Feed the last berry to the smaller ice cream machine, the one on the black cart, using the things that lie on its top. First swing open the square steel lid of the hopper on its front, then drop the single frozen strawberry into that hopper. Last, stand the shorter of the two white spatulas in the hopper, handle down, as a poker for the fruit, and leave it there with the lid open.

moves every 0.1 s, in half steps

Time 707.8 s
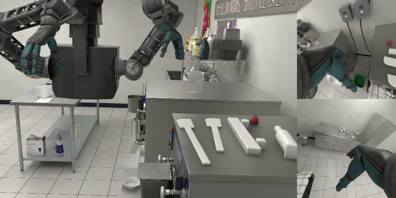C515 R419539473513599495456501410096t515488623i521606624m504606625r487607622e345516538 L526531540499598482426488434096t515512623i521394624m504394625r487393622e529492618

hold
Rm500498500
Ri498500500m500481499r500489501
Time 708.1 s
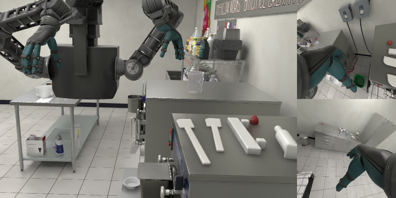C515 R419539473513599495456501410096t515488623i521606624m504604625r487606622e345516538 L526531540499598482426488434096t515512623i521394624m504394625r487393622e529492618

Ri496500500m500456485r500458494
Ri495500500m502446462r502437467
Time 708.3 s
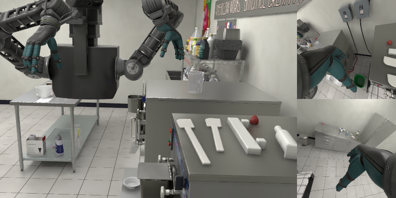C515 R419539473513599495456501410085t515488623i518605624m504570616r487574619e345516538 L526531540499598482426488434096t515512623i521394624m504394625r487393622e529492618

Rm502461457r503451448
Ri498500500m502484471r502480459
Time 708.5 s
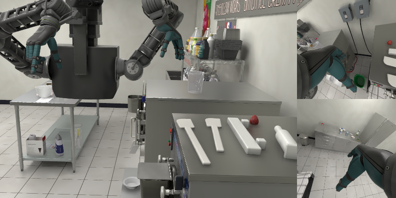C515 R419539473513599495456501410072t515488623i516604624m506545584r490540579e345516538 L526531540499598482426488434096t515512623i521394624m504394625r487393622e529492618

Rr501497481
Rm500499494r500499494
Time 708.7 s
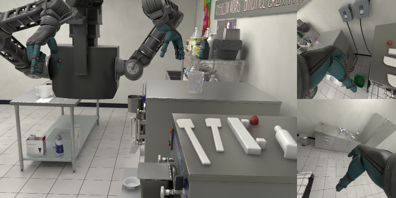C515 R419539473513599495456501410071t515488623i515605624m506543579r490539571e345516538 L526531540499598482426488434096t515512623i521394624m504394625r487393622e529492618

Rm500500495r500501495
B500500502
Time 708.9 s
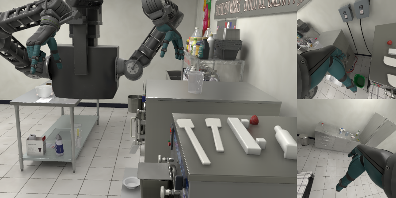C515 R419539473513599495456501410072t515488623i515606624m506543575r490540567e345516538 L526531540499598482426488434096t515512623i521394624m504394625r487393622e529492618

Rr500501498 B499500508
B498500515
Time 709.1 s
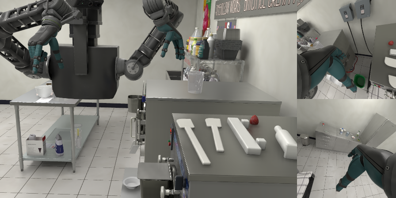C515 R421539473513599495457501409072t515488623i515606624m506543574r490540566e345516537 L527531541500598482427488433096t515512623i521394624m504394625r487393622e529492619

B497500523
B496500530
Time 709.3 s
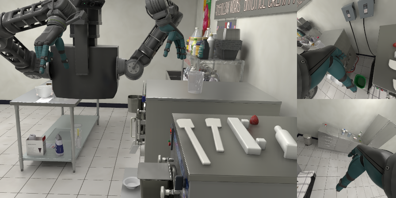C515 R427539474513599495461501408072t515488623i515606624m506543574r490540566e348516535 L530531546500598482429488431096t515512623i521394624m504394625r487393622e529492623

B495500538
B494501545
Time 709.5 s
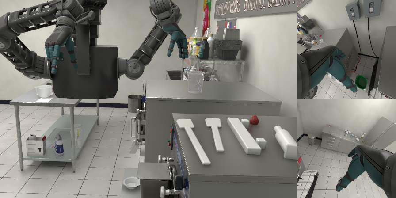C515 R436539476514599496467501406072t515488623i515606624m506543574r490540566e353516532 L534531554501598482434488426096t515512623i521394624m504394625r487393622e529492630

B492501551
B491501556
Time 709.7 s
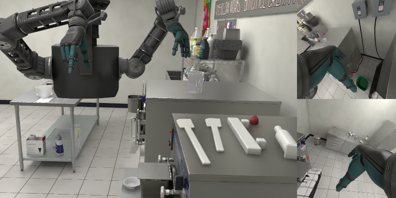C515 R447539479514599497474501403072t515488623i515606624m506543574r490540566e360516529 L539531565503598482440487421096t515512623i521394624m504394625r487393622e528492640

B491502562
B490502567
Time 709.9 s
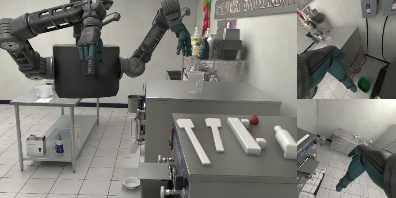C515 R461539484514599499484501401072t515488623i515606624m506543574r490540566e368516526 L544531579505598483448487416096t515512623i521394624m504394625r487393622e525492652

B489503571
B489504575
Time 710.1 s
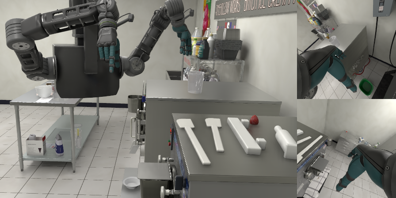C515 R476539492514599500495501400072t515488623i515606624m506543574r490540566e379516523 L548531595506598483457487410096t515512623i521394624m504394625r487393622e521492665

B488504578
B488505580
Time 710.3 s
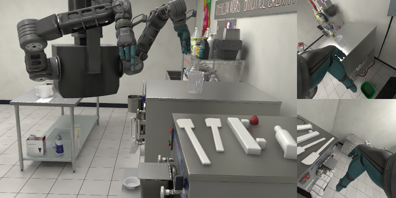C515 R491539503514599502507501400072t515488623i515606624m506543574r490540566e391516521 L550531614508598484468487406096t515512623i521394624m504394625r487393622e516492679

B488507582
B489508583
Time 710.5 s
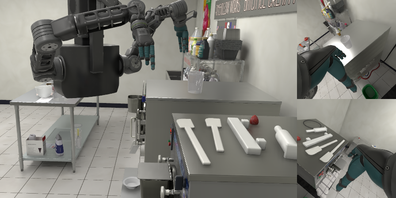C515 R506539515513599504520501402072t515488623i515606624m506543574r490540566e405516521 L551531633510598485481487403096t515512623i521394624m504394625r487393622e508492694

B489508583
B489508583
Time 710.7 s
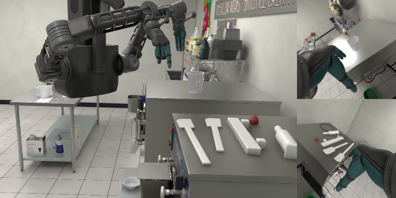C515 R520539530513599506532501405072t515488623i515606624m506543574r490540566e418516523 L549531652512598487493487401096t515512623i521394624m504394625r487393622e500492707

B490509582
B491510579
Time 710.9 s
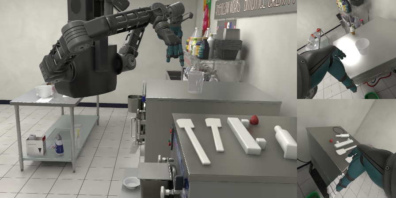C515 R532539546512599507543501410072t515488623i515606624m506543574r490540566e432516527 L546531671514598488505487401096t515512623i521394624m504394625r487393622e489492720

B492510576
B493509574
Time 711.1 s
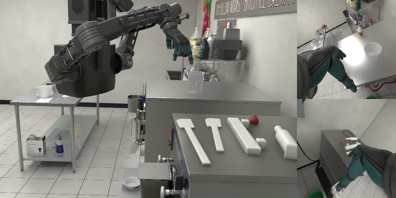C515 R542539562511599508553501415072t515488623i515606624m506543574r490540566e445516532 L541531688515598490517487402096t515512623i521394624m504394625r487393622e479492730

B494509570
B496509565
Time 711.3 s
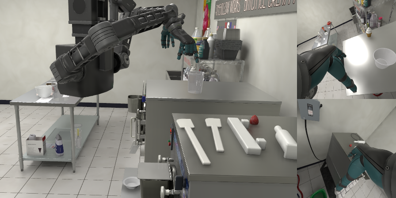C515 R549539578510599510562501422072t515488623i515606624m506543574r490540566e456516537 L535531703516598491527487405096t515512623i521394624m504394625r487393622e469492738

B496508560
B496507554
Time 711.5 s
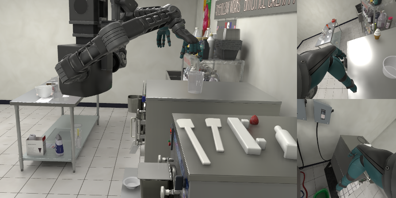C515 R554539591509599510569501427072t515488623i515606624m506543574r490540566e466516543 L529531714517598493535487407096t515512623i521394624m504394625r487393622e460492744

B498506548
B499505541
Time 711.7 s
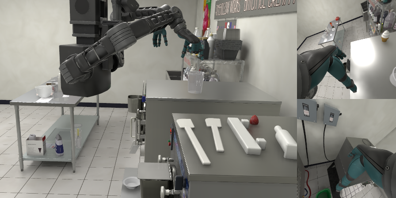C515 R558539602509599511574501432072t515488623i515606624m506543574r490540566e473516548 L524531723517598494542487410096t515512623i521394624m504394625r487393622e452492748

B499504535
B499504528
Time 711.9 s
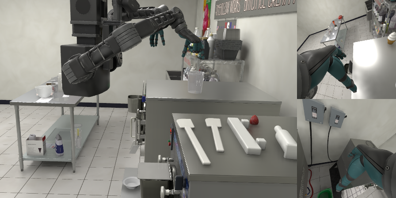C515 R560539610508599511577501436072t515488623i515606624m506543574r490540566e479516552 L520531729517598495546487412096t515512623i521394624m504394625r487393622e446492751

B499503520
B499502512
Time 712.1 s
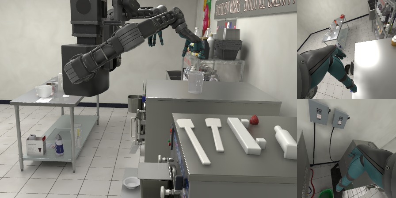C515 R561539614508599512579501438072t515488623i515606624m506543574r490540566e481516555 L518531732517598496549488413096t515512623i521394624m504394625r487393622e443492752

hold
hold
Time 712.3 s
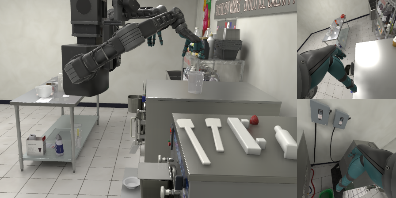C515 R561539615508599512579501439072t515488623i515606624m506543574r490540566e482516555 L517531733517598496549488414096t515512623i521394624m504394625r487393622e442492752

hold
hold
hold
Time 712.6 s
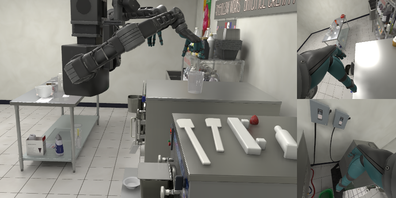C515 R561539615508599512579501439072t515488623i515606624m506543574r490540566e482516555 L517531733517598496549488414096t515512623i521394624m504394625r487393622e442492752

R494504489498496501500
R487510475497492499500
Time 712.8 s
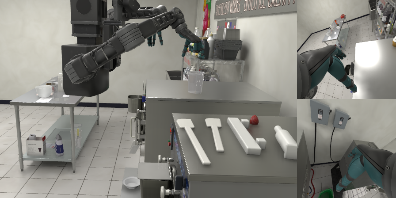C515 R560539614508599511580501439072t515488623i515606624m506543574r490540566e482516554 L517531733517598496549488414096t515512623i521394624m504394625r487393622e442492752

R476518455496486499500
R469526439494482500500
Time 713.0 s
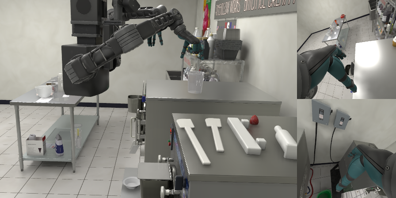C515 R558541609508599510582499443072t515488623i515606624m506543574r490540566e480517548 L517531733517598496549488414096t515512623i521394624m504394625r487393622e442492752

R462532424491476499500
R457534417489472499500e443528407
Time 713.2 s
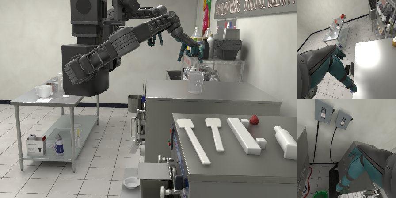C515 R554545601508599508587497451072t515488623i515606624m506543574r490540566e475521538 L517531733517598496549488414096t515512623i521394624m504394625r487393622e442492752

R455534412489472499500e434528411
R455536412489472499500
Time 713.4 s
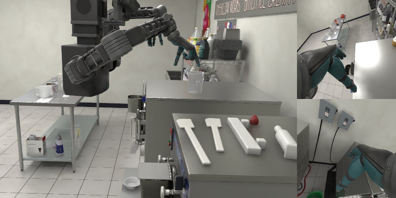C515 R549548591507600504592495461072t515488623i515606624m506543574r490540566e468524528 L517531733517598496549488414096t515512623i521394624m504394625r487393622e442492752

R453538412489472499500
R453536412489472499500
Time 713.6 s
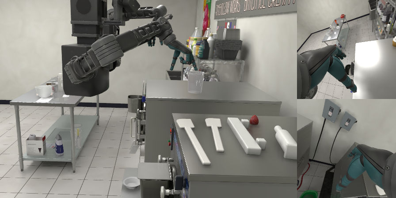C515 R544553582508600501596493471072t515488623i515606624m506543574r490540566e460529519 L517531733517598496549488414096t515512623i521394624m504394625r487393622e442492752

R455536412489474499500
R455536412489474499500
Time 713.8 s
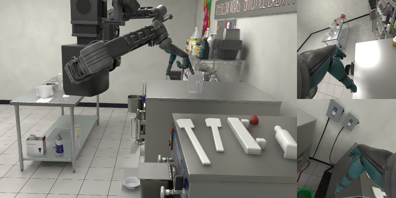C515 R539557572508600498598491482072t515488623i515606624m506543574r490540566e451535512 L517531733517598496549488414096t515512623i521394624m504394625r487393622e442492752

R455536412491472499500e404550453
R455536412491472499500e398548461
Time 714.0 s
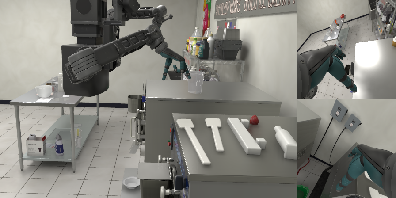C515 R534561562509599495599490492072t515488623i515606624m506543574r490540566e440540507 L517531733517598496549487414096t515512623i521394624m504394625r487393622e442492752

R455536412489472499500e399546471
R453538412490472501500
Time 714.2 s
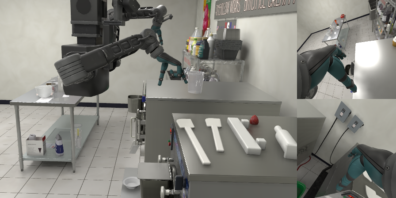C515 R529565553510599492599490503072t515488623i515606624m506543574r490540566e429546503 L517531733517598496549488414096t515512623i521394624m504394625r487393622e442492752

R453536411489472499500
R454536410489472499500
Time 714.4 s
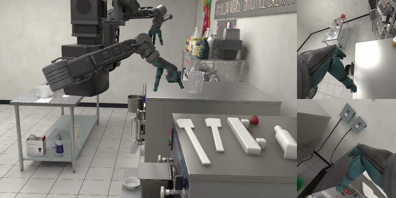C515 R523569543512599490598490514072t515488623i515606624m506543574r490540566e418551502 L517531733517598496549488414096t515512623i521394624m504394625r487393622e442492752

R455536412489472499500
R455536412489474498500
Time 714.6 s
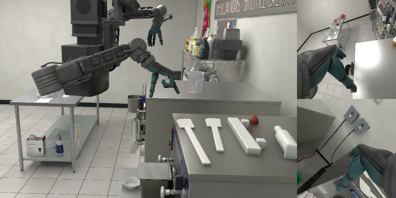C515 R518573533513598487596490525072t515488623i515606624m506543574r490540566e409555502 L517531733517598496549488414096t515512623i521394624m504394625r487393622e442492752

R453540412489474498500
R453542412489474498500
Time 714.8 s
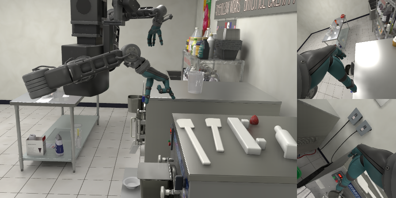C515 R513577523516598485593490535072t515488623i515606624m506543574r490540566e400559504 L517531733517598496549488414096t515512623i521394624m504394625r487393622e442492752

R454542414488476496500e437530519
R452544415487480494500e444532521
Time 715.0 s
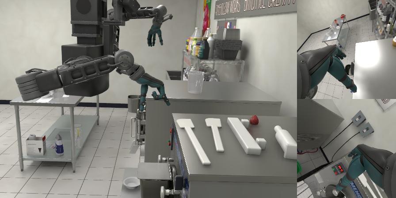C515 R508582514519597482589490544072t515488623i515606624m506543574r490540566e393562506 L517531733517598496549488414096t515512623i521394624m504394625r487393622e442492752

R453548417487482492500
R453552419486482490500
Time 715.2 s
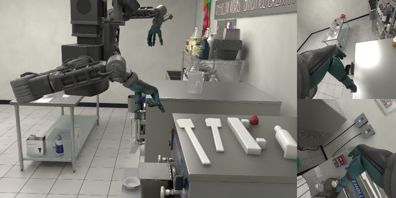C515 R503586505524595479586490550072t515488623i515606624m506543574r490540566e387565509 L517531733517598496549488414096t515512623i521394624m504394625r487393622e442492752

R452554421485484488500
R452556421485488486500
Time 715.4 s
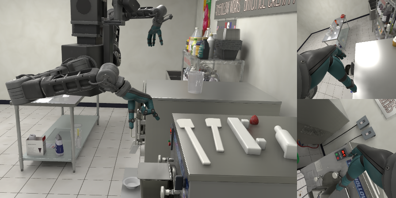C515 R498592496529593476582489556072t515488623i515606624m506543574r490540566e381568511 L517531733517598496549488414096t515512623i521394624m504394625r487393622e442492752

R451560424484490484500e457530529
R452562428486492484500e462536530
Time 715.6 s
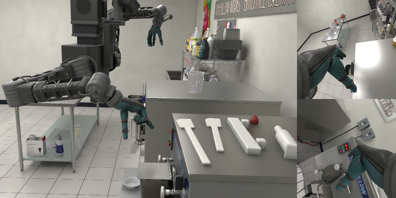C515 R493599487536589472579487560072t515488623i515606624m506543574r490540566e376571515 L517531733517598496549488414096t515512623i521394624m504394625r487393622e442492752

R453564429485496480500e467544532
R453568429484496478500e468550536
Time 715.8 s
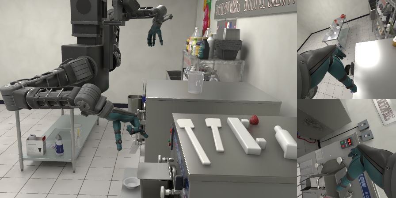C515 R488606479543585469577484562072t515488623i515606624m506543574r490540566e372575518 L517531733517598496549488414096t515512623i521394624m504394625r487393622e442492752

R451570430486498477500e481554532
R451568432486498477500e489558531
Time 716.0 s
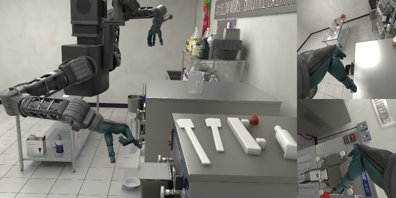C515 R483613472550579465575481564072t515488623i515606624m506543574r490540566e370581522 L517531733517598496549488414096t515512623i521394624m504394625r487393622e442492752

R456562439487498479500e498556526
R464554449488498483500e506550519
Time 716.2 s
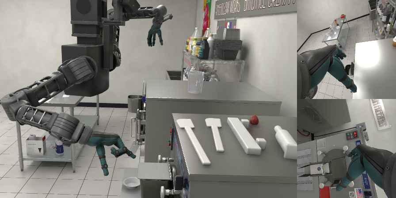C515 R478620465557573462572478566072t515488623i515606624m506543574r490540566e370588525 L517531733517598496549488414096t515512623i521394624m504394625r487393622e442492752

R474538462490498489500e508536512
R485522475494500494500e507522508
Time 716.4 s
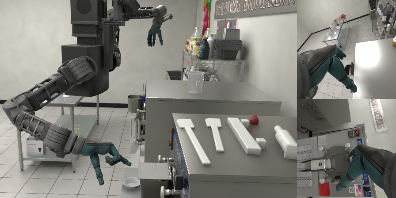C515 R475624461561569460570477567072t515488623i515606624m506543574r490540566e371592526 L517531733517598496549488414096t515512623i521394624m504394625r487393622e442492752

R492510488
hold
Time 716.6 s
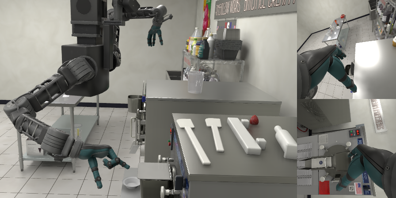C515 R474626459561567459570477567072t515488623i515606624m506543574r490540566e371593527 L517531733517598496549488414096t515512623i521394624m504394625r487393622e442492752

hold
hold
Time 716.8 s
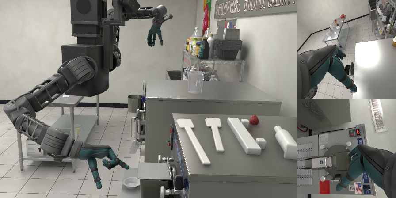C515 R474626459561568459570477567072t515488623i515606624m506543574r490540566e371593527 L517531733517598496549488414096t515512623i521394624m504394625r487393622e442492752

R519506494
R535512486
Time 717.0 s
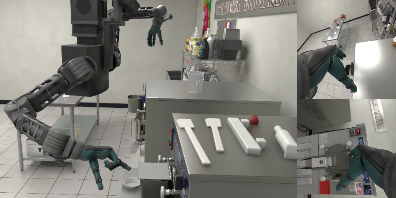C515 R477627458561568459570477567072t515488623i515606624m506543574r490540566e372593526 L517531733517598496549488414096t515512623i521394624m504394625r487393622e442492752

R545510485
R542506486
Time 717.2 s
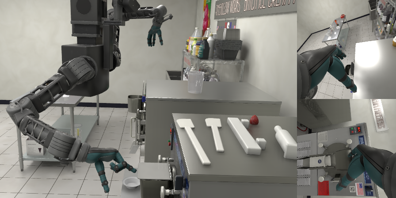C515 R482628456561568459570477567072t515488623i515606624m506543574r490540566e376593523 L517531733517598496549488414096t515512623i521394624m504394625r487393622e442492752

R529488492502502499500
R515466499504504501500
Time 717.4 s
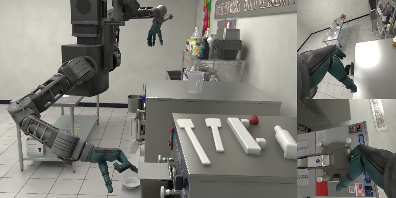C515 R484626456561568459571476566070t515488623i517603625m506543574r490540566e378592521 L517531733517598496549488414096t515512623i521394624m504394625r487393622e442492752

R511452502506506500500
R518444502506506500500i498505498
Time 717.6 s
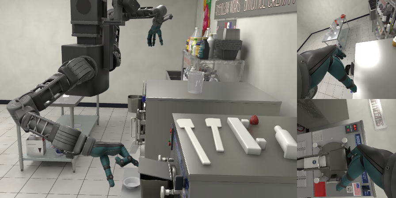C515 R485620456560569459572475564071t515488623i516604624m506543574r490540566e378590520 L517531733517598496549488414096t515512623i521394624m504394625r487393622e442492752

R522444503509508501500i498503499
R531440504513510502500i499503499
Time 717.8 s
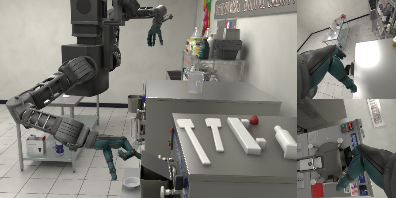C515 R488614456558571460575473561072t515488623i515606624m506543574r490540566e378587519 L517531733517598496549488414096t515512623i521394624m504394625r487393622e442492752

R540442505513510502500i499502499
R547446507513510500500
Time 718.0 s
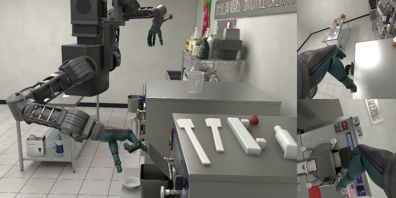C515 R492608457556573462577471557072t515488623i515606624m506543574r490540566e379583516 L517531733517598496549488414096t515512623i521394624m504394625r487393622e442492752

R551456506513510500500
R553466505511508502500
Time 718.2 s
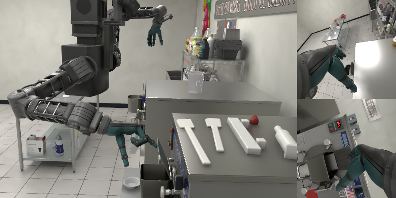C515 R498604458554575463579468552072t515488623i515606623m506543574r490540566e382580514 L517531733517598496549488414096t515512623i521394624m504394625r487393622e442492752

R546478503509508501500
R537488504506506500500
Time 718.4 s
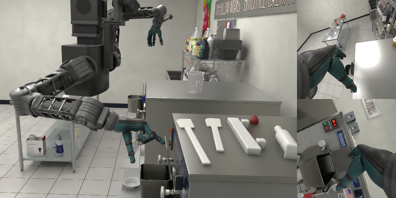C515 R503602458553577464581467549072t515488623i515607623m506543574r490540566e385576511 L517531733517598496549488414096t515512623i521394624m504394625r487393622e442492752

R531494504506504500500
R526494502504504501500i501500500
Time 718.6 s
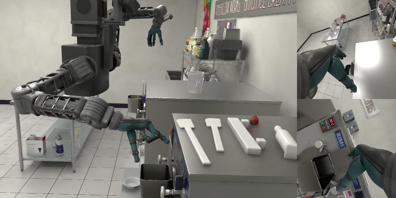C515 R506601458552578465581466547072t515488623i514607623m506543574r490540566e387575510 L517531733517598496549488414096t515512623i521394624m504394625r487393622e442492752

R515498501
Ri500499501
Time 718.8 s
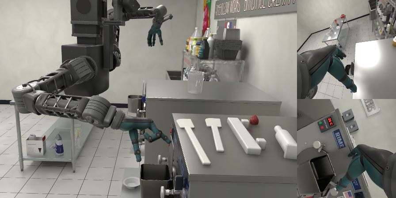C515 R507601458552578465582466546071t515488623i515605624m506543574r490540566e388573509 L517531733517598496549488414096t515512623i521394624m504394625r487393622e442492752

hold
hold
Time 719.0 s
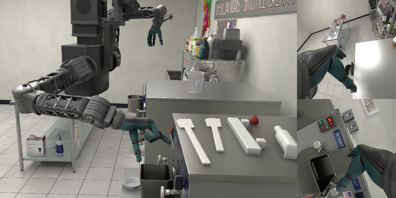C515 R507601458552578465582466547071t515488623i515604624m506543574r490540566e388574509 L517531733517598496549488414096t515512623i521394624m504394625r487393622e442492752

R485486499i500502499
R473468501501502502500t500505501i500495501
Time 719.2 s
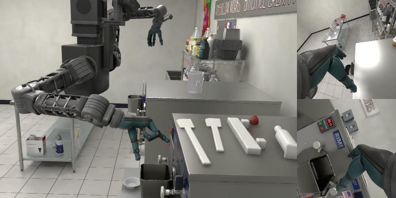C515 R505599458552578465582466546070t515488623i515602625m506543574r490540566e387574509 L517531733517598496549488414096t515512623i521394624m504394625r487393622e442492752

R491446510498504505500t500512501i500488501
R523428518492506507500t500514501i500490500
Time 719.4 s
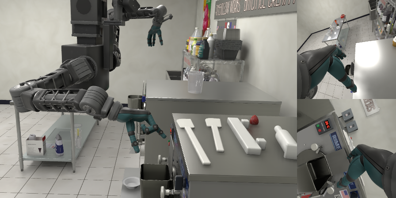C515 R505592460550578463583469545056t515497624i515593627m506543574r490540566e386573510 L517531733517598496549488414096t515512623i521394624m504394625r487393622e442492752

R553424526488506508500t500513500i500494499
R570432531489508510500t500512500i500492499
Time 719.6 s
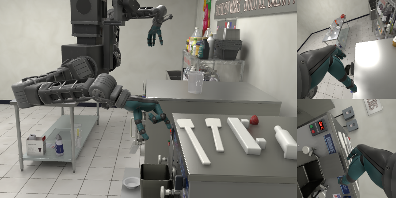C515 R512584462546578458586474545047t515505624i515590626m506543574r490540566e389569508 L517531733517598496549488414096t515512623i521394624m504394625r487393622e442492752

R584446537490508508500t500513500i500489500
R591460543492506507500t500510500i500489500
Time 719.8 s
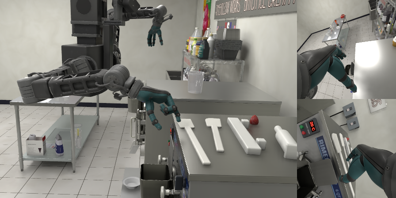C515 R521579466542578454588478543035t515513624i515581626m506543574r490540566e396564505 L517531733517598496549488414096t515512623i521394624m504394625r487393622e442492752

R594474546494506506500t500509500i500493500m500500499r500500499
R596480546493506504500t500501500i500497500m500500501r501500500
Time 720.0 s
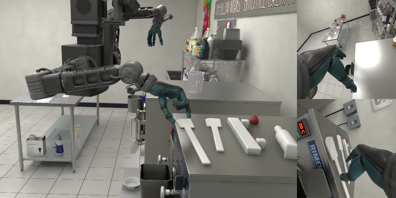C515 R531576471539578451589481541028t515517624i515577626m506543574r490540566e404559503 L517531733517598496549488414096t515512623i521394624m504394625r487393622e442492752

R598488547493506504500t500505499i501492499m501500500r500500499
R598492547493504504500t501517497i502481496m500500497r500500497
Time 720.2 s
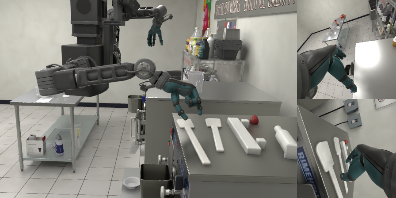C515 R542575476537578449590484540023t515520624i516572625m507543574r490540565e413555502 L517531733517598496549488414096t515512623i521394624m504394625r487393622e442492752

R596494547493504504500t500499500i500502500m500501500r500500501e588458504
R596492546493504504500m500500501e591454511
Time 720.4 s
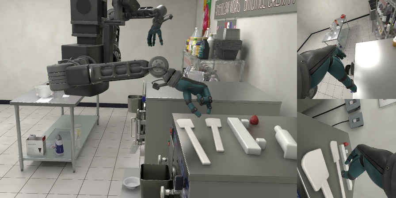C515 R553574481534577446591487539019t515523624i516570625m506544573r490540565e423551502 L517531733517598496549488414096t515512623i521394624m504394625r487393622e442492752

R598488545493504504500m500500502r500500502
R596494547493504504500
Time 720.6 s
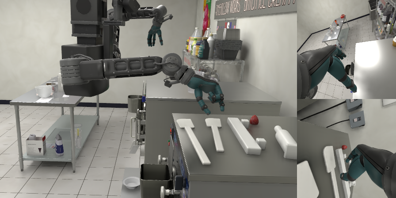C515 R563573486532576444592490538028t515517624i515576625m506544574r490540566e434546504 L517531733517598496549488414096t515512623i521394624m504394625r487393622e442492752

R597494549495504504500
R596494547495504504500
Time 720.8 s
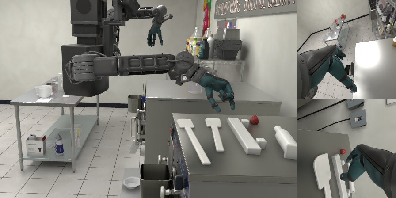C515 R574573491530576442593492536028t515517624i515577625m506544574r490540566e445543508 L517531733517598496549488414096t515512623i521394624m504394625r487393622e442492752

R598492547493506504500e605474555
R593492544493506504500e602478563
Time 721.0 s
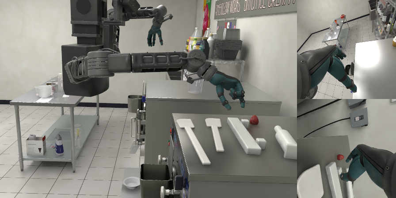C515 R584572496527575439594494535028t515517624i515577625m506544574r490540566e457540514 L517531733517598496549488414096t515512623i521394624m504394625r487393622e442492752

R581494540495504504500e586488561
R566498532494502502500
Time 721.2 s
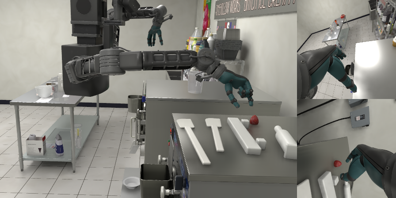C515 R593571500525574438594496533028t515517624i515577625m506544574r490540566e467539521 L517531733517598496549488414096t515512623i521394624m504394625r487393622e442492752

R546496522
R527498512498500501500
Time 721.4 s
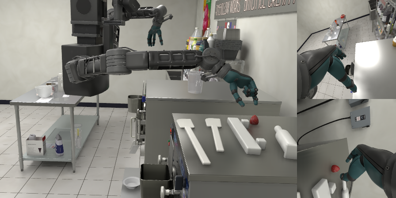C515 R597571502525574437594497533028t515517624i515577625m506544574r490540566e473539525 L517531733517598496549488414096t515512623i521394624m504394625r487393622e442492752

R512500504
hold
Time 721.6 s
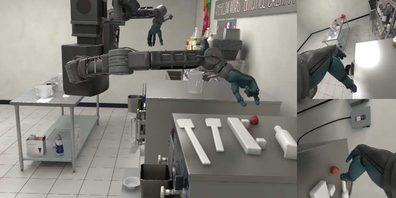C515 R598571502524574437594497533028t515517624i515577625m506544574r490540566e475539527 L517531733517598496549488414096t515512623i521394624m504394625r487393622e442492752

hold
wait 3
R501498497
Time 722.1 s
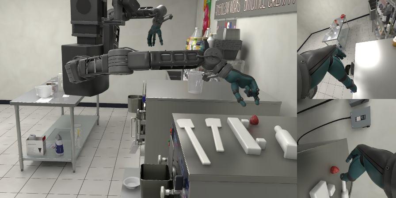C515 R598571502524573437594497533028t515517624i515577625m506544574r490540566e474539527 L517531733517598496549488414096t515512623i521394624m504394625r487393622e442492752

hold
hold
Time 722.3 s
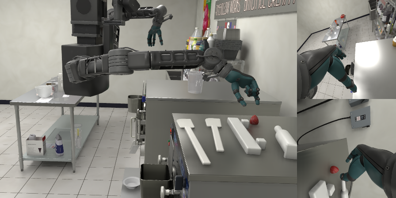C515 R598571502524573437594497533028t515517624i515577625m506544574r490540566e475539527 L517531733517598496549488414096t515512623i521394624m504394625r487393622e442492752

hold
R502516495
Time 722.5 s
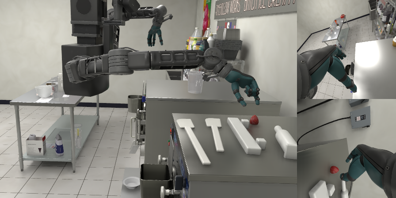C515 R598571502525573437594497533028t515517624i515577625m506544574r490540566e475539527 L517531733517598496549488414096t515512623i521394624m504394625r487393622e442492752

R506530487
R507540485
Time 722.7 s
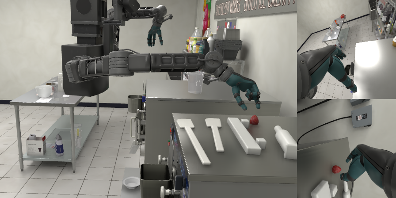C515 R599575500524573437594497533028t515517624i515577625m506544574r490540566e475541527 L517531733517598496549488414096t515512623i521394624m504394625r487393622e442492752

R509540484
R508536487
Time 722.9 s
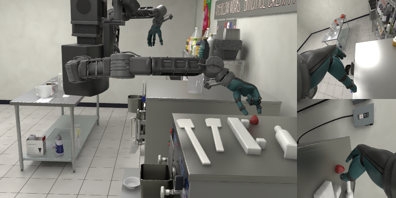C515 R600580499524574437594497533028t515517624i515577625m506544574r490540566e476543528 L517531733517598496549488414096t515512623i521394624m504394625r487393622e442492752

R506530487498502501500
R505526490
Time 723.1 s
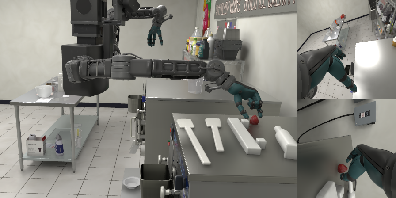C515 R600582497524573436595498533028t515517624i515577625m506544574r490540566e477545528 L517531733517598496549488414096t515512623i521394624m504394625r487393622e442492752

R504524492500500500500
R501514496
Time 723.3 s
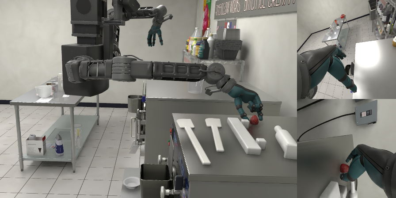C515 R601585497524573436594498533028t515517624i515577625m506544574r490540566e478546529 L517531733517598496549488414096t515512623i521394624m504394625r487393622e442492752

hold
hold
Rt500507500i500494500
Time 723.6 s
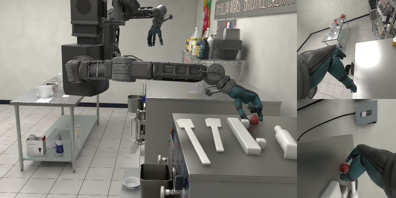C515 R601585497524573436594498533028t515517624i515577625m506544574r490540566e478547528 L517531733517598496549488414096t515512623i521394624m504394625r487393622e442492752

Rt500513500i500488500
Rt500508500i500491500
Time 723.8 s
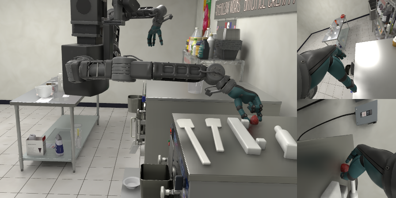C515 R601585497524573436594498533019t515523624i515571625m506544574r490540566e478547528 L517531733517598496549488414096t515512623i521394624m504394625r487393622e442492752

Rt500504499i500496499m500500499r500500499
Rt501508498i501493498m500500497r500500497
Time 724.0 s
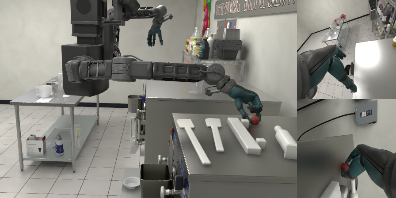C515 R601585497524573436594498533015t515526624i515568625m506544574r490540566e478547528 L517531733517598496549488414096t515512623i521394624m504394625r487393622e442492752

Rt501511497i501490497
Rm500500497r500500497
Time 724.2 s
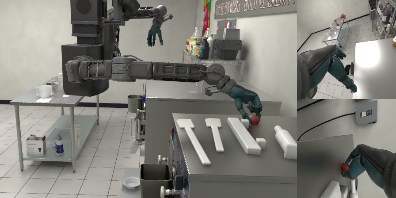C515 R601585497524573436594498533012t515528624i516566625m506544571r490540563e478547528 L517531733517598496549488414096t515512623i521394624m504394625r487393622e442492752

Rm500500497r500500497
Rm500500497r500500497
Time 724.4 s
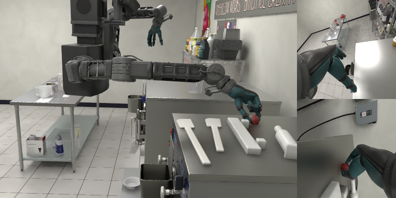C515 R601585497524573436594498533012t515528623i515566625m506544569r490540561e478547528 L517531733517598496549488414096t515512623i521394624m504394625r487393622e442492752

Rm500500497r500500497
Ri501491498m500500497r500500497
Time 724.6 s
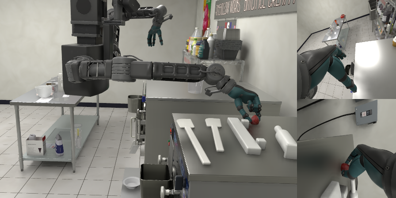C515 R601585497524573436594498533012t515528623i515566625m507544568r490540560e478547528 L517531733517598496549488414096t515512623i521394624m504394625r487393622e442492752

R499496498
R492482496m500500497r500501498
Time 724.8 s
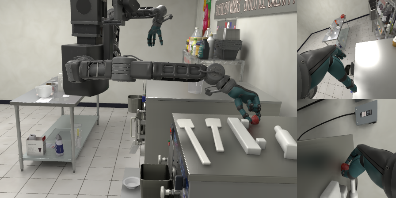C515 R600584496524573436594498533012t515528623i515566625m507544566r490540558e478547528 L517531733517598496549488414096t515512623i521394624m504394625r487393622e442492752

R483462493
R471444489501500497500e466468476
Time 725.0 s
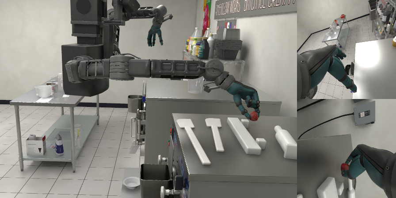C515 R598579496524573436594497533012t515528623i515566625m507544564r490541557e476545527 L517531733517598496549488414096t515512623i521394624m504394625r487393622e442492752

R456436483503502497500t500509498m500501498r499501499
R436450473510506492500
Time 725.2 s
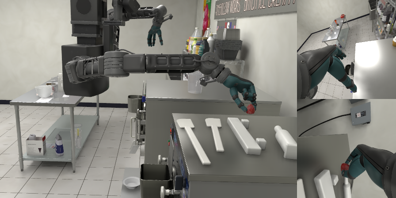C515 R593573494525574437595495532012t515528624i515566625m507545563r490542557e471541523 L517531733517598496549488414096t515512623i521394624m504394625r487393622e442492752

R419470466519510487500
R408490460524512483500t501510498r500501499
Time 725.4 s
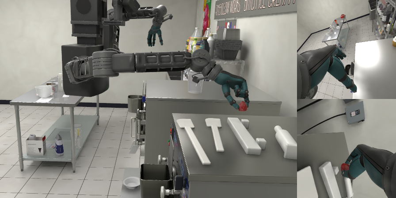C515 R583570490527577442595487527012t515528624i515566625m507545563r489542556e461540516 L517531733517598496549488414096t515512623i521394624m504394625r487393622e442492752

R404498459526514483500
R401502458528514482500e390520451
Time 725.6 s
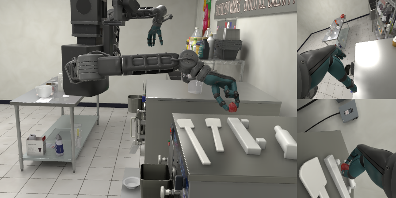C515 R573570486529580448596478520012t515528624i515566625m507545563r489543556e449543509 L517531733517598496549488414096t515512623i521394624m504394625r487393622e442492752

R403502457528514482500
R403504457527514480500
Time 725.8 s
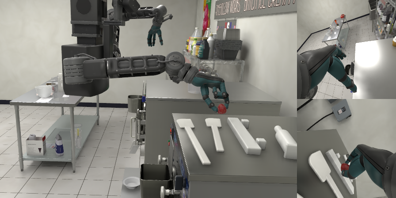C515 R562571481533583455594469512012t515528624i515566625m507545563r490543556e437545505 L517531733517598496549487414096t515512623i521394624m504394625r487393622e442492752

R401504458527514480500
R401504458528514482500
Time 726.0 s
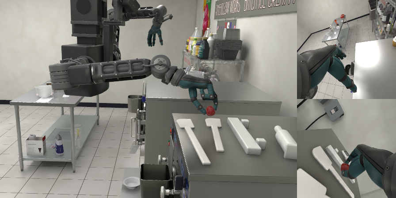C515 R551571477537585462592461504012t515528624i515566625m507545563r490543556e425550502 L517531733517598496549488414096t515512623i521394624m504394625r487393622e442492752

R404504459528514482500
R404504459528514482500
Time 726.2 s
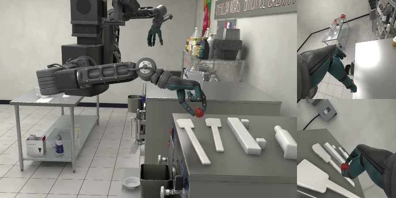C515 R541572473541586468589455494012t515528624i515566625m507545563r490543556e414555502 L517531733517598496549488414096t515512623i521394624m504394625r487393622e442492752

R403506457526514483500
R403512457525514481500
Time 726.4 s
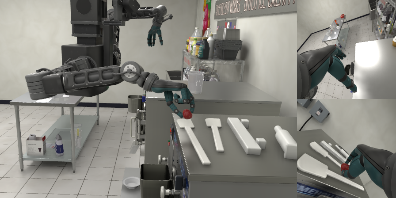C515 R530572468545585474585450485012t515528624i515566625m507545563r490543556e404559503 L517531733517598496549488414096t515512623i521394624m504394625r487393622e442492752

R404522461527514480500e415550525
R412540465526514483500e423550528
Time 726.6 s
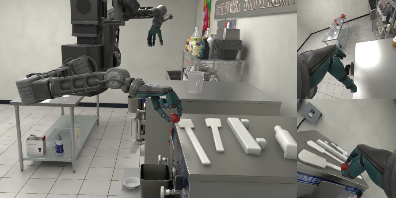C515 R520575465551584480580445475012t515528624i515566625m507545563r490543556e394564506 L517531733517598496549488414096t515512623i521394624m504394625r487393622e442492752

R425558473524512483500
R440580480519510487500
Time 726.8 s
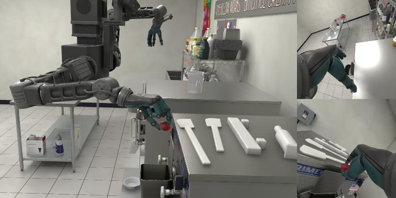C515 R512582462555582485575443467012t515528624i515566625m507545563r490543556e387569509 L517531733517598496549488414096t515512623i521394624m504394625r487393622e442492752

R458592489514508491500
R473598494511506494500e472520518
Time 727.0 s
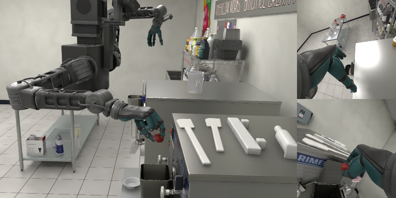C515 R509593461557581487573443462012t515528624i515566625m507545563r490543556e382571512 L517531733517598496549488414096t515512623i521394624m504394625r487393622e442492752

R480594496509504495500
R489580498507504496500
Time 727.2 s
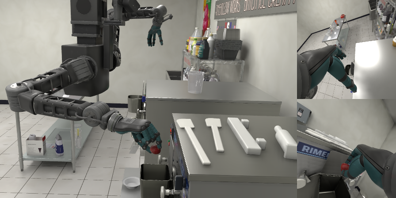C515 R507603461558580488571443459012t515528624i515566625m507545563r490543556e380573513 L517531733517598496549488414096t515512623i521394624m504394625r487393622e442492752

R495570498503502497500
R502562499501502497500
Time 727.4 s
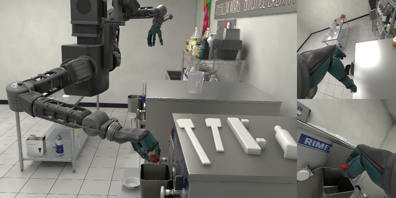C515 R506610461559580489570442458012t515528624i515566625m507545563r490543556e380573513 L517531733517598496549488414096t515512623i521394624m504394625r487393622e442492752

R504558501e513504494
R506550500e514502493
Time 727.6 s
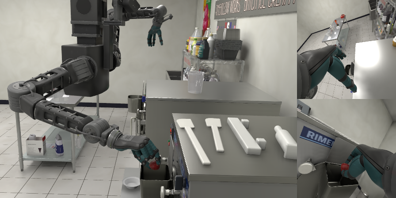C515 R507616461559580489570442458012t515528624i515566625m507545563r490543556e381573512 L517531733517598496549488414096t515512623i521394624m504394625r487393622e442492752

R506540498
R504522501
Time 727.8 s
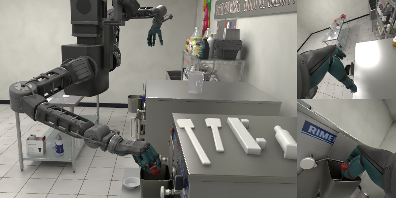C515 R508620461559580489570442458012t515528624i515566625m507545563r490543556e383573512 L517531733517598496549488414096t515512623i521394624m504394625r487393622e442492752

R500508500
hold
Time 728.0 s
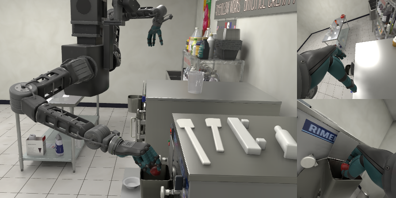C515 R508620461559580489570442458012t515528624i515566625m507545563r490543556e383574512 L517531733517598496549488414096t515512623i521394624m504394625r487393622e442492752

hold
Rt501507498i501493498
Rt500502500i500498500
Rt500499500i500501500
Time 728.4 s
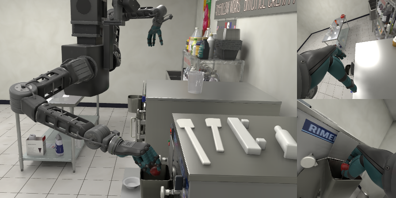C515 R508620461559580489570442458013t515528624i515566625m507545563r490543556e383574512 L517531733517598496549488414096t515512623i521394624m504394625r487393622e442492752

Rt500497500i500503500
Rt500495500i500505500
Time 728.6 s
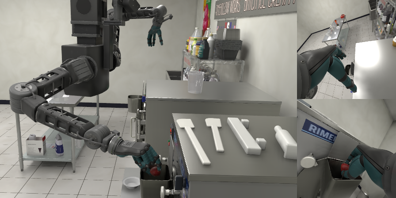C515 R508620461559580489570442458015t515527624i515568625m507545563r490543556e383574512 L517531733517598496549488414096t515512623i521394624m504394625r487393622e442492752

Rt500493500i500505500m500499505r500498504
Rt500495500m500499506r500499505
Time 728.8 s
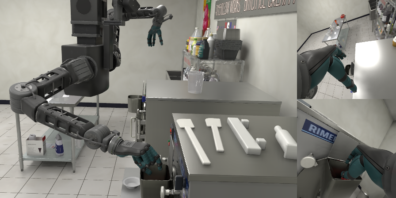C515 R508620461559580489570442458020t515523624i515572625m507544564r490542557e383574512 L517531733517598496549488414096t515512623i521394624m504394625r487393622e442492752

Ri500502500m500500506r500499505
R498498501t500497500m500500506r500499506
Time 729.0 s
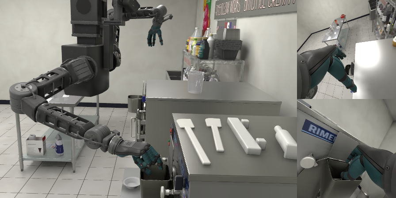C515 R508620461559580489570442458021t515522624i515573625m507544568r490542560e383574512 L517531733517598496549488414096t515512623i521394624m504394625r487393622e442492752

R496484501m500500505e497474492
R494464500t500497501m500500504r500499504e494464494
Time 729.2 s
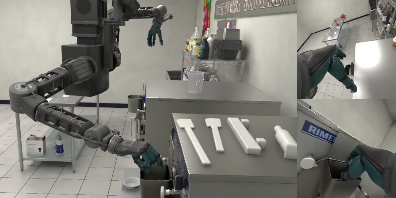C515 R507619461559580489570442458023t515520624i515573625m507544572r490541564e382572512 L517531733517598496549488414096t515512623i521394624m504394625r487393622e442492752

R494444500501498502500e489458498
R494432502499498503500t500501500e487458500 Le500502500
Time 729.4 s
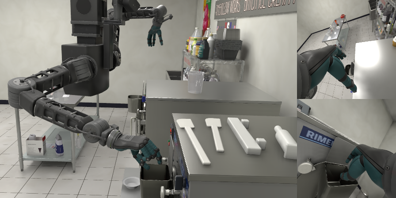C515 R506613461559580489570443458025t515519625i515573625m507544574r490540566e381568511 L517531733517598496549488414096t515512623i521394624m504394625r487393622e442492753

R497420503494498508500t500501500e488464502
R499412503490496514500
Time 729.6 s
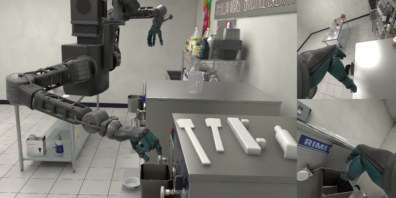C515 R506605461557581488572444459024t515519625i515574625m507544574r490540566e380564512 L517531733517598496549488414096t515512623i521394624m504394625r487393622e442492753

R501406502486496520500
R503406503483496525500
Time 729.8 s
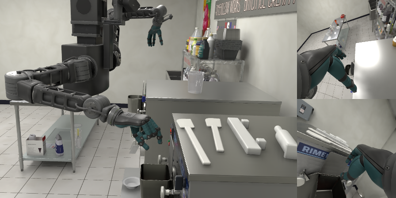C515 R506594461551585484577447464024t515520625i515574625m507544574r490540566e380562512 L517531733517598496549488414096t515512623i521394624m504394625r487393622e442492753

R503412503482496523500
R503422503486496520500e521496488
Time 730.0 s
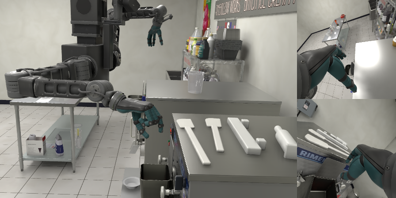C515 R506585461544588479582452468024t515520625i515574625m507544574r490540566e381560511 L517531733517598496549488414096t515512623i521394624m504394625r487393622e442492753

R503442503491498516500e520498489
R503460501493500511500e514498493
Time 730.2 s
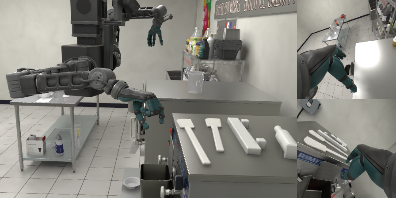C515 R506578461538589477585456471024t515520625i515574625m507544574r490540566e383560510 L517531733517598496549488414096t515512623i521394624m504394625r487393622e442493752

R500480500496500506500e508500497
R500494500
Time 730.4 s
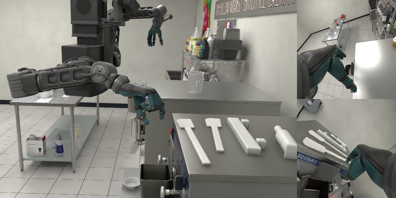C515 R506575461536590475586458471024t515520625i515574625m507544574r490540566e384560509 L517531733517598496549488414096t515512623i521394624m504394625r487393622e442492752

hold
hold
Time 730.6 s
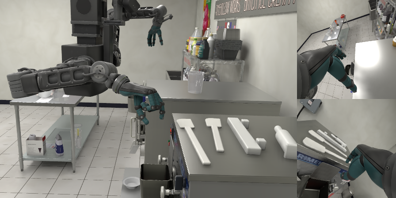C515 R506576461536590475586458471024t515520625i515574625m507544574r490540566e384560509 L517531733517598496549488414096t515512623i521394624m504394625r487393622e442492752

hold
Rt500497500i500504501
Rt500488501i500514502
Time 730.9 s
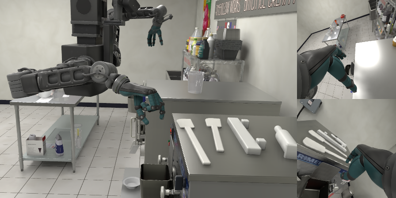C515 R506576461536590475586458471025t515519625i515575625m507544574r490540566e384560509 L517531733517598496549488414096t515512623i521394624m504394625r487393622e442492752

Rt500477500i500524500
Rt500475499i500525498
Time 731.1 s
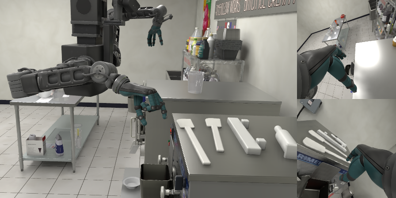C515 R506576461536590475586458471044t515507626i515589627m507544574r490540566e384560509 L517531733517598496549488414096t515512623i521394624m504394625r487393622e442492752

Rt500481497i500517497
hold
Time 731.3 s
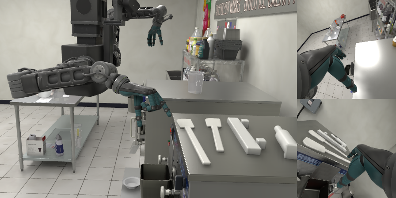C515 R506576461536590475586458471067t515492624i515604624m507544574r490540566e384560509 L517531733517598496549488414096t515512623i521394624m504394625r487393622e442492752

hold
Rt500498500
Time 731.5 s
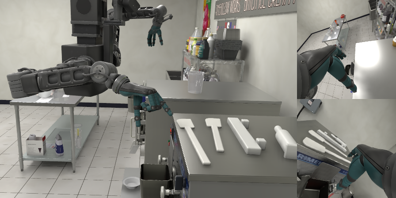C515 R506576461536590475586458471071t515489623i515606624m507544574r490540566e384560509 L517531733517598496549488414096t515512623i521394624m504394625r487393622e442492752

hold
hold
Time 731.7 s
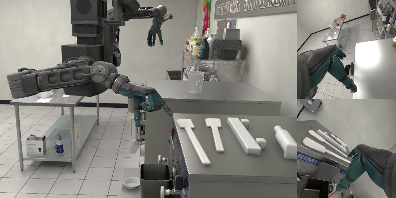C515 R506576461536590475586458471072t515488623i515606624m507544574r490540566e384560509 L517531733517598496549488414096t515512623i521394624m504394625r487393622e442492752

R516500505495498504500t500508502i500496502
R535502509492498509500t500516501i500488502
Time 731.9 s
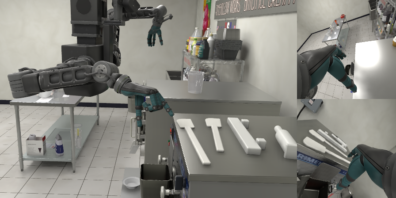C515 R508576462534590473587459473066t515492624i515602625m507544574r490540566e385560509 L517531733517598496549488414096t515512623i521394624m504394625r487393622e442492752

R558504516488498515500t500515499i500488501
R575506521486498520500t500511495i500487495
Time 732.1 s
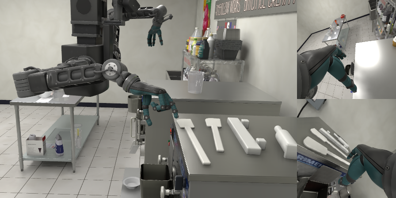C515 R515576464529591469590463476049t515504623i515592625m507544574r490540566e391559506 L517531733517598496549488414096t515512623i521394624m504394625r487393622e442492752

R589506527483496525500t500510488i500489489
R596506527481496525500t501511485i501488483
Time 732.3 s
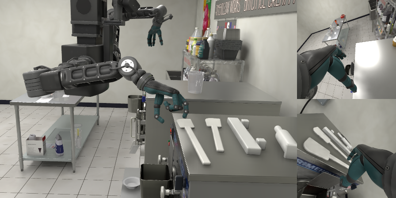C515 R525577466521591464593471479038t515511616i515583617m507544574r490540566e402557503 L517531733517598496549488414096t515512623i521394624m504394625r487393622e442492752

R598506528479496526500t501510488i501490488
R596506528479496526500t501505494i502491494
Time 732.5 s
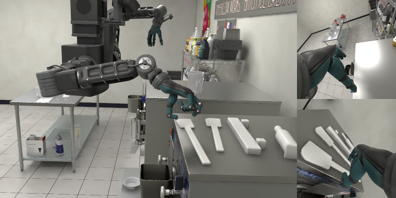C515 R535578469512590457596479483028t516517608i516576608m507544574r490540566e414556502 L517531733517598496549488414096t515512623i521394624m504394625r487393622e442492752

R596508528479494526500t500502498i500497499
R596508527479496526500t500502499i500499499e620484516
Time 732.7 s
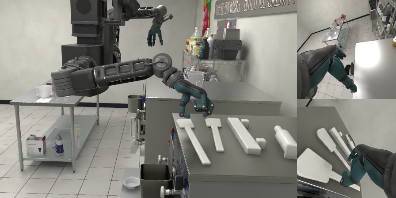C515 R545579472504587451598487486026t516518607i516574608m507544574r490540566e427555502 L517531733517598496549488414096t515512623i521394624m504394625r487393622e442492752

R585508526481496524500t500505499i500498499m500500499r500500499
R570502520485496518500t500501500i500499500m499500500r501500500
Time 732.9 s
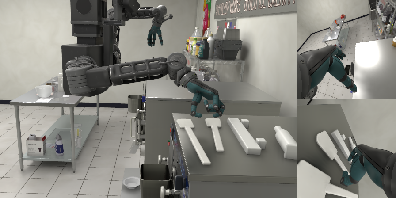C515 R554579474498584445599495488022t516521606i517573607m507544574r490540566e440553505 L517531733517598496549488414096t515512623i521394624m504394625r487393622e442492752

R549506515490498514500t500502500i500497500m500500499r500500499
R533502510492498509500t501501500i500499500m500500501r500500501
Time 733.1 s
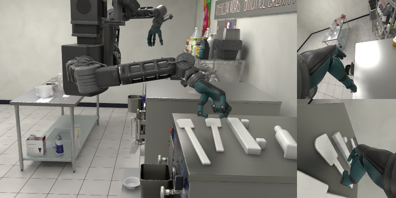C515 R559580475494582443599500489022t516521606i517571607m506544574r490540565e447552507 L517531733517598496549488414096t515512623i521394624m504394625r487393622e442492752

Rt500501500i500498500m500499500r500501500
R504500501t500501500i500500501m500500501r500500501
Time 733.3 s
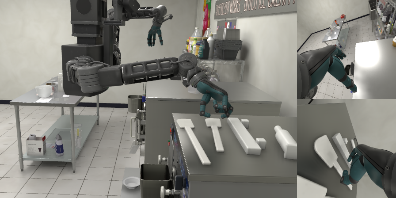C515 R560579476494581442599500489020t516522606i517571607m506543574r490540566e450552508 L517531733517598496549488414096t515512623i521394624m504394625r487393622e442492752

hold
R500500500i500501500
R499502498
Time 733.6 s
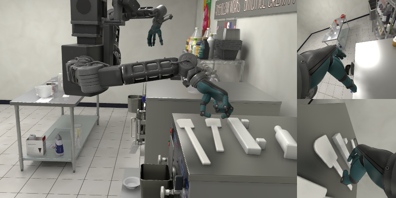C515 R560579476494581442599500490020t516523606i517571608m506544575r490540566e450552508 L517531733517598496549488414096t515512623i521394624m504394625r487393622e442492752

R499514492
R498528488500502500500
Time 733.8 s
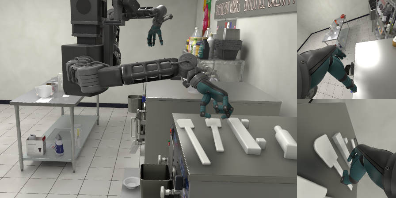C515 R560581475494581442599500490020t516523606i517572608m506544575r490540566e450553508 L517531733517598496549488414096t515512623i521394624m504394625r487393622e442492752

R497536486
R498536488
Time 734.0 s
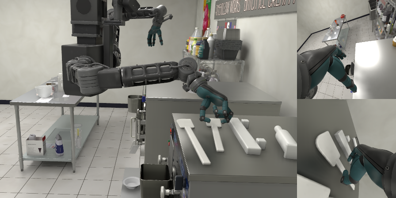C515 R560585473493581442599500489020t516523606i517572608m506544575r490540566e449554508 L517531733517598496549488414096t515512623i521394624m504394625r487393622e442492752

R500530494
R499524498
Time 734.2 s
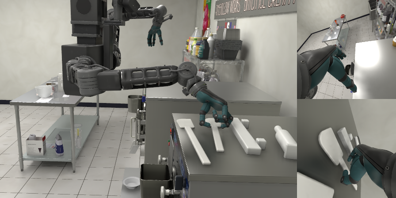C515 R559588472493581442599500489020t516523606i517572608m506544575r490540566e449555508 L517531733517598496549488414096t515512623i521394624m504394625r487393622e442492752

R500514500
hold
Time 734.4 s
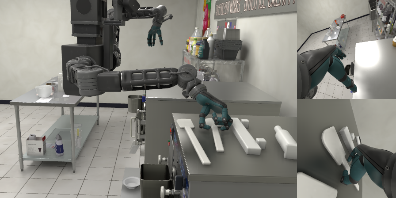C515 R559590472493581442599500489020t516523606i517572608m506544575r490540566e449556508 L517531733517598496549488414096t515512623i521394624m504394625r487393622e442492752

hold
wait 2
R500502500
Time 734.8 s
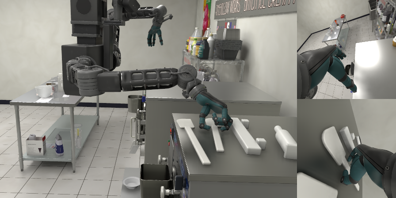C515 R559590472493581442599500489020t516523606i517572608m506544575r490540566e449556508 L517531733517598496549488414096t515512623i521394624m504394625r487393622e442492752

hold
R500502500
R500502500t501505500i500495500
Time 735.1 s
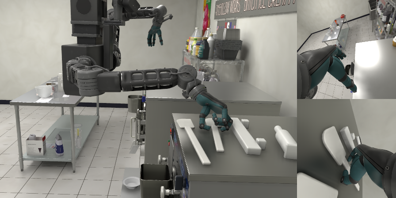C515 R559590472493581442599500489020t516523606i517572608m506544575r490540566e449556508 L517531733517598496549488414096t515512623i521394624m504394625r487393622e442492752

hold
Ri501495500
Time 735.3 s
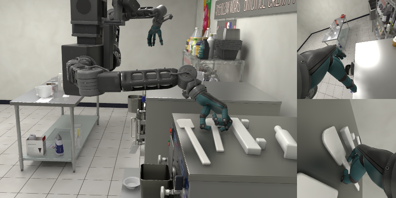C515 R560590472494581442599500489015t517526606i517568608m506544575r490540566e449556508 L517531733517598496549488414096t515512623i521394624m504394625r487393622e442492752

R498504501i501495500
Ri500495500
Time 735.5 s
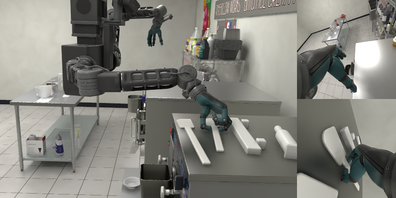C515 R560590473494581442599500489012t517527606i518566608m506544575r490540566e449556508 L517531733517598496549488414096t515512623i521394624m504394625r487393622e442492752

Rt500502500i500495500
Rt501503500i501495500
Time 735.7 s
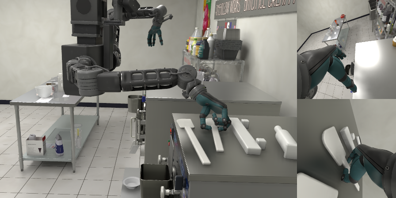C515 R560590473494581442599500489010t517528606i518563608m506544575r490540566e449556508 L517531733517598496549488414096t515512623i521394624m504394625r487393622e442492752

Rt501501500i500499500
Rt501502499i501497499m500500499r500500499
Rt501506497i501494497m500500497r500500497
Rt501508497i502491496
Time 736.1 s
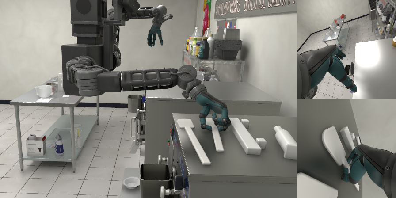C515 R559590473494581442599500489009t517530606i518563608m506544573r490540565e449556508 L517531733517598496549488414096t515512623i521394624m504394625r487393622e442492752

R500502500m500500497r500500497
Rt501509497i502490496m500500497r500500497
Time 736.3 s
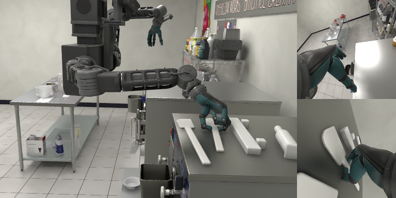C515 R559590472494581442599500489008t518530606i518563608m506544571r490540563e449556508 L517531733517598496549488414096t515512623i521394624m504394625r487393622e442492752

Rm500500497r500500497
Rm500500497r500500497
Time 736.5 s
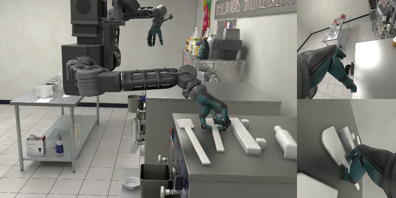C515 R559590472493581442599500489008t518530607i519562608m506544569r490540561e449556508 L517531733517598496549488414096t515512623i521394624m504394625r487393622e442492752

hold
Rt500509496i501490495m500500497r500501497
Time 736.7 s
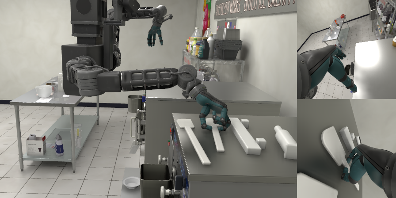C515 R559590473493581442599500489008t518530607i519563608m506544567r490540559e449556508 L517531733517598496549488414096t515512623i521394624m504394625r487393622e442492752

R500490500
R500472500m500500497r500501498
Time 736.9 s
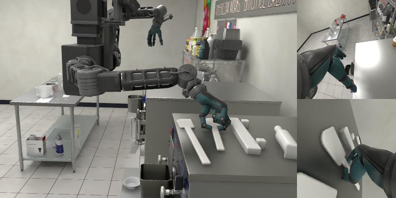C515 R559588473493581442599500489008t518530607i518562608m506544566r490541557e449556508 L517531733517598496549488414096t515512623i521394624m504394625r487393622e442492752

R496452499501502497500t500507496i501491496m500500497r500501498
R487440500502504495500t500504498i501494498m500501498
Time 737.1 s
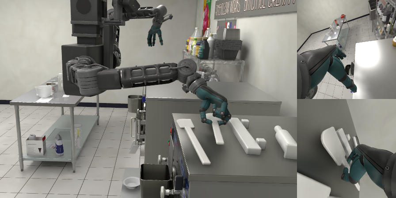C515 R559583473494582442599499488008t518530607i518563608m506544563r490542556e449554508 L517531733517598496549488414096t515512623i521394624m504394625r487393622e442492752

R474444498508510491500t500503498i501495498r500502499
R460458499514516485500r500501500
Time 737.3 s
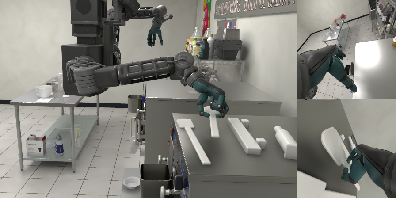C515 R555577473495584446598495483009t518530607i518563608m506545563r490543556e447553507 L517531733517598496549488414096t515512623i521394624m504394625r487393622e442492752

R449470500519520481500
R445478500520522478500
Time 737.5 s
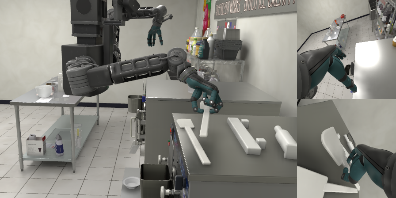C515 R550574473498588452596489475009t518530607i518563608m506545563r490543556e441553505 L517531733517598496549488414096t515512623i521394624m504394625r487393622e442492752

R445480500518522479500
R445482500519522481500
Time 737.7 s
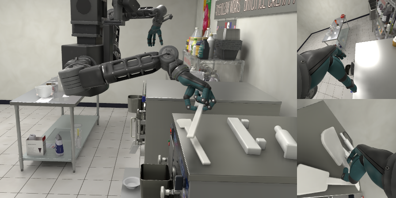C515 R544572473501591458593483466009t518530607i518563608m506545563r490543556e434554503 L517531733517598496549488414096t515512623i521394624m504394625r487393622e442492752

R447480499520520478500
R445480500520520478500
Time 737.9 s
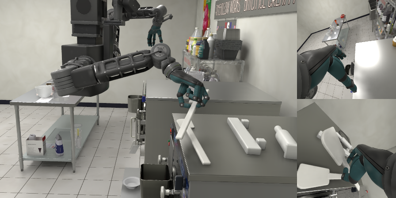C515 R538570473506593465588478458009t518530607i518563608m506545563r490543556e428554502 L517531733517598496549488414096t515512623i521394624m504394625r487393622e442492752

R445482500519522481500
R445482500519522481500
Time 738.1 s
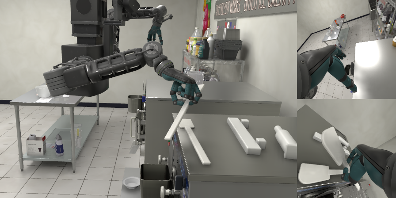C515 R532568474510595471582475449009t518530607i518563608m506545563r490543556e421555502 L517531733517598496549488414096t515512623i521394624m504394625r487393622e442492752

R445482500520522478500
R445482500520522478500
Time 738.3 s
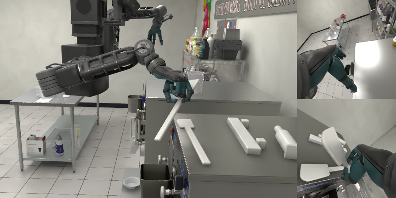C515 R526566474516596477575473440009t518530607i518563608m506545563r490543556e415555502 L517531733517598496549488414096t515512623i521394624m504394625r487393622e442492752

R447482499518520479500
R449484498519520481500
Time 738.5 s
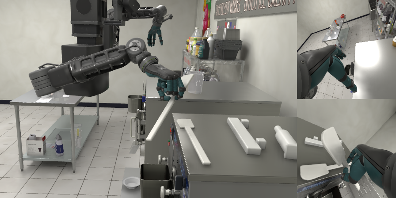C515 R521564474522596482568471433009t518530607i518563608m506545563r490543556e408555502 L517531733517598496549488414096t515512623i521394624m504394625r487393622e442492752

R451488498521522480500
R453488497520522478500
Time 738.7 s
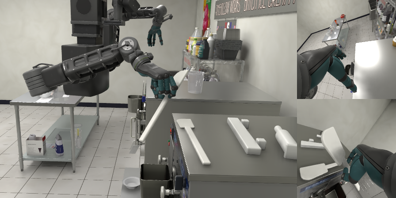C515 R516563474529595487559472425009t518530607i518563608m506545563r490543556e403556503 L517531733517598496549488414096t515512623i521394624m504394625r487393622e442492752

R454488497518522479500e455508509
R458492495519522481500e459510510
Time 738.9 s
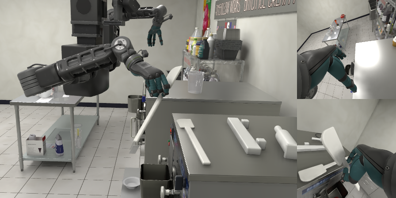C515 R511562474535593490550472418009t518530607i518563608m506545563r490543556e397557505 L517531733517598496549488414096t515512623i521394624m504394625r487393622e442492752

R462496494521522480500e461510509
R465498491521520480500e462508513
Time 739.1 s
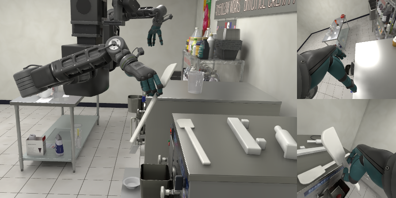C515 R507561473542591495541476412009t518530607i518563608m506545563r490543556e393558506 L517531733517598496549488414096t515512623i521394624m504394625r487393622e442492752

R471502489519520481500e470508512
R480508486519522483500e478508510
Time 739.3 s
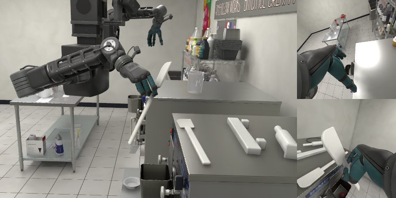C515 R505562472548588497533479408009t518530607i518563608m506545563r490543556e389559507 L517531733517598496549488414096t515512623i521394624m504394625r487393622e442492752

R495520480521522482500e491504505
R516534471521522482500e506502500
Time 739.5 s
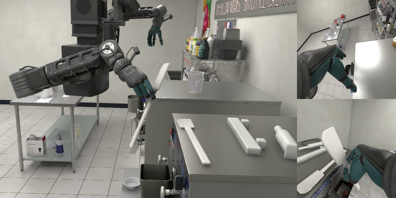C515 R505564470554584500523485404009t518530607i518563608m506545563r490543556e388559508 L517531733517598496549488414096t515512623i521394624m504394625r487393622e442492752

R533546466519522483500
R545550464518520485500
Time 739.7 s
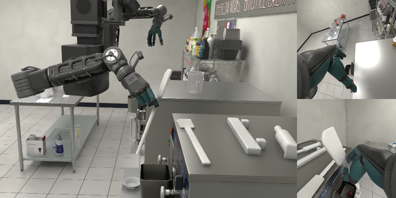C515 R509570466559581502515491401009t518530607i518563608m506545563r490543556e390559507 L517531733517598496549488414096t515512623i521394624m504394625r487393622e442492752

R542546467515516489500i501494497
R530534475512512492500t500504498i501493497
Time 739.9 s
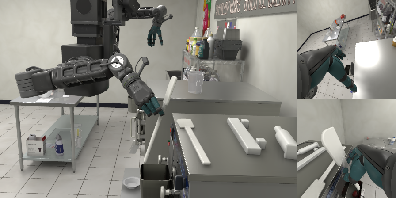C515 R514574462562578503509496400009t518530607i518563608m506545563r490543556e394559506 L517531733517598496549488414096t515512623i521394624m504394625r487393622e442492752

R516520486507508496500t500506497i501492496
R509508495t500505498i501493497
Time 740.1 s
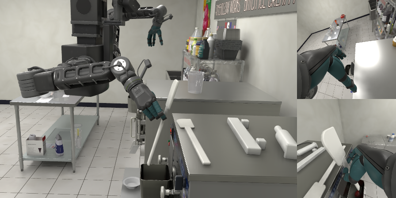C515 R515576461563577503507498400009t518530607i518563608m506545563r490543556e395558505 L517531733517598496549488414096t515512623i521394624m504394625r487393622e442492752

Rt500503498i501495497
hold
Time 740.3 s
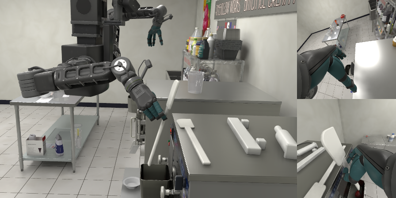C515 R515576461563577503507498400009t518530607i518563608m506545563r490543556e396558505 L517531733517598496549488414096t515512623i521394624m504394625r487393622e442492752

hold
R499516492
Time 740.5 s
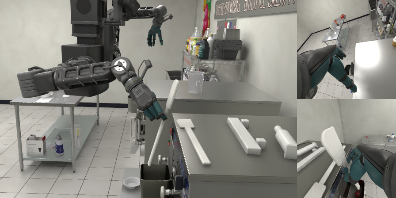C515 R516576461563577503507498400009t518530607i519563608m506545563r490543556e396558505 L517531733517598496549488414096t515512623i521394624m504394625r487393622e442492752

R498536482
R498550475
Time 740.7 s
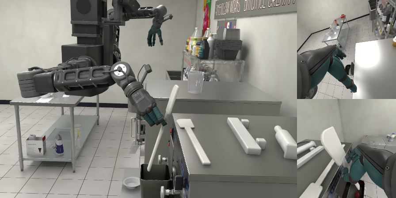C515 R515581459563578503507498400009t518530607i519563608m506545563r490543556e395558505 L517531733517598496549488414096t515512623i521394624m504394625r487393622e442492752

R499556473501500502500
R500556477
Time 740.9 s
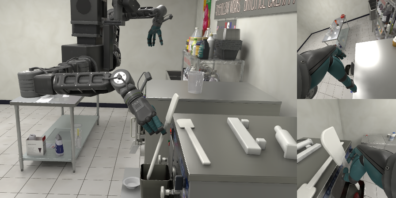C515 R515587456562578503507498400009t518530607i519563608m506545563r490543556e396558505 L517531733517598496549488414096t515512623i521394624m504394625r487393622e442492752

R501554483499500504500
R503554490500500506500
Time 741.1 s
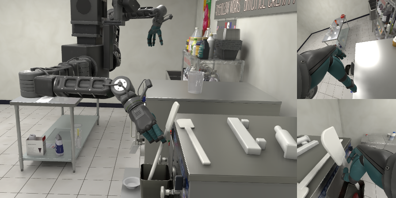C515 R515593454561579503507498400009t518530607i519563608m506545563r490543556e396558505 L517531733517598496549488414096t515512623i521394624m504394625r487393622e442492752

R505550496500500506500
R506538500499500504500
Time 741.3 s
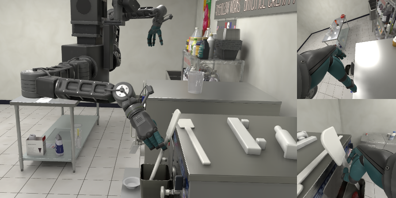C515 R516599454559580503507499400009t518530607i519563608m506545563r490543556e398558504 L517531733517598496549488414096t515512623i521394624m504394625r487393622e442492752

R506528500499500504500
R506520500499500504500
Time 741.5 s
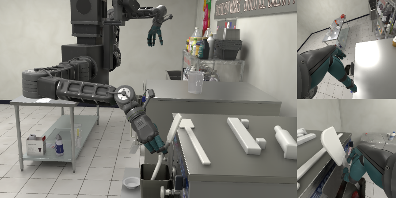C515 R516601454558581503507498400009t518530607i519563608m506545563r490543556e399558504 L517531733517598496549488414096t515512623i521394624m504394625r487393622e442492752

R506516500499500504500
R504510501501500504500
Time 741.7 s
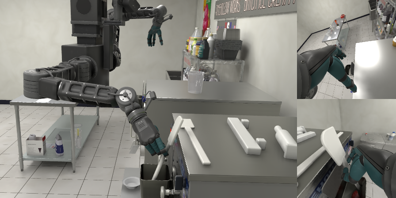C515 R517603454557582503507498400009t518530607i519563608m506545563r490543556e400558504 L517531733517598496549488414096t515512623i521394624m504394625r487393622e442492752

hold
hold
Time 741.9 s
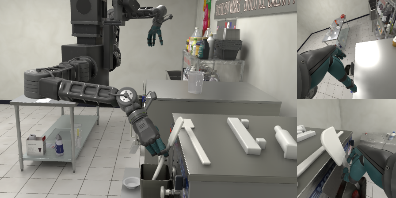C515 R517603454556583503507499400009t518530607i519563608m506545563r490543556e401558504 L517531733517598496549488414096t515512623i521394624m504394625r487393622e442492752

Rt500502499i500496499
Rt500501500i500498500
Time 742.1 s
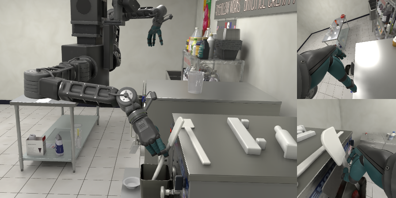C515 R517603454556583503507499400009t518530607i518563608m506545563r490543556e400558504 L517531733517598496549488414096t515512623i521394624m504394625r487393622e442492752

Rt500499500i500501500
R500500500t500496501i500503499
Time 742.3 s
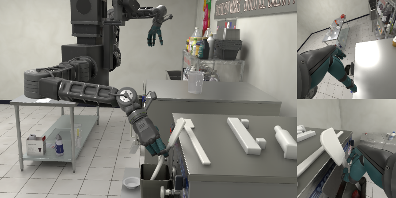C515 R517603454556583503507499400010t517529607i518564608m506545563r490543556e400558504 L517531733517598496549488414096t515512623i521394624m504394625r487393622e442492752

Rt500494500i500505499
Rt499491501i499509500m500499505r500498504
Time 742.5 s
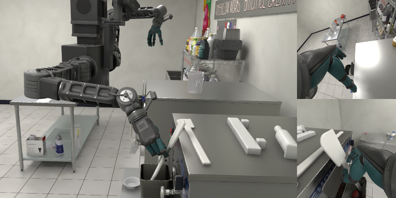C515 R517603454556583503507499400016t517525607i518567608m506545563r490543556e400558504 L517531733517598496549488414096t515512623i521394624m504394625r487393622e442492752

Rt499495500i499507500m500498507r500497506
Rt499498499i499503500m500499507r500498507
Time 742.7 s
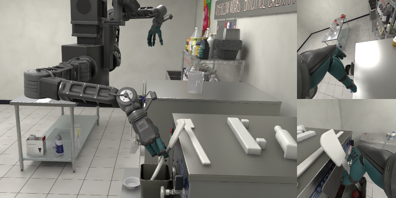C515 R517603454556583503507499400022t517521608i517573608m506543569r490540561e400558504 L517531733517598496549488414096t515512623i521394624m504394625r487393622e442492752

R498498501m500500506r500500505
R487490498r500500504
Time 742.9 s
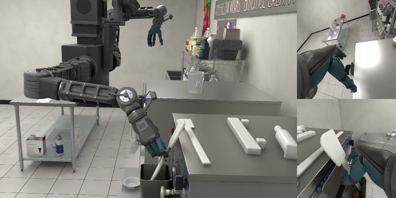C515 R517603454556583503507499400022t516521607i517572608m506543572r490540564e400558504 L517531733517598496549488414096t515512623i521394624m504394625r487393622e442492752

R474480498t500496500i499506500
R466474499t499493502i498507502m500500501
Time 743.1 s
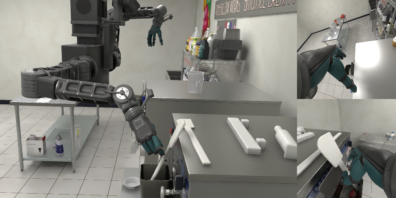C515 R513600454556583503507499400026t516519607i516576608m506544573r490540566e398558504 L517531733517598496549488414096t515512623i521394624m504394625r487393622e442492752

R461468498i499506501
R451460498e456508515 Le498500501
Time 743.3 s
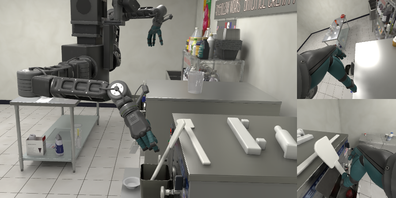C515 R509596454556583503507499400032t515515608i516579609m506543574r490540566e394558506 L517531733517598496549488414096t515512623i521394624m504394625r487393622e442492752

R442454499
R443454500
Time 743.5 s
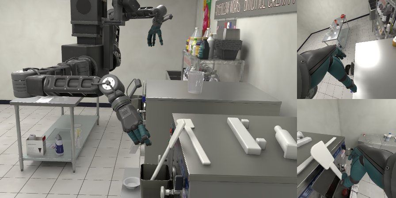C515 R502591454556583503507499400032t515514608i516580609m506543574r490540566e388559507 L517531733517598496549488414096t515512623i521394624m504394625r487393622e442492752

R449456498
R460466499
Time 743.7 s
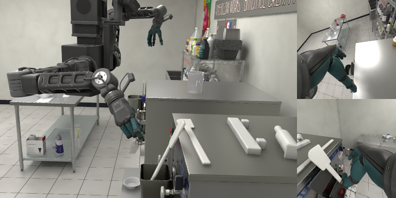C515 R497587453556583503507499400032t515514608i516580609m506543574r490540566e384559509 L517531733517598496549488414096t515512623i521394624m504394625r487393622e442492752

R472478499
R487488500
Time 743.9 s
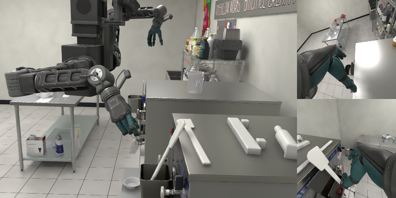C515 R494585453556583503507499400032t515514608i516580609m506543574r490540566e381559511 L517531733517598496549488414096t515512623i521394624m504394625r487393622e442492752

hold
hold
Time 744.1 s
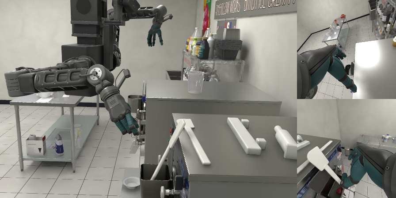C515 R494585454556583503507499400032t515514608i516580609m506543574r490540566e381559511 L517531733517598496549488414096t515512623i521394624m504394625r487393622e442492752

hold
hold
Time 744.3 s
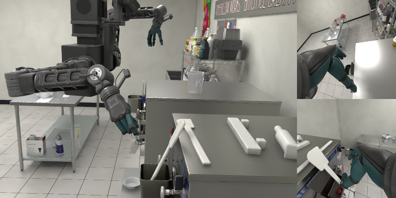C515 R494585454556583503507499400032t515514608i516580609m506543574r490540566e381559511 L517531733517598496549488414096t515512623i521394624m504394625r487393622e442492752

hold
hold
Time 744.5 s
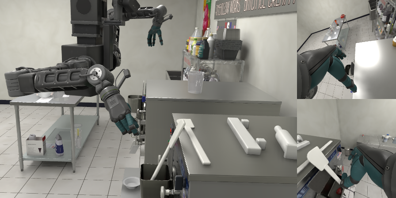C515 R494585454556583503507499400032t515514608i516580609m506543574r490540566e381559511 L517531733517598496549488414096t515512623i521394624m504394625r487393622e442492752

hold
hold
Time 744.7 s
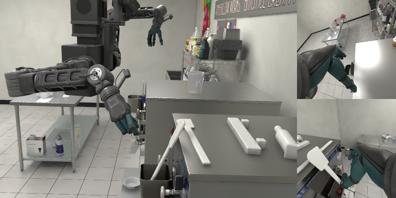C515 R494585454556583503507499400032t515514608i516580609m506543574r490540566e381559511 L517531733517598496549488414096t515512623i521394624m504394625r487393622e442492752

done
